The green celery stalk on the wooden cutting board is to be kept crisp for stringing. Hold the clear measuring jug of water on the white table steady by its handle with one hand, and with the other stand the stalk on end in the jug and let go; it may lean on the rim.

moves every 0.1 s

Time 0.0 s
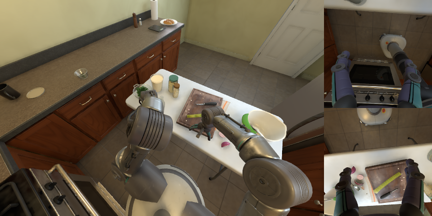C554 R547629305500600500419500558083t500450596i508549597m492549597e559569254 L487628325500600500581500441083t500550596i508451597m492451597e493557278

hold
R500502500 L500502500
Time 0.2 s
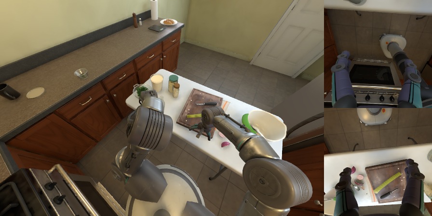C554 R547629305500600500419500558083t500450596i508549597m492549597e559569254 L487628325500600500581500441083t500550596i508451597m492451597e493557278

R500508500e500508500 L500508500e500508500
R500516500e500517500 L500516500e500517499
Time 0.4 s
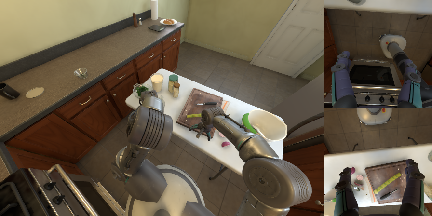C554 R547630305500600500419500558083t500450596i508549597m492549597e559568254 L487628325500600500581500441083t500550596i508451597m492451597e493556278

R500522500e500522500 L500522499e500522500
R500526500e500522501 L500526500e500522503
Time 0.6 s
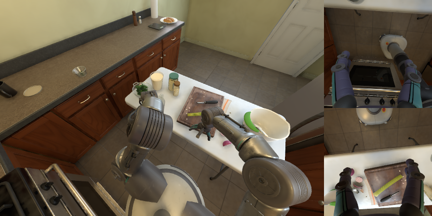C554 R547630305500600500419500558083t500450596i508549597m492549597e559568254 L487629325500600500581500441083t500550596i508451597m492451597e493556278

R500524499e500521501 L500524500e500521502
R500521500e500521500 L500521500e500521500
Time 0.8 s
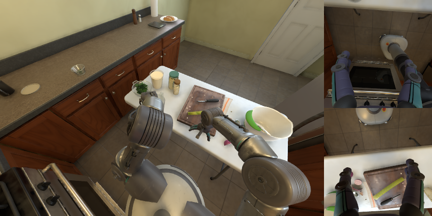C554 R547631305500600500419500558083t500450596i508549597m492549597e559568254 L487630325500600500581500441083t500550596i508451597m492451597e493556279

R500520500e500521500 L500520499e500521499
R500520499e500521500 L500520499e500521499
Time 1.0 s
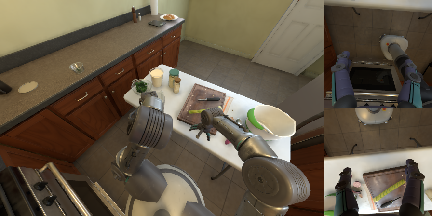C554 R547631305500600500419500558083t500450596i508549597m492549597e559568254 L487630325500600500581500441083t500550596i508451597m492451597e493556278

R500520499e500521500 L500520500e500521500
R500518500e500520499 L500518500e500521499
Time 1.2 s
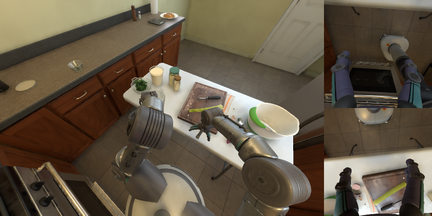C554 R547631305500600500419500558083t500450596i508549597m492549597e559568254 L487629325500600500581500441083t500550596i508451597m492451597e493556278

R499513500e500519498 L499514500e500520497
R499506500
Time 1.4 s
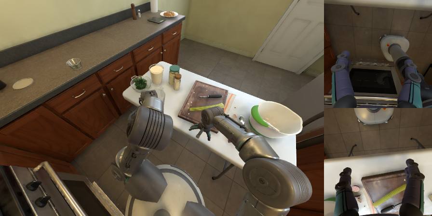C554 R547629305500600500419500558083t500450596i508549597m492549597e559568254 L487628325500600500581500441083t500550596i508451597m492451597e493556278

R500501500
hold
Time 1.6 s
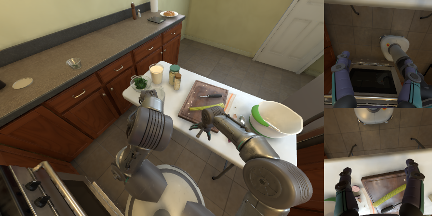C554 R547629305500600500419500558083t500450596i508549597m492549597e559569254 L487628325500600500581500441083t500550596i508451597m492451597e493557277

hold
hold
L492501506502500498500
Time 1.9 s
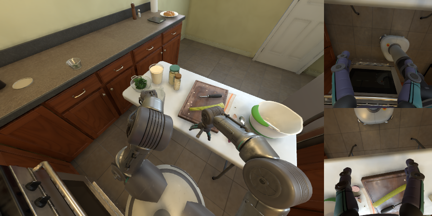C554 R547629305500600500419500558083t500450596i508549597m492549597e559569254 L487628325500600500581500441083t500550596i508451597m492451597e493557278

L482502513505500496500
L473504520507501495500
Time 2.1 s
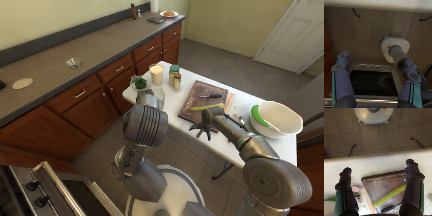C554 R547629305500600500419500558083t500450596i508549597m492549597e559569254 L484628328503600504581500441083t500550596i508451597m492451597e490556280

L467506526509501493500
L463509532512501491500
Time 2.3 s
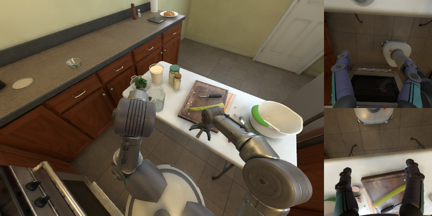C554 R547629305500600500419500558083t500450596i508549597m492549597e559569254 L477629334508599510580499440083t500550596i508451597m492451597e482555285

L462511536513501490500
L465514539514500490500
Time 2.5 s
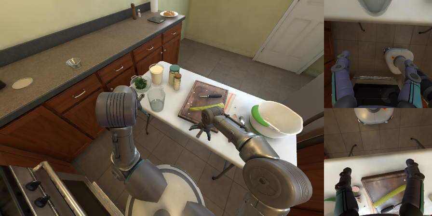C554 R547629305500600500419500558083t500450596i508549597m492549597e559569254 L469632342516597519580499440083t500550596i508451597m492451597e471555291

L469518541515500490500
L475521543515501489500
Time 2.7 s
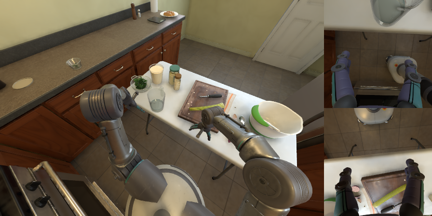C554 R547629305500600500419500558083t500450596i508549597m492549597e559569254 L462635351523593530580499440083t500550596i508451597m492451597e458559297

L482523544515501489500
L490526545515501489500
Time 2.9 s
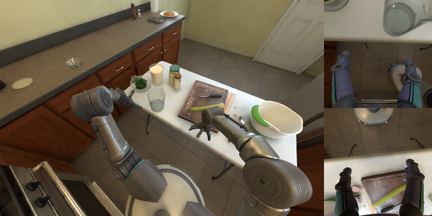C554 R547629305500600500419500558083t500450596i508549597m492549597e559569254 L458640361531586540579499439083t500550596i508451597m492451597e447566302

L498528546515501488500
L506529545514501489500
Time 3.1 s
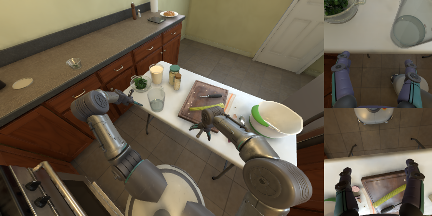C554 R547629305500600500419500558083t500450596i508549597m492549597e559569254 L457646371539578549578499438083t500550596i508451597m492451597e439577308

L513529542513501490500
L515525536512500491500
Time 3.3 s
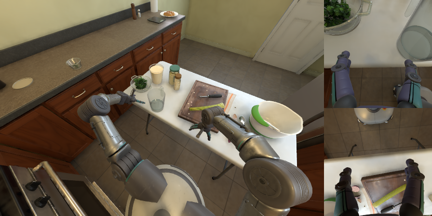C554 R547629305500600500419500558083t500450596i508549597m492549597e559569254 L460653381545570555578500437083t500550596i508451597m492451597e435589313

L513521529510500493500
L511515521507500495500
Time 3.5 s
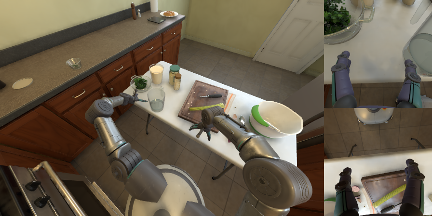C554 R547629305500600500419500558083t500450596i508549597m492549597e559569254 L463657387549563560578500437083t500550596i508451597m492451597e435599316

L509510514504500496500
L506504507
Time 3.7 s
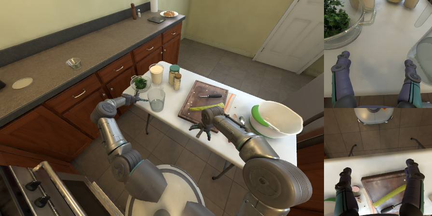C554 R547629305500600500419500558083t500450596i508549597m492549597e559569254 L465660391550560563578500437083t500550596i508451597m492451597e436604318

L503501502
hold
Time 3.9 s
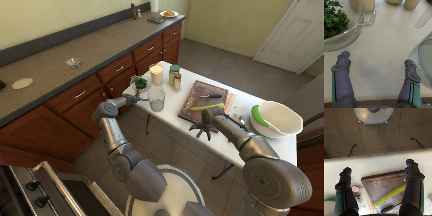C554 R547629305500600500419500558083t500450596i508549597m492549597e559569254 L465660391551559563578500437083t500550596i508451597m492451597e437604318

hold
hold
hold
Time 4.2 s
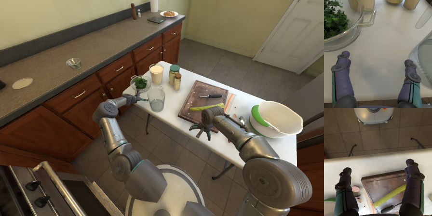C554 R547629305500600500419500558083t500450596i508549597m492549597e559569254 L465660391551559563578500437083t500550596i508451597m492451597e437604318

L502500498
L504500497
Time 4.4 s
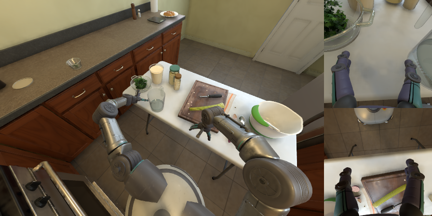C554 R547629305500600500419500558083t500450596i508549597m492549597e559569254 L466660391551559563578500437083t500550596i508451597m492451597e437604318

L506499496
L508499495501500500500
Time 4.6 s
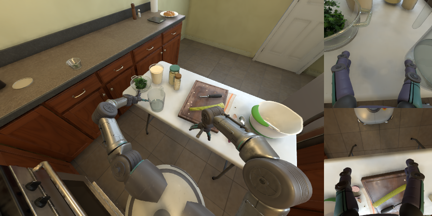C554 R547629305500600500419500558083t500450596i508549597m492549597e559569254 L467660390551559563578500437083t500550596i508451597m492451597e436604318

L509500495
L509499495
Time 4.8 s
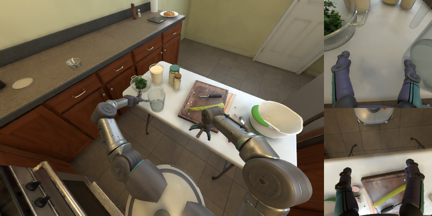C554 R547629305500600500419500558083t500450596i508549597m492549597e559569254 L469660389551559563578500437083t500548597i508451597m492451597e435604317

L510499494
L510500494
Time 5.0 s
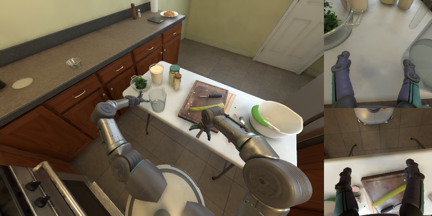C554 R547629305500600500419500558083t500450596i508549597m492549597e559569254 L471660388551559563578500437083t500548597i508451597m492451597e435604317

L509500494t500503499
L509500494
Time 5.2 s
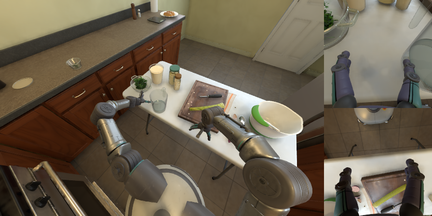C554 R547629305500600500419500558083t500450596i508549597m492549597e559569254 L473660387551559563578500437083t500548597i508451597m492451597e435604317

L509499495t500504498
L507499496t500505498
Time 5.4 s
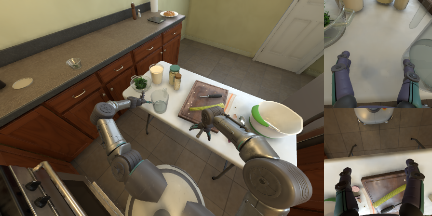C554 R547629305500600500419500558083t500450596i508549597m492549597e559569254 L475660386551559563578500437083t500548597i508451597m492451597e434603316

L505499497
L504500497t500505498
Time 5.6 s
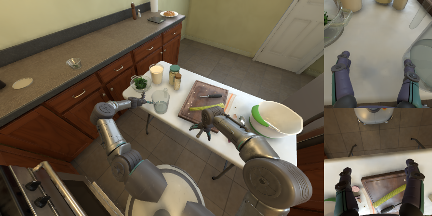C554 R547629305500600500419500558083t500450596i508549597m492549597e559569254 L476660385551559563578500437083t500549597i508451597m492451597e434603316

Lt500504498
hold
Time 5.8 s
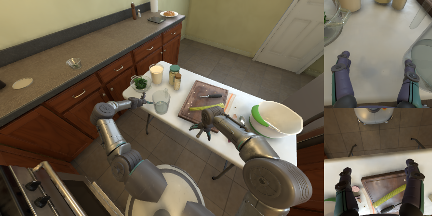C554 R547629305500600500419500558083t500450596i508549597m492549597e559569254 L476660385551559563578500437083t500551596i508451597m492451597e434604316

Lt500503498
hold
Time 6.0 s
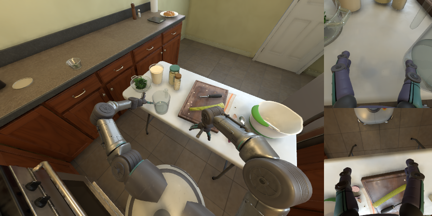C554 R547629305500600500419500558083t500450596i508549597m492549597e559569254 L476660385551559563578500437083t500552595i508451597m492451597e434604316

R501500499 L499498500t500498500i500502500m500502500
R506500498501501500500 L494491502t500493501i500505500m500505500
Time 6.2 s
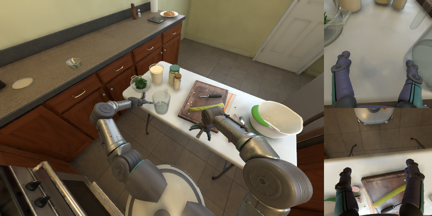C554 R548630305500600500419500559083t500450596i508549597m492549597e559569253 L476659385551559563578500437083t500551595i508452597m492452597e434603316

R512500497502501499500 L489483503t500490501i500508500m500508500
R519501496503502498500 L485471504499502501500t500488501i500510500m500510500
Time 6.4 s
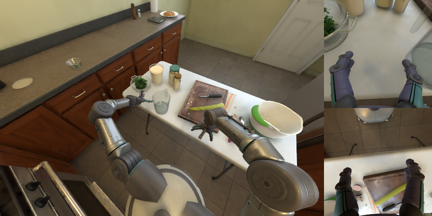C554 R551630304501600502420500559083t500450596i508549597m492549597e561568252 L473655386551559563578500437075t500544596i508457597m492457597e434600316

R524502495504503498500 L484462503499504502500t500489500i500511500m500511500
R527502494504503498500 L488453500499507503500t500491500i500511500m500511500
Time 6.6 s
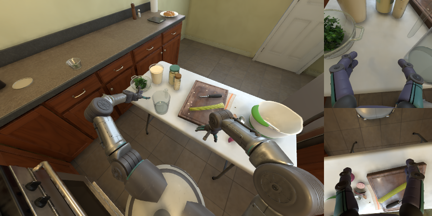C554 R556630303502600505421499561083t500450596i508549597m492549597e563567250 L470646386552560560575501434062t500537596i508464597m492464597e436593315

R530502494504503497500 L494449496499511505500t500493500i500504500m500504500
R531502494505503497500 L506450491498513507500t500495500i500504500m500504500
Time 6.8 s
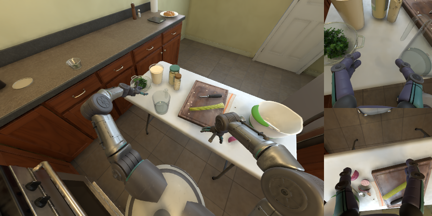C554 R563631302505600508422499563083t500450596i508549597m492549597e566567248 L469634385555563555569503427055t500533596i508467597m492467597e439585313

R530502494505503497500 L518453487498513507500t500498501i500503500m500503500
R530502494505503497500 L529461483498512507500t500488500i500515499m500515499
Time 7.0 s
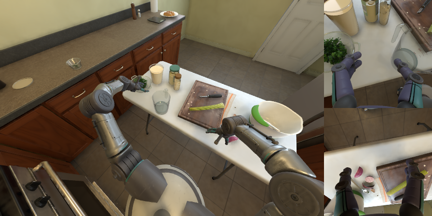C554 R570631301507599512424498565083t500450596i508549597m492549597e568566245 L474625382556567548561506421051t500532597i508469597m492469597e443577310

R530502494505503497500 L538470481498512506500t500503500i500502500m500502500
R530502494505503498500 L544480480498512505500t500501499
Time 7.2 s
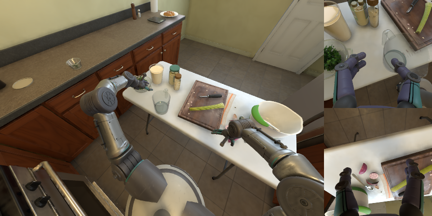C554 R576632299509598516425497566083t500450596i508549597m492549597e571566243 L483619377557570542553507416043t500529597i508475597m492475597e449571308

R530502494504503498500 L547488480499511505500t500503499
R527502495504503497500 L549495481499510505500
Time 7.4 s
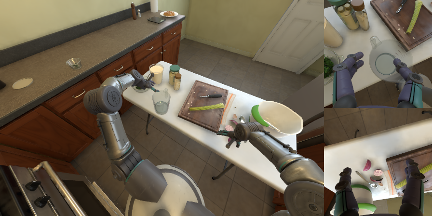C554 R583632298511598518427496568083t500450596i508549597m492549597e574566241 L493617373557573537546509412048t500531596i508471597m492471597e454567307

R523501495504503498500 L550501482498509505500
R518501496503502499500 L550507483498509504500
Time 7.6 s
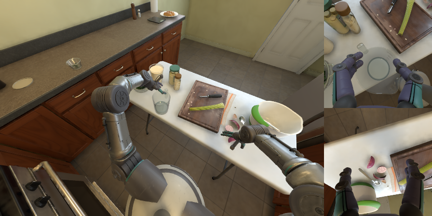C554 R587632297513597521428495569083t500450596i508549597m492549597e575566239 L504618369557576532540509409048t500530596i508471597m492471597e461565306

R512501498502501499500 L550511484499509504500
R506500499 L549515486499508504500
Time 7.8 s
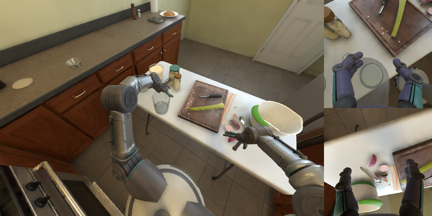C554 R590633297514597522428494569083t500450596i508549597m492549597e576567238 L515621365557578528533509406048t500530596i508471597m492471597e467565307

L548518489499508504500
L547522491499508503500
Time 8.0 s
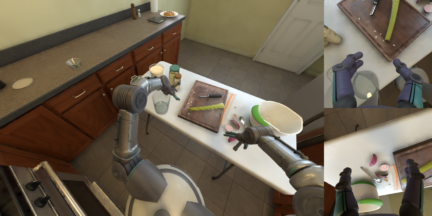C554 R590633297514597522428494570083t500450596i508549597m492549597e577567238 L526625363556580524527509404048t500530596i508471597m492471597e475567309

L546526493499508503500
L544529496499508504500
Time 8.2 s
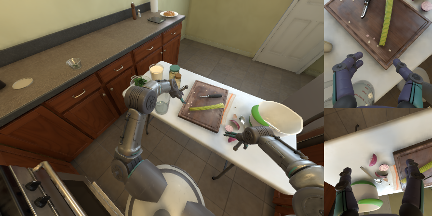C554 R590633297514597522428494570083t500450596i508549597m492549597e577567238 L536631362555581520521509403048t500530596i508471597m492471597e483571311

R500500500 L541532500499508504500
L534532504499508504500
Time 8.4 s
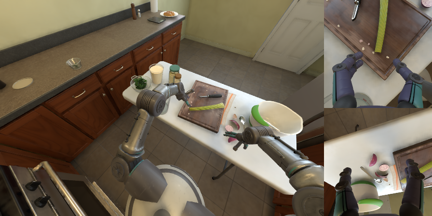C554 R590633297514597522428494570083t500450596i508549597m492549597e577567238 L544639362553583516515509402048t500530596i508471597m492471597e490578313

L526529506499507503500
L518523506499505502500
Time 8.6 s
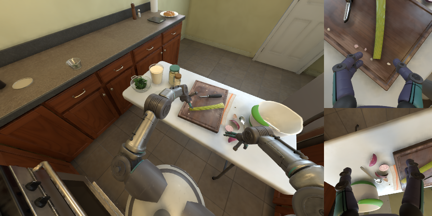C554 R590633297514597522428494570083t500450596i508549597m492549597e577567238 L549645363552584512510508401048t500530596i508471597m492471597e496587315

L511517505500503502500
L505509503500502501500
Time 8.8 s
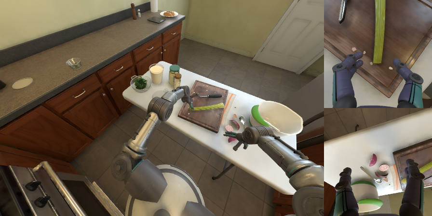C554 R590633297514597522428494570083t500450596i508549597m492549597e577567238 L551648364551585511508508401048t500530596i508471597m492471597e499593316

hold
hold
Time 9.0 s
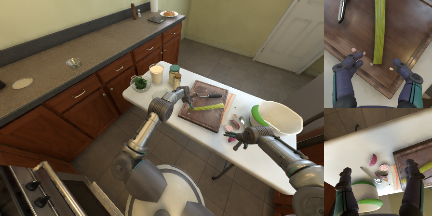C554 R590633297514597522428494570083t500450596i508549597m492549597e577567238 L552648364551585511507508401048t500530596i508471597m492471597e499594317

hold
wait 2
L500499501
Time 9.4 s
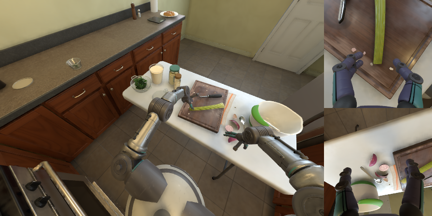C554 R590633297514597522428494570083t500450596i508549597m492549597e577567238 L552648364551585511507508401048t500530596i508471597m492471597e499594317

hold
L499499500
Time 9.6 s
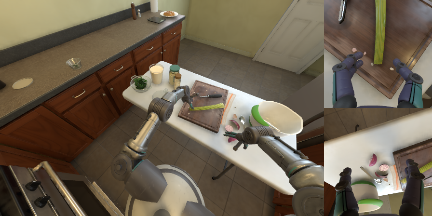C554 R590633297514597522428494570083t500450596i508549597m492549597e577567238 L552648365551585511507508401048t500530596i508471597m492471597e499594317

hold
hold
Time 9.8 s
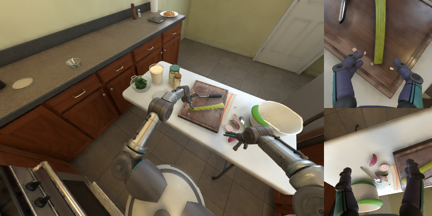C554 R590633297514597522428494570083t500450596i508549597m492549597e577567238 L551648365551585511507508401048t500530596i508471597m492471597e499594317

L503509500t500498500i500501500m500501500
L506519500501500500500t500496500i500502500m500502500
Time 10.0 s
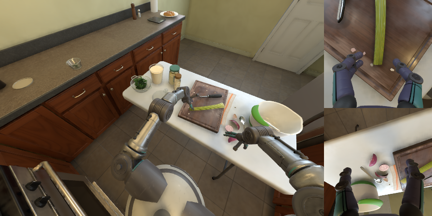C554 R590633297514597522428494570083t500450596i508549597m492549597e577567238 L552651365551585511507508401047t500529596i508471597m492471597e499595317

L507523500t500486498i500511499m500511499
L507521500t500498500i500502500m500502500
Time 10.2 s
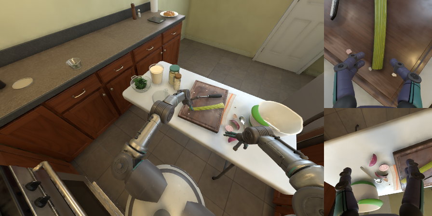C554 R590633297514597522428494570083t500450596i508549597m492549597e577567238 L554656365551585511507509401035t500523595i508476597m492476597e501600317

L505516500
L503510500
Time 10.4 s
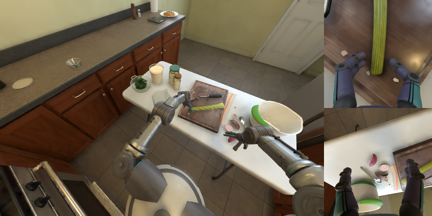C554 R590633297514597522428494570083t500450596i508549597m492549597e577567238 L555659365551585511507509401039t500525596i508475597m492475597e502604317

Lt500503500
L500501500500501500500
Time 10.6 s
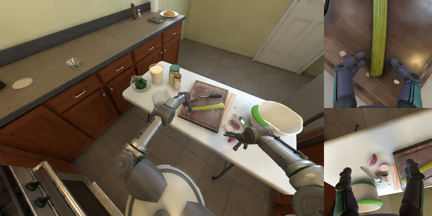C554 R590633297514597522428494570083t500450596i508549597m492549597e577567238 L555660365551585511507509401042t500527596i508474597m492474597e502605317

hold
hold
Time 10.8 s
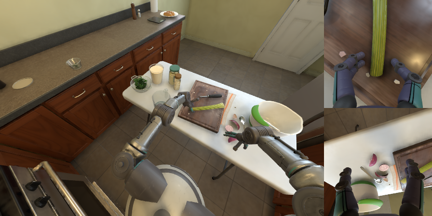C554 R590633297514597522428494570083t500450596i508549597m492549597e577567238 L555660365551585511507509401042t500527596i508474597m492474597e502606317

L500499499t500498500i500502500m500502500
L500500499t500495500i500505500m500505500
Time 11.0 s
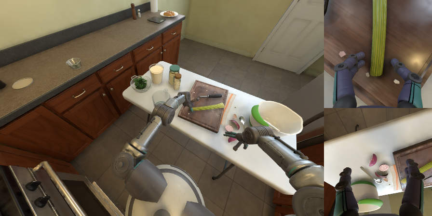C554 R590633297514597522428494570083t500450596i508549597m492549597e577567238 L555660365551585511507509401041t500526596i508474597m492474597e502605317

L500501500
Lt500495500i500505500m500505500
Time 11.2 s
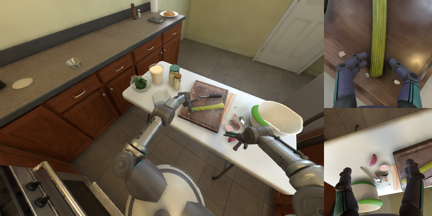C554 R590633297514597522428494570083t500450596i508549597m492549597e577567238 L555660365551585511507509401034t500523596i508478597m492478597e502606317

L500501500t500495500i500505500m500505500
L500501500t500495500i500505500m500505500
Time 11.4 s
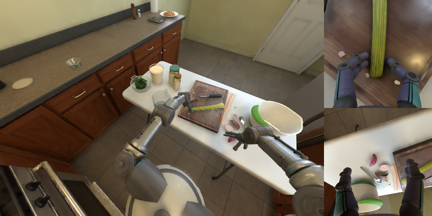C554 R590633297514597522428494570083t500450596i508549597m492549597e577567238 L555660365551585511507509401029t500520596i508480597m492480597e502606317

L500501500t500495500i500506500m500506500
Lt500495500i500506500m500506500
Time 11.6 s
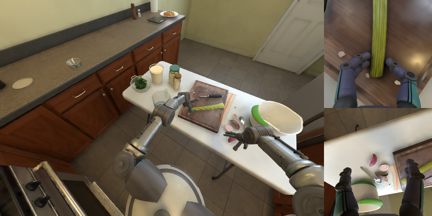C554 R590633297514597522428494570083t500450596i508549597m492549597e577567238 L555660365551585511507509401023t500517596i508483597m492482597e502606317

Lt500495500i500506500m500506500
L500499499t500495500i500506499m500506499
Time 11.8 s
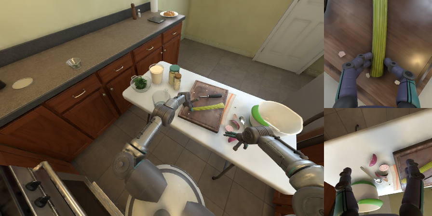C554 R590633297514597522428494570083t500450596i508549597m492549597e577567238 L555660365551585511507509401018t500515596i508487597m492484597e502606317

Lt500495500i500506499m500507499
Lt500500499i500506500m500504500
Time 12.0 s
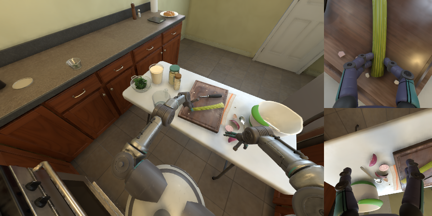C554 R590633297514597522428494570083t500450596i508549597m492549597e577567238 L555660365551585511507509401016t500514597i508488597m492486597e502606317

Lt500496498i500503499m500503499
Lt500491497i500505498m500506498
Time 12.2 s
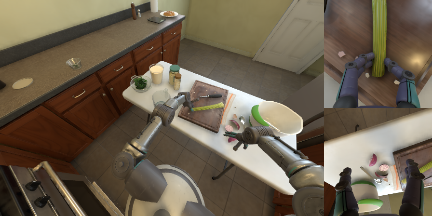C554 R590633297514597522428494570083t500450596i508549597m492549597e577567238 L555660365551585511507509401015t500515596i508489597m492487597e502606317

Lt500487495i500507497m500508497
Li500507497
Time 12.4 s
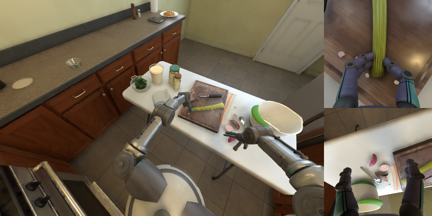C554 R590633297514597522428494570083t500450596i508549597m492549597e577567238 L555660365551585511507509401013t500513596i508489597m492487597e502606317

Li500509497m500509497
L500500499500499500500t500489496
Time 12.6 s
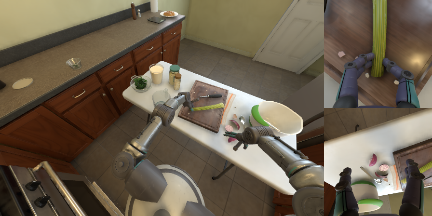C554 R590633297514597522428494570083t500450596i508549597m492549597e577567238 L555660365551585511507509401013t500512595i508489597m492487597e502606317

L500500496500498500500
L501500490500496500500
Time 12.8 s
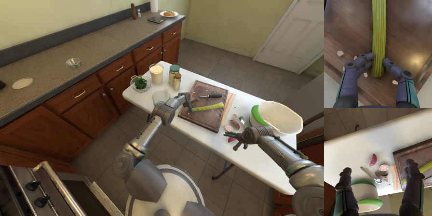C554 R590633297514597522428494570083t500450596i508549597m492549597e577567238 L555660363551585512509509401013t500512596i508489597m492487597e502604317

L503499483500492500500
L505499476500489500500
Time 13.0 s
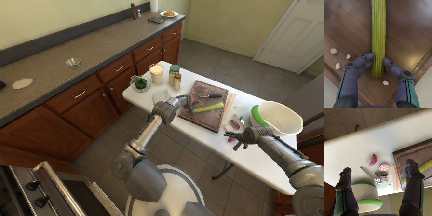C554 R590633297514597522428494570083t500450596i508549597m492549597e577567238 L556660359550585516516509402013t500512596i508489597m492487597e503599316

L507499470500486500500
L509500466500484500500
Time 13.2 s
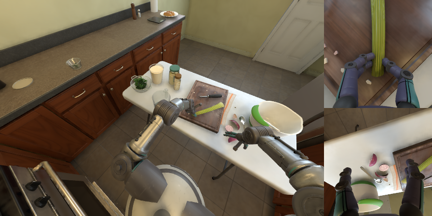C554 R590633297514597522428494570083t500450596i508549597m492549597e577567238 L558660353548585521527509404011t500511595i508490597m492487597e505593312

L511500466500483500500
L512501468500483500500t500494498i500506498m500506498
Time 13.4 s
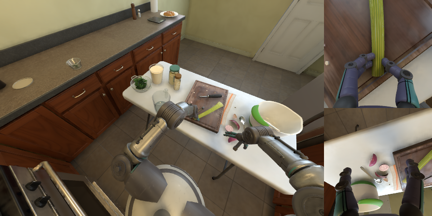C554 R590633297514597522428494570083t500450596i508549597m492549597e577567238 L560660345545585528539509408011t500511595i508490597m492487597e509588306

L511501475500487500500
L509500482500491500500
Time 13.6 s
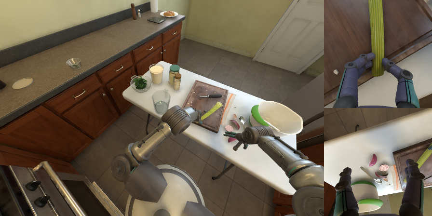C554 R590633297514597522428494570083t500450596i508549597m492549597e577567238 L562660341543585532547509412011t500511596i508490597m492487597e513587300

L508501485500492500500
L508501486500492501500e508501487
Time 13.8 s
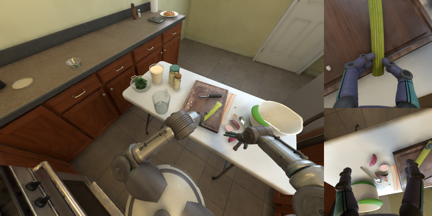C554 R590633297514597522428494570083t500450596i508549597m492549597e577567238 L564660338540585535553510415011t500511596i508490597m492487597e516586295

L509501486499493501500e503501495
L509501487499494500500e501500497
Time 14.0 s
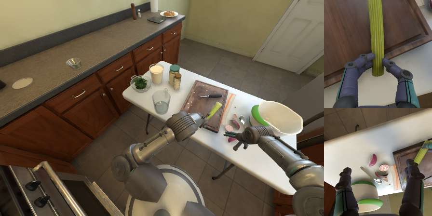C554 R590633297514597522428494570083t500450596i508549597m492549597e577567238 L566660335538585536557509418011t500511596i508490597m492487597e517586293

L509501488499493500500e501501500
L509501490500494500500e500502502
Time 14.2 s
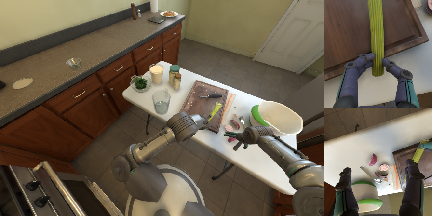C554 R590633297514597522428494570083t500450596i508549597m492549597e577567238 L568660332536585538561509421011t500511596i508490597m492487597e517586293

L507501493500495500500e501503501
L504500496500497500500e501502500
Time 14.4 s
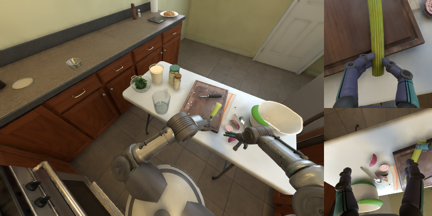C554 R590633297514597522428494570083t500450596i508549597m492549597e577567238 L569660331535585539564509423011t500511596i508490597m492487597e518587293

Le501502501
hold
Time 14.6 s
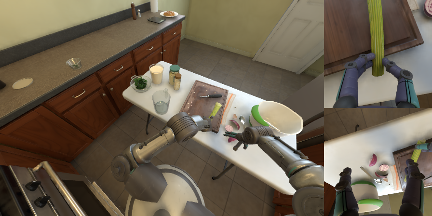C554 R590633297514597522428494570083t500450596i508549597m492549597e577567238 L569660331535585539564509424011t500511596i508490597m492487597e518587293

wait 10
Rt500503500i500497500m500497500 Lt500497499i500503499m500503499
Rt500507500i500493500m500493500 L500499500t500499500i500501500m500500501
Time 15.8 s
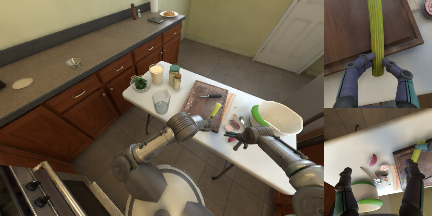C554 R590633297514597522428494570083t500452596i508547597m492547597e577567238 L569660331535585539564509424012t500512596i508490597m492487597e518587293

Rt500510497i500490497m500490497 L500498499t500501500i500499500m500499500
Rt500511494i500490494m500490494 L499496499
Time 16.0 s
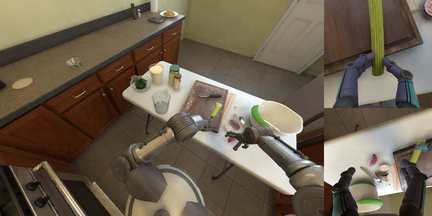C554 R590633297514597522428494570070t500459595i508540596m492540596e577567238 L569659330535585539564509423013t500512596i508489597m492486597e517587293

Rt500509492i500490491m500490491 L497489499499499499500t500501500i500498500m500499500
R499500501t500506493i500490490m500490490 L493480500499498499500t500502500i500496500m500498500
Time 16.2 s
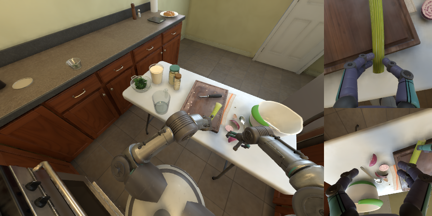C554 R590633297514597522428494570057t500465590i508533591m492533591e577567238 L568656330535585539565508424014t500513596i508489597m492486597e517585293

R496503508501500499500t500504494i500496495m500496495 L486472505497496498500t500506500i500493500m500494500
R492506516t500504496i500497497m500497497 L479467510495494497500t500509500i500490500m500491500
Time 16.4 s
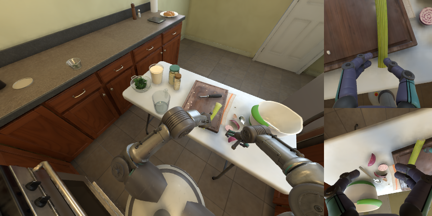C554 R589634300514596523428494570051t500467587i508530587m492530587e576567240 L564650332535586538567505426020t500516596i508485597m492483597e513580294

R487509525502500499500t500503497 L473466517495493496500t500511500i500489500m500489500
R484510532503500499500t500503501i500498500m500498500 L469468522495494497500t500512500i500488500m500488500
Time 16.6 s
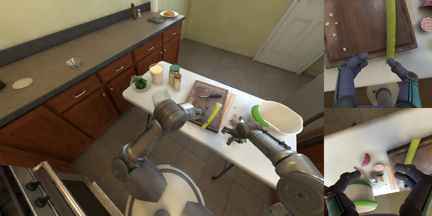C554 R586636305515596524428494570048t500469585i508529586m492529586e574569244 L558642336536586537571500430033t500522596i508478597m492477597e507574296

R481511538503499499500t500508501i500492498m500492498 L466470525495494497500t500512500i500488500m500488500e458483522
R479511541503499499500t500501499i500500499m500500499 L464473527495495497500t500512500i500488500m500489500
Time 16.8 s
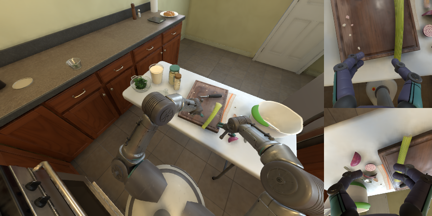C554 R582638314516595526428493569041t500473586i508525586m492525586e571573251 L551636342536586535574496433048t500530596i508471597m492470597e498570301

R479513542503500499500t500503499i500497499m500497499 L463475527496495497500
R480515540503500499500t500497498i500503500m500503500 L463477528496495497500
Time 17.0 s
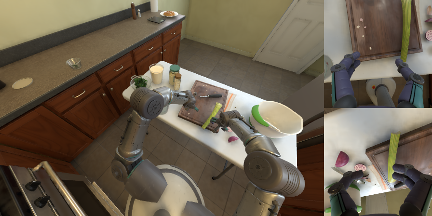C554 R577641323516595528428492569041t500473585i508526585m492526585e568578258 L543631348537587533576492436058t500535596i508466597m492465597e488568305

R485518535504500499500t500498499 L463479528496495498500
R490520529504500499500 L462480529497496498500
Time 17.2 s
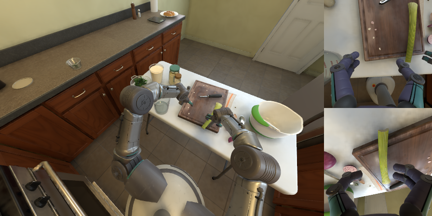C554 R574645331517594531428491569044t500471584i508527585m492527585e564585264 L535626354537587532578489439060t500536596i508465597m492465597e480568308

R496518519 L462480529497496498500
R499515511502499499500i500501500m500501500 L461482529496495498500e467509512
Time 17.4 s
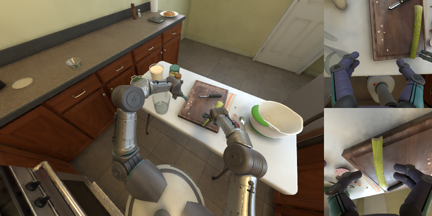C554 R573649334517593532428490568045t500471584i508527585m492527585e562591267 L526622360538587531580486442060t500536596i508465597m492465597e472568310

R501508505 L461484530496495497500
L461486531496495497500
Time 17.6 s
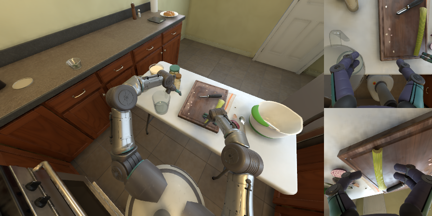C554 R574651335518593533427490568046t500471584i508528585m492528585e562594268 L518619367539587530582482445060t500536596i508465597m492465597e465571313

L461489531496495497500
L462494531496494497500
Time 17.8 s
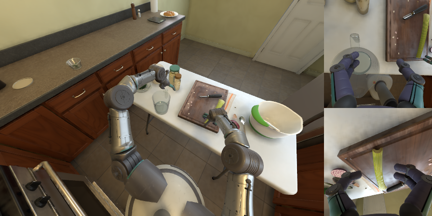C554 R574651335518593533427490568046t500471584i508528585m492528585e562594268 L509617374540587528583478449060t500536596i508465597m492465597e462574315

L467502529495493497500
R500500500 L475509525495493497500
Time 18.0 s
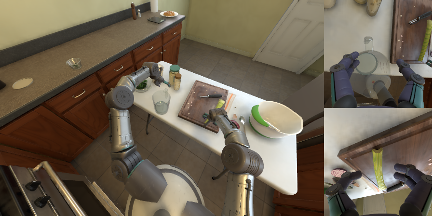C554 R574651335518593533427490568046t500471584i508528585m492528585e562594268 L502618380540587527585474455060t500536596i508465597m492465597e460578318

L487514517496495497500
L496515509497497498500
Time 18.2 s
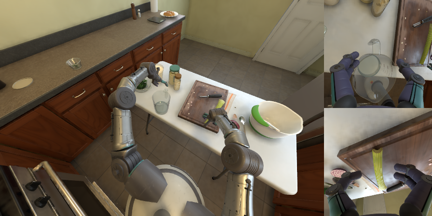C554 R574651335518593533427490568046t500471584i508528585m492528585e562594268 L500622383542587526586471458060t500536596i508465597m492465597e461582320

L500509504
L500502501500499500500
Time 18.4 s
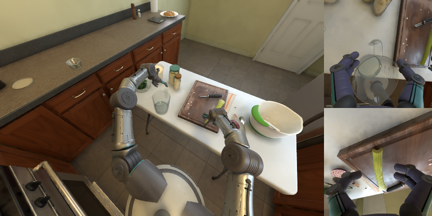C554 R574651335518593533427490568046t500471584i508528585m492528585e562594268 L500623384542587525586471459060t500536596i508465597m492465597e462584321

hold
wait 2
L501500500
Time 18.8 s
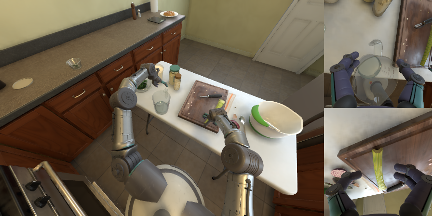C554 R574651335518593533427490568046t500471584i508528585m492528585e562594268 L500623384541587526587471460060t500536596i508465597m492465597e462584321

R501503501501501499500t500503500i500497499m500497499 L502503501t500495500i500503500m500502500
R503508504502502498500t500504500i500498500m500498500 L505509502t500494500i500505500m500503500
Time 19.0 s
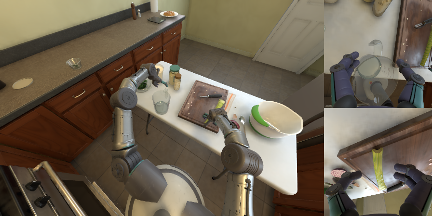C554 R574651335518592534427490568045t500471584i508527585m492527585e562594268 L500624384541587526587471460059t500535596i508465597m492465597e462584321

R505515508503502497500t500502500i500499500m500499500 L508515504
R508520510505503496500t500501500i500499500m500499500 L510521506i500505500m500503500
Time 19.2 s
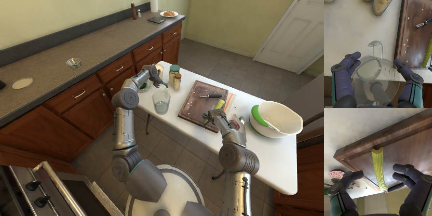C554 R575654337521591535428490569041t500473584i508526585m492526585e561597269 L502627385541587526587471459052t500531596i508469597m492467597e464586322

R507520510505503496500t500503499i500497499m500497499 L510522507500499500500i500505500m500504500
R506517509504503496500t500499500i500499500m500499500 L509518506i500505500
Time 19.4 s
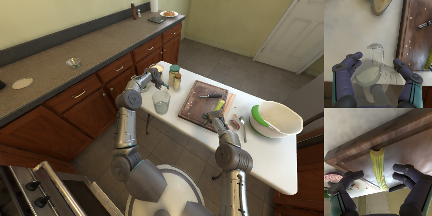C554 R577659339525589538430489570040t500474584i508525585m492525585e560602271 L504632386541587526587471460049t500530596i508471597m492468597e466589324

R504513507503502497500t500500501 L507513504t500498500i500505500m500504500
R503508504502501498500t500499500 L504508502i500505500m500504500
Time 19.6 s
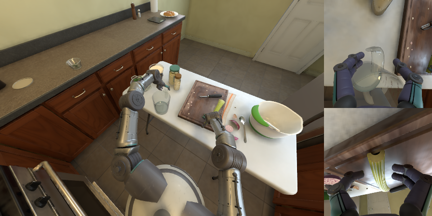C554 R578662341527588540431489571040t500474584i508525585m492525585e559607271 L506635387541587526587471460046t500530596i508474597m492470597e469592325

R502503502501501499500 L502504501t500497500i500505500m500504500
Lt500497500i500505500m500505500
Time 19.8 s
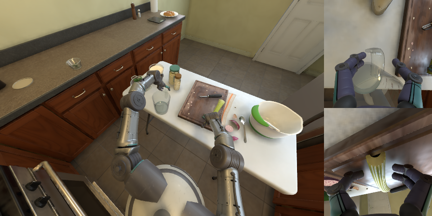C554 R578663342528587540431489572040t500474584i508525585m492525585e559609272 L507636388541587526587471460042t500529596i508477597m492473597e469592325

R500500500 Lt500495500i500505500m500505500
Lt500495500i500505500m500505500
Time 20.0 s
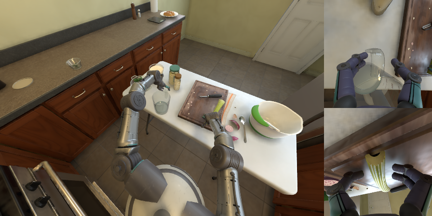C554 R578663342528587540431489572040t500474584i508525585m492525585e559609272 L507636388541587526587471460038t500526596i508479597m492475597e469593325

Lt500495500i500505500m500505500
Lt500495500i500505500m500506500
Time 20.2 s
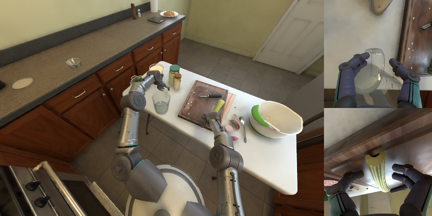C554 R578663342528587540431489572040t500474584i508525585m492525585e558609272 L507636388541587526587471460032t500523596i508482597m492478597e469593325

Lt500495500i500505500m500506500
L500500499t500495500i500505500m500506500
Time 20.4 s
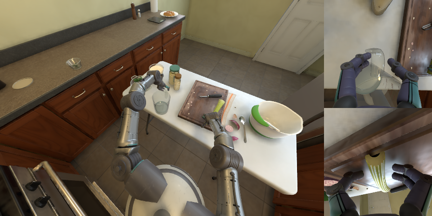C554 R578663342528587540431489572040t500474584i508525585m492525585e558609272 L507636388541587526587471460026t500520596i508484597m492482597e469593325

Lt500494500i500501500m500506500
Lt500494500m500506500
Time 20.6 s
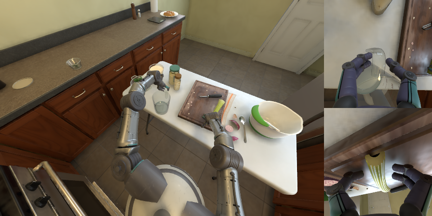C554 R578663342528587540431489572040t500474584i508525585m492525585e559609272 L507636388541587526587471460021t500518596i508486597m492485597e469592325

Lt500499500m500506500
Lm500507499
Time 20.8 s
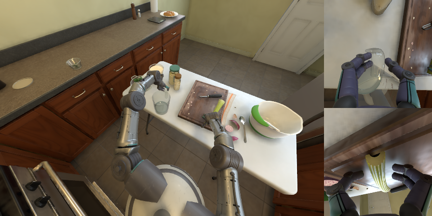C554 R578663342528587540431489572040t500474584i508525585m492525585e558609272 L507636388541587526587471460019t500516597i508485597m492488598e469592325

Rt500502501i500498500m500498500 Lm500507499
R500500499t500506501i500495500m500495500 Lt500493498i500504499m500503499
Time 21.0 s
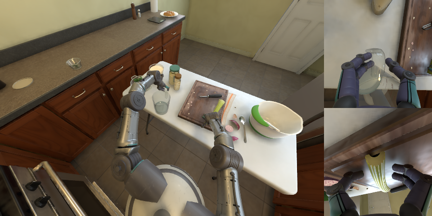C554 R578663342528587540431489572040t500474584i508525585m492525585e559609272 L507636388541587526587471460019t500518597i508485597m492490598e469592325

R500501499t500505500 Lt500489497i500507498m500504498
R500502500i500495500m500495500
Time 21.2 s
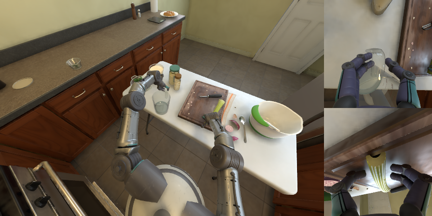C554 R578663341528587540431489572033t500478584i508522585m492522585e559609272 L507636388541587526587471460017t500516596i508486597m492490598e469592325

Ri500495500m500495500 Lt500492498i500505499m500505498
R500501500t500501500i500495500m500495500 Lt500494498m500505498
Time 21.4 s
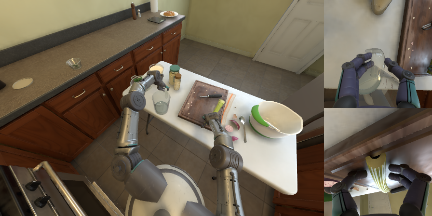C554 R578664342528587540431489572029t500479584i508519585m492519585e558610272 L507636388541587526587471460016t500515596i508486597m492489597e469592325

Rt500502500i500495500m500495500
Rt500503500i500495500m500495500
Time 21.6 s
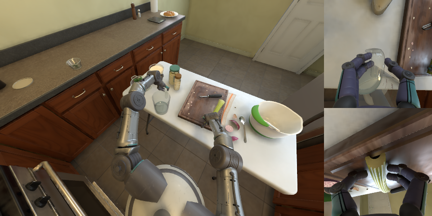C554 R578664342528587540431489572026t500480584i508517585m492516585e558610272 L507636388541587526587471460017t500516596i508486597m492489597e469592325

Rt500504500i500495500m500495500
Rt500504500i500495500m500495500
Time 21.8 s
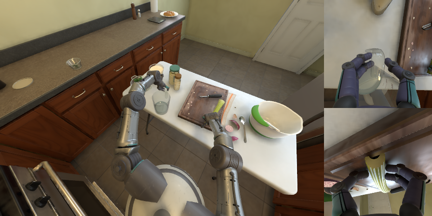C554 R578664342528587540431489572021t500482584i508515585m492514585e558610272 L507636388541587526587471460017t500516596i508486597m492489597e469592325

Rt500504500i500495500m500495500
Rt500499500i500495500m500498500
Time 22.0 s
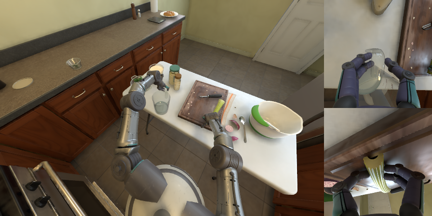C554 R578664342528587540431489572019t500483585i508513585m492512585e558610272 L507636388541587526587471460017t500516596i508486597m492489597e469592325

Rt500502498i500499499m500498498
Rt500506497i500496498m500495497
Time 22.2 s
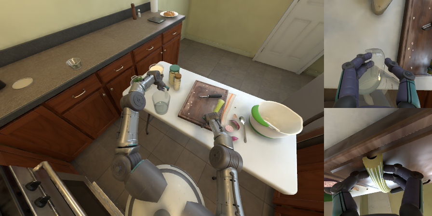C554 R578664342528587540431489572018t500482584i508512585m492511585e558610272 L507636388541587526587471460017t500516596i508486597m492489597e469592325

Rt500510495i500495497m500493496
Ri500494497
Rt500511495i500493497m500490496
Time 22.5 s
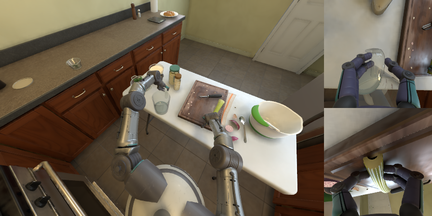C554 R578664342528587540431489572017t500483584i508512584m492512585e558610272 L507636388541587526587471460017t500516596i508486597m492489597e469592325

R500499499
R498496497500500503500
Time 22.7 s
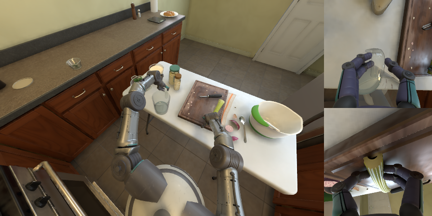C554 R578663341528587540431489572017t500484584i508512584m492512585e559609272 L507636388541587526587471460017t500516596i508486597m492489597e469592325

R496491495500500506500t500509495m500491495
R494485493500500510500t500508496i500495498m500493496
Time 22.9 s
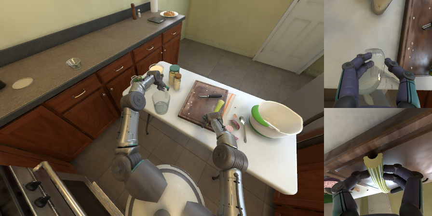C554 R577661340523589540432485572017t500484585i508512584m492511585e560606271 L507636388541587526587471460017t500516596i508486597m492489597e469592325

R492480490500501513500
R490475488500502516500
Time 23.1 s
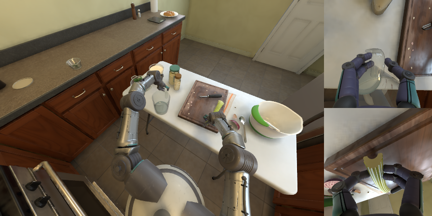C554 R575657338514591540435478572017t500484585i508512585m492511585e563600269 L507636388541587526587471460017t500516596i508486597m492489597e469592325

R489472487499502519500
R489472488499502520500
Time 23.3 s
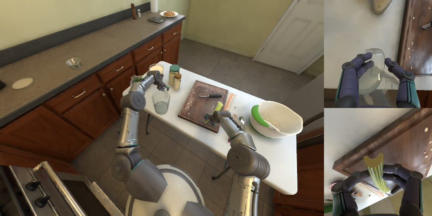C554 R572650335501592539440469574017t500484585i508512585m492511585e567594266 L507636388541587526587471460017t500516596i508486597m492489597e469592325

R490473489499503519500
R491473490499504518500
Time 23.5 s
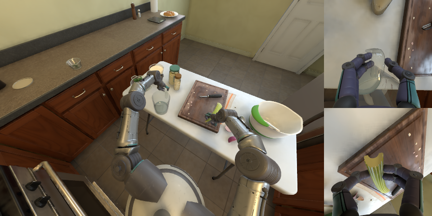C554 R570645333489592539447462575017t500484585i508512585m492511585e570591264 L507636388541587526587471460017t500516596i508486597m492489597e469592325

R492474490499505519500
R493475491499506519500
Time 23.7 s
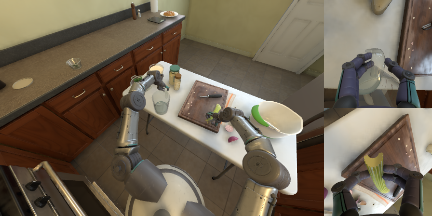C554 R568639331477589539456455578017t500484585i508512585m492511585e573588261 L507636388541587526587471460017t500516596i508486597m492489597e469592325

R493476492499506518500
R494477493498506518500e512499490
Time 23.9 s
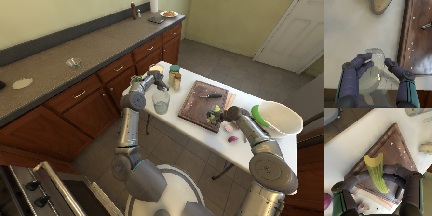C554 R566634329467586539466451580017t500484585i508512585m492511585e576587258 L507636388541587526587471460017t500516596i508486597m492489597e469592325

R495477494498507518500
R496478494498508517500
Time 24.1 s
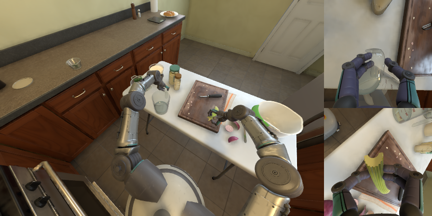C554 R565628328458582540477448582017t500484585i508512585m492511585e578587256 L507636388541587526587471460017t500515596i508486597m492489597e469592325

R496479495498509517500
R496480496497509517500
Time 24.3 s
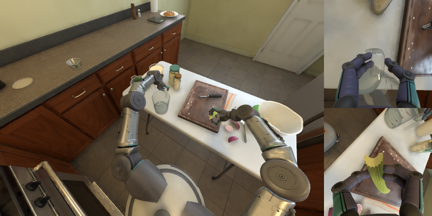C554 R564624327451576542490447584017t500484585i508512585m492511585e580586254 L507636388541587526587471460017t500515596i508486597m492489597e469592325

R497481497497509517500
R498483498497510516500
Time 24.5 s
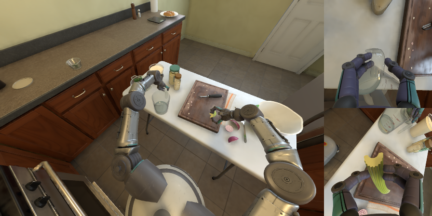C554 R564620326444571544502449586017t500484585i508512585m492511585e581585253 L507636388541587526587471460017t500515596i508486597m492489597e469592325

R499484498497511515500
R499484499496511515500
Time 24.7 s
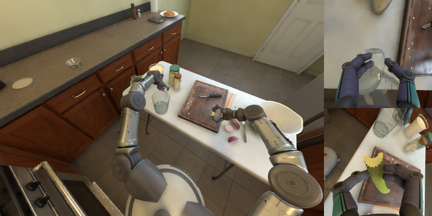C554 R563616326441565547515452586017t500484585i508512585m492511585e582585251 L507636388541587526587471460017t500515596i508486597m492489597e469592325

R500485500496511515500
R501487501496512515500
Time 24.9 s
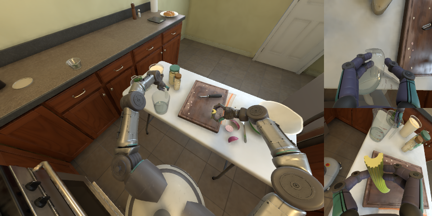C554 R563613326438560550528457586017t500484585i508512585m492511585e583585250 L507636388541587526587471460017t500515596i508486597m492489597e469592325

R502488502495512514500
R503489504494513513500
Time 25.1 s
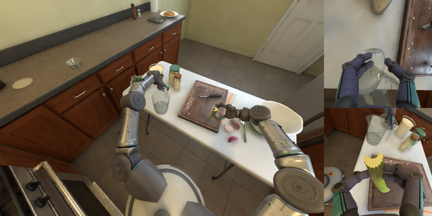C554 R564611327436556554540464584016t500484585i508512585m492511585e584584249 L507636388541587526587471460017t500515596i508486597m492489597e469592325

R504490505494513513500t500508495m500494498
R505492506494513513500
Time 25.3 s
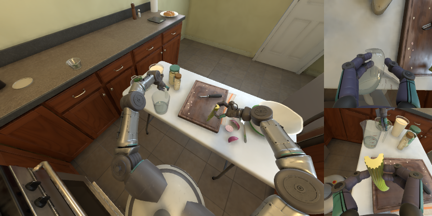C554 R565609328437552557551473581016t500484585i508512585m492511585e584584249 L507636388541587526587471460017t500515596i508486597m492489597e469592325

R507494508494514512500
R507494509494514511500
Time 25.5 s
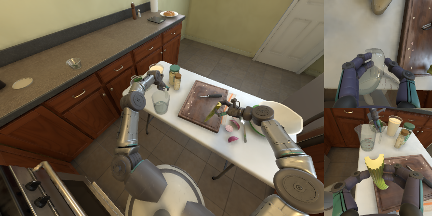C554 R566607330438549562562482576016t500484585i508512585m492511585e584584249 L507636388541587526587471460017t500515596i508486597m492489597e469592325

R507492509494514510500
R508489508493515510500
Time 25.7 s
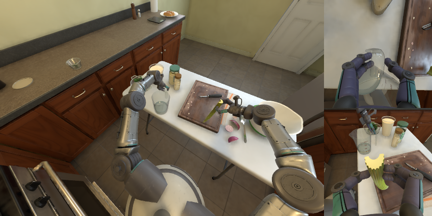C554 R568606332442548566571491570016t500484585i508512585m492511585e583584249 L507636388541587526587471460017t500515596i508486597m492489597e469592325

R508484508493515510500
R507474507495516510500 Li500506498
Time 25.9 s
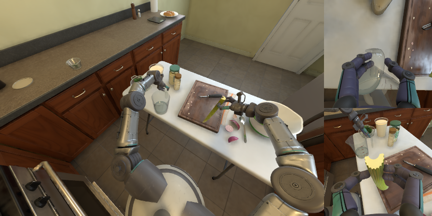C554 R570601334446547570579500561016t500484585i508512585m492511585e582582250 L507636388541587526587471460017t500515596i508486597m492489597e469592325

R503465507496516509500
R492458507498513508500
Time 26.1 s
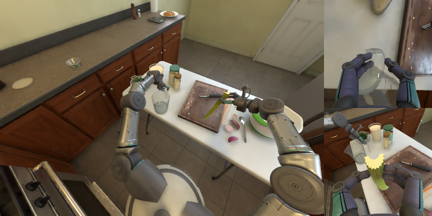C554 R570593336451545575585507552016t500484585i508512585m492511585e579579250 L507636388541587526587471460017t500515596i508486597m492489597e469592325

R480454508500511507500
R469457509502508506500
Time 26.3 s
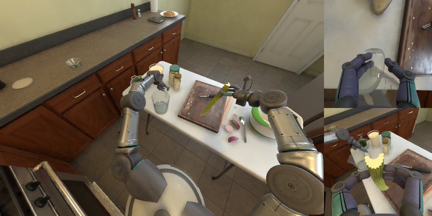C554 R565583338455542579589511545016t500484585i508512585m492511585e575574250 L507636388541587526587471460017t500515596i508486597m492489597e469592325

R460463509504505504500
R454474509506502504500
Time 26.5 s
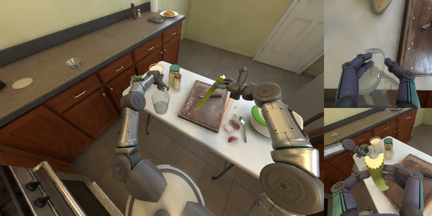C554 R556576340456538581590512543016t500484585i508512585m492511585e569571251 L507636388541587526587471460017t500515596i508486597m492489597e469592325

R449485510506500504500
R447494512506500503500
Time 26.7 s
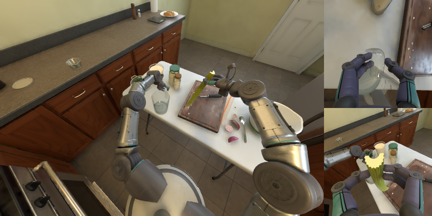C554 R544573342455533583589513543016t500484585i508512585m492511585e564569252 L507636388541587526587471460017t500515596i508486597m492489597e469592325

R446499512506500503500
R446502512506500503500
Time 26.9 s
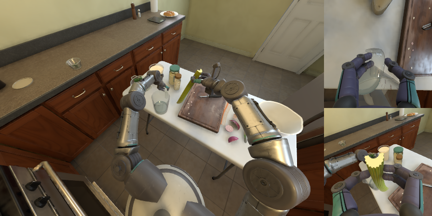C554 R532574345454529584589513544016t500484585i508512585m492511585e559568254 L507636388541587526587471460017t500515596i508486597m492489597e469592325

R447502512505500504500
R452501511505500503500
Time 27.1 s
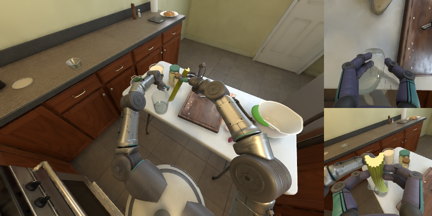C554 R521574348454524585589513544016t500484585i508512585m492511585e553569256 L507636388541587526587471460017t500515596i508486597m492489597e469592325

R460501509504500502500
R471501507503500502500
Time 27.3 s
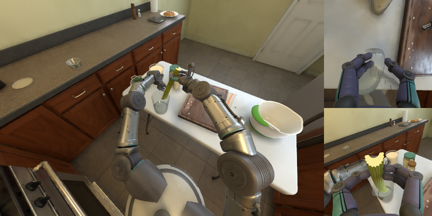C554 R513574350453521586588513545016t500484585i508512585m492511585e547571259 L507636388541587526587471460017t500515596i508486597m492489597e469592325

R481501504
R491500502
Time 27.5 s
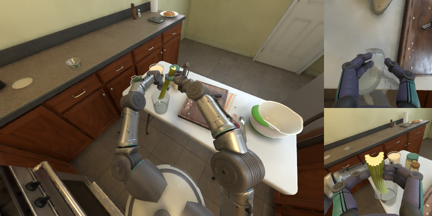C554 R510575351453520586588514545016t500484585i508512585m492511585e544573260 L507636388541587526587471460016t500515596i508486597m492489597e469592325

R498499500501500500500
hold
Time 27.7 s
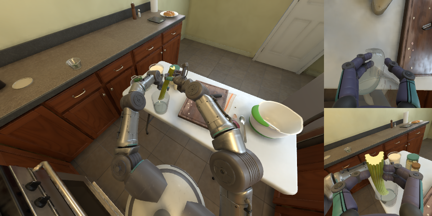C554 R509574351453520586588513545016t500484584i508512585m492511585e543573260 L507636388541587526587471460016t500515596i508486597m492489597e469592325

hold
R500500500
hold
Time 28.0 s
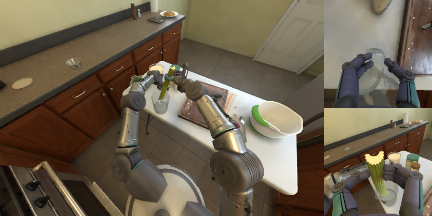C554 R510574351453520586588513545016t500484584i508512585m492511585e543573260 L507636388541587526587471460016t500515596i508486597m492489597e469592325

R500501501
R500503504501500501500
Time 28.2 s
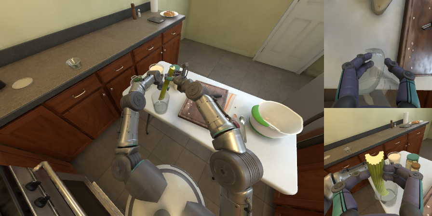C554 R509575351453520586588513545016t500484584i508512585m492511585e543573261 L507636388541587526587471460016t500515596i508486597m492489597e469592325

R500509506503500501500
R500514506504501501500
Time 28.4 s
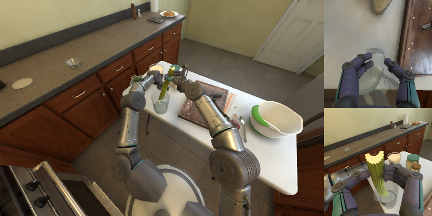C554 R509577353453518587588513545016t500484584i508512585m492511585e544575262 L507636388541587526587471460016t500515596i508486597m492489597e469592325

R500522504504501501500
R500529503505501501500
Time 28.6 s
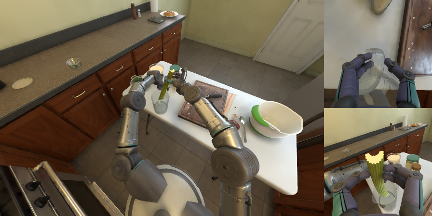C554 R509581354454515587589512545016t500484584i508512585m492511585e547577263 L507636388541587526587471460016t500515596i508486597m492489597e469592325

R499534503504501501500
R497537504
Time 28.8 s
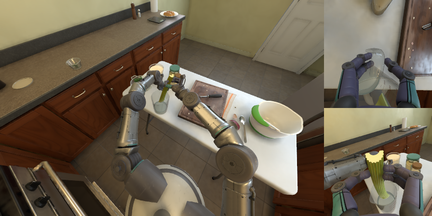C554 R509589354454511588589512544016t500484584i508512585m492511585e551582266 L507636388541587526587471460016t500515596i508486597m492489597e469592325

R495539505502500500500
R495540505
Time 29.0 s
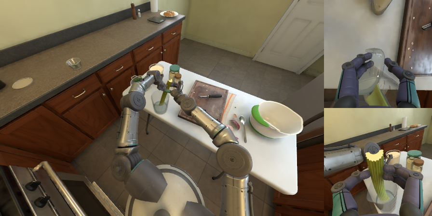C554 R508597356455510588589511544016t500484584i508512585m492511585e553588268 L507636388541587526587471460016t500515596i508486597m492489597e469592325

R496537505
R496532504501500500500
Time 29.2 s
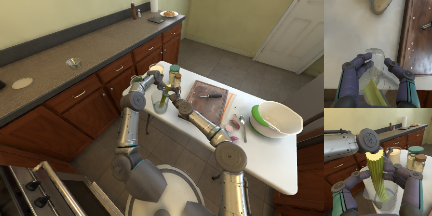C554 R507605357455510589589511544016t500484584i508512585m492511585e554595271 L507636388541587526587471460016t500515596i508486597m492489597e469592325

R497526503
R498519502
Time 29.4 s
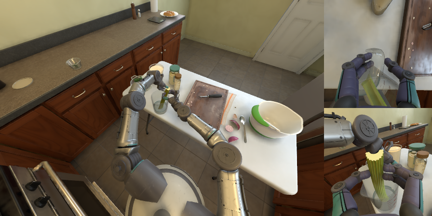C554 R507611358455509589589510545016t500484584i508512585m492511585e554601272 L507636388541587526587471460016t500515596i508486597m492489597e469592325

R499512501
R499507500
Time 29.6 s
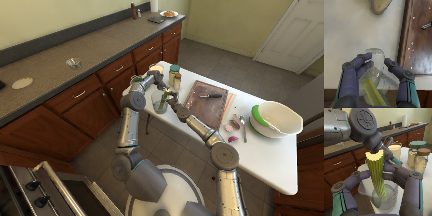C554 R506614358455509589589511544016t500484584i508512585m492511585e554604272 L507636388541587526587471460016t500515596i508486597m492489597e469592325

R499505500i500494496
Rt500506498i500494498m500494497
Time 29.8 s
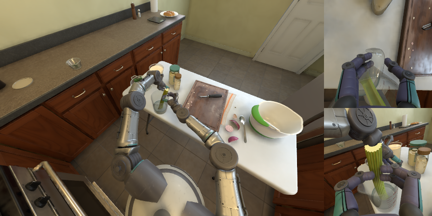C554 R506616358455509589589510545005t500490580i508508583m492506583e554605272 L507636388541587526587471460016t500515596i508486597m492489597e469592325

Rt500503500m500496498
Rt500498504i500500503m500499502
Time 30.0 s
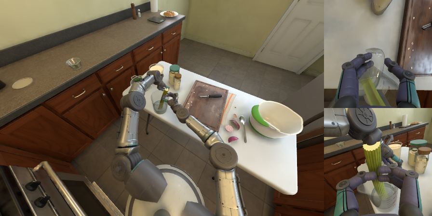C554 R506616358455509589589510545000t500493580i508505582m492503582e554605272 L507636388541587526587471460016t500515596i508486597m492489597e469592325

Rt500501504i500498503m500498503
R501499498t500495503i500507502m500509502
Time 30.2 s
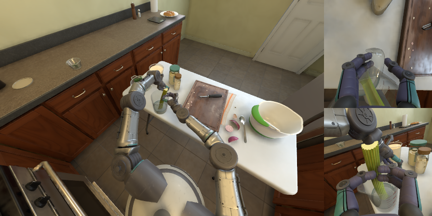C554 R506616358455509589589511545001t500492583i508505584m492503584e554605272 L507636388541587526587471460016t500515596i508486597m492489597e469592325

R501499497t500492501i500510501m500512501
R502499496t500489500i500514500m500515500
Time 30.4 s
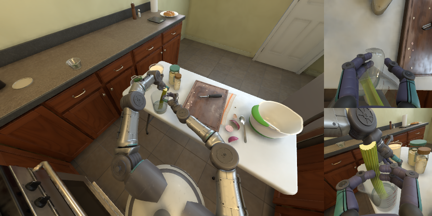C554 R506616358455509589589511545009t500489584i508509585m492508585e555605272 L507636388541587526587471460016t500515596i508486597m492489597e469592325

R503499494t500488501i500513500m500514500
R505499491t500488500i500513500m500513500
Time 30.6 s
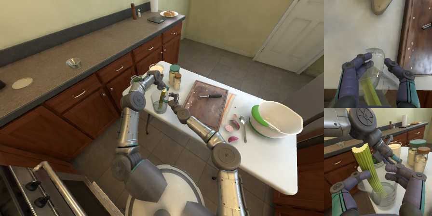C554 R507615356455509589589511545024t500482584i508517585m492517585e556604272 L507636388541587526587471460016t500515596i508486597m492489597e469592325

R507498487t500488501i500512501m500512501
R510495480t500488503i500512504m500512504e523488491
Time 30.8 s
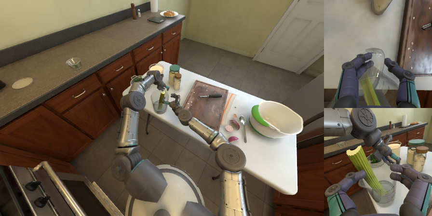C554 R509615354455509589589511544038t500475585i508524585m492524585e560603271 L507636388541587526587471460016t500515596i508486597m492489597e469592325

R515493473t500488507i500512507m500512507e529484487
R519491468t500489509i500512509m500512509e533482482
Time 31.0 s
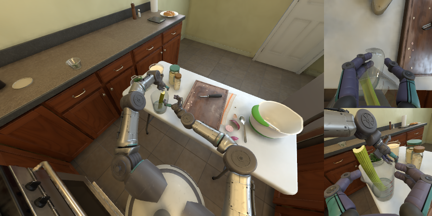C554 R512614348455509589589510544053t500467588i508532589m492531589e566600268 L507636388541587526587471460016t500515596i508486597m492489597e469592325

R521488464t500488508i500512508m500512508
R519488467t500489505i500508505m500509505
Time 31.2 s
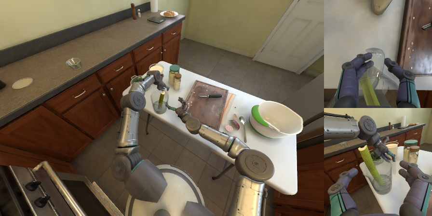C554 R516612341455509589589511544069t500460594i508540595m492540595e573596263 L507636388541587526587471460016t500515596i508486597m492489597e469592325

R515490476t500491502i500509502m500509502
R509493486500500500500t500494501m500506501
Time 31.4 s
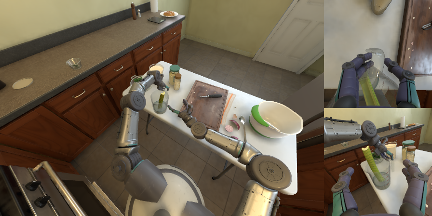C554 R520609335455509589589511544081t500453596i508545596m492546596e578593259 L507636388541587526587471460016t500515596i508486597m492489597e469592325

R503497494
hold
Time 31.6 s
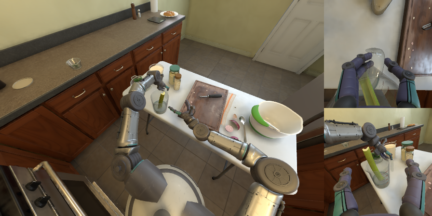C554 R521609334455509589589511544083t500450596i508549596m492549597e579592258 L507636388541587526587471460016t500515596i508486597m492489597e469592325

hold
hold
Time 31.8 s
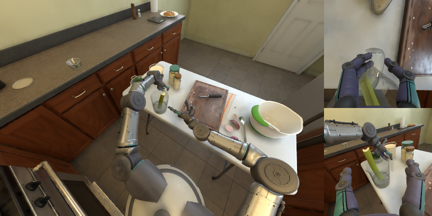C554 R521609334455509589589511544083t500450596i508549596m492549597e579592258 L507636388541587526587471460016t500515596i508486597m492489597e469592325

Lt500497499i500503499m500503499
L500500500t500501500i500501500m500501500
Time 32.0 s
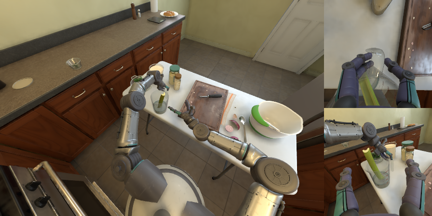C554 R521609334455509589589511544083t500450596i508549596m492549597e579592258 L507636388541587526587471460017t500515596i508486597m492489597e469592325

Li500499500m500499500
hold
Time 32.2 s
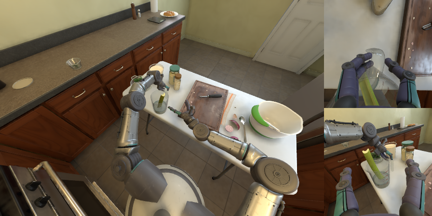C554 R521609334455509589589511544083t500450596i508549596m492549597e579592258 L507636388541587526587471460018t500517596i508485597m492488598e469593325

L500499499t500501500i500498500m500499500
L499498499m500498500
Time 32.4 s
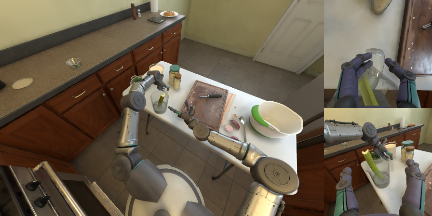C554 R521609334455509589589511544083t500450596i508549596m492549597e579592258 L507636388541587526587471460019t500517596i508484597m492487598e469592325

L496492498t500505500i500495500m500495500
L493485496t500508500i500492500m500488499
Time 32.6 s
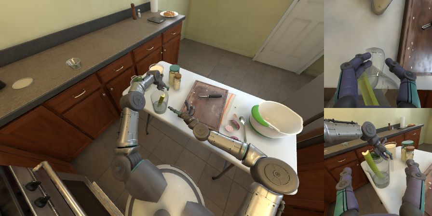C554 R521609334455509589589511544083t500450596i508549596m492549597e579592258 L506635387541587526587471460023t500518596i508483597m492485598e468591324

L489476494t500510500i500490500m500485498
L485469493t500511500i500489500m500487499
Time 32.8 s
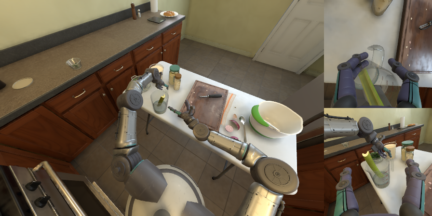C554 R521609334455509589589511544083t500450596i508549596m492549597e579592258 L504630386541587526587471460035t500524596i508478597m492477597e466588323

L482464494t500512500i500488500m500489500
L481463495t500512500i500488500m500490500
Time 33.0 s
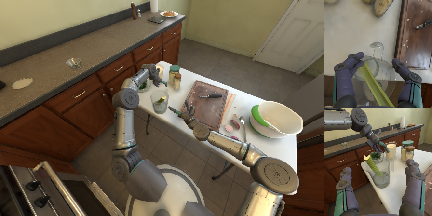C554 R521609334455509589589511544083t500450596i508549596m492549597e579592258 L500622385541587526587471460048t500530596i508471597m492470597e463584321

L484469497t500512500i500488500m500489500
L489478499t500512500i500488500m500489500
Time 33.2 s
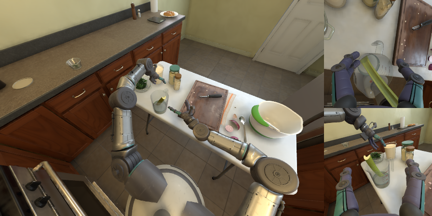C554 R521609334455509589589511544083t500450596i508549596m492549597e579592258 L496615384541587526587471460062t500538596i508464597m492464597e462582320

L495489500t500512500i500488500m500488500
Li500491499m500490499
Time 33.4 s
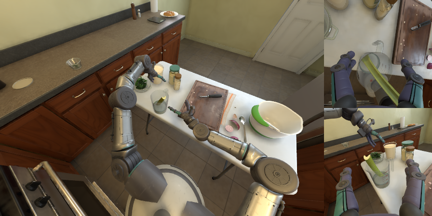C554 R521609334455509589589511544083t500450596i508549596m492549597e579592258 L495612384541587526587471460078t500545597i508456598m492457597e462582320

Li500495499
Lm500498500
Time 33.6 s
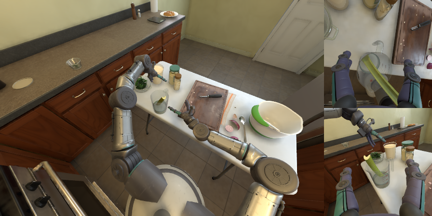C554 R521609334455509589589511544083t500450596i508549596m492549597e579592258 L495612384541587526587471460083t500549596i508452597m492452597e462582320

hold
hold
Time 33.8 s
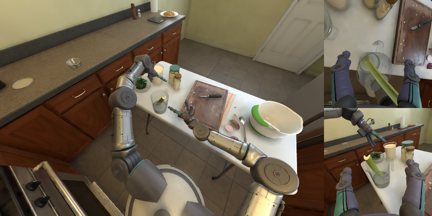C554 R521609334455509589589511544083t500450596i508549596m492549597e579592258 L495612384541587526587471460083t500550596i508451597m492451597e462582320

hold
hold
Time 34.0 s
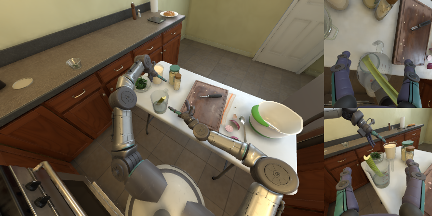C554 R521609334455509589589511544083t500450596i508549596m492549597e579592258 L495613384541587526587471460083t500550596i508451597m492451597e462582320

hold
hold
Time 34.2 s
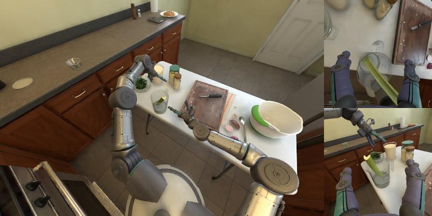C554 R521609334455509589589511544083t500450596i508549596m492549597e579592258 L495613384541587526587471460083t500550596i508451597m492451597e462582320

hold
hold
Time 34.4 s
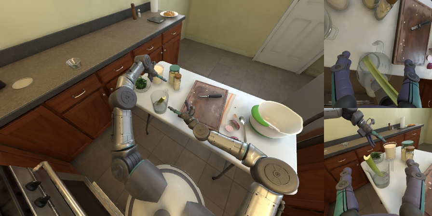C554 R521609334455509589589511544083t500450596i508549596m492549597e579592258 L495613384541587526587471460083t500550596i508451597m492451597e462582320

hold
hold
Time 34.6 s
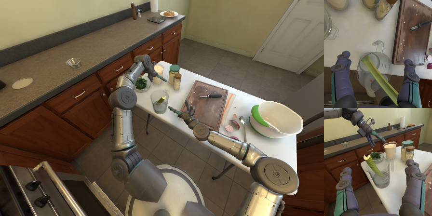C554 R521609334455509589589511544083t500450596i508549596m492549597e579592258 L495613384541587526587471460083t500550596i508451597m492451597e462582320

hold
hold
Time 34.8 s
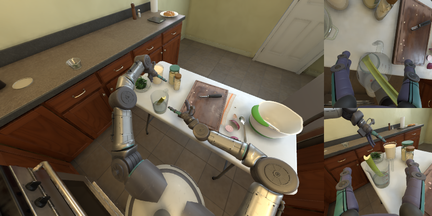C554 R521609334455509589589511544083t500450596i508549596m492549597e579592258 L495613384541587526587471460083t500550596i508451597m492451597e462582320

done
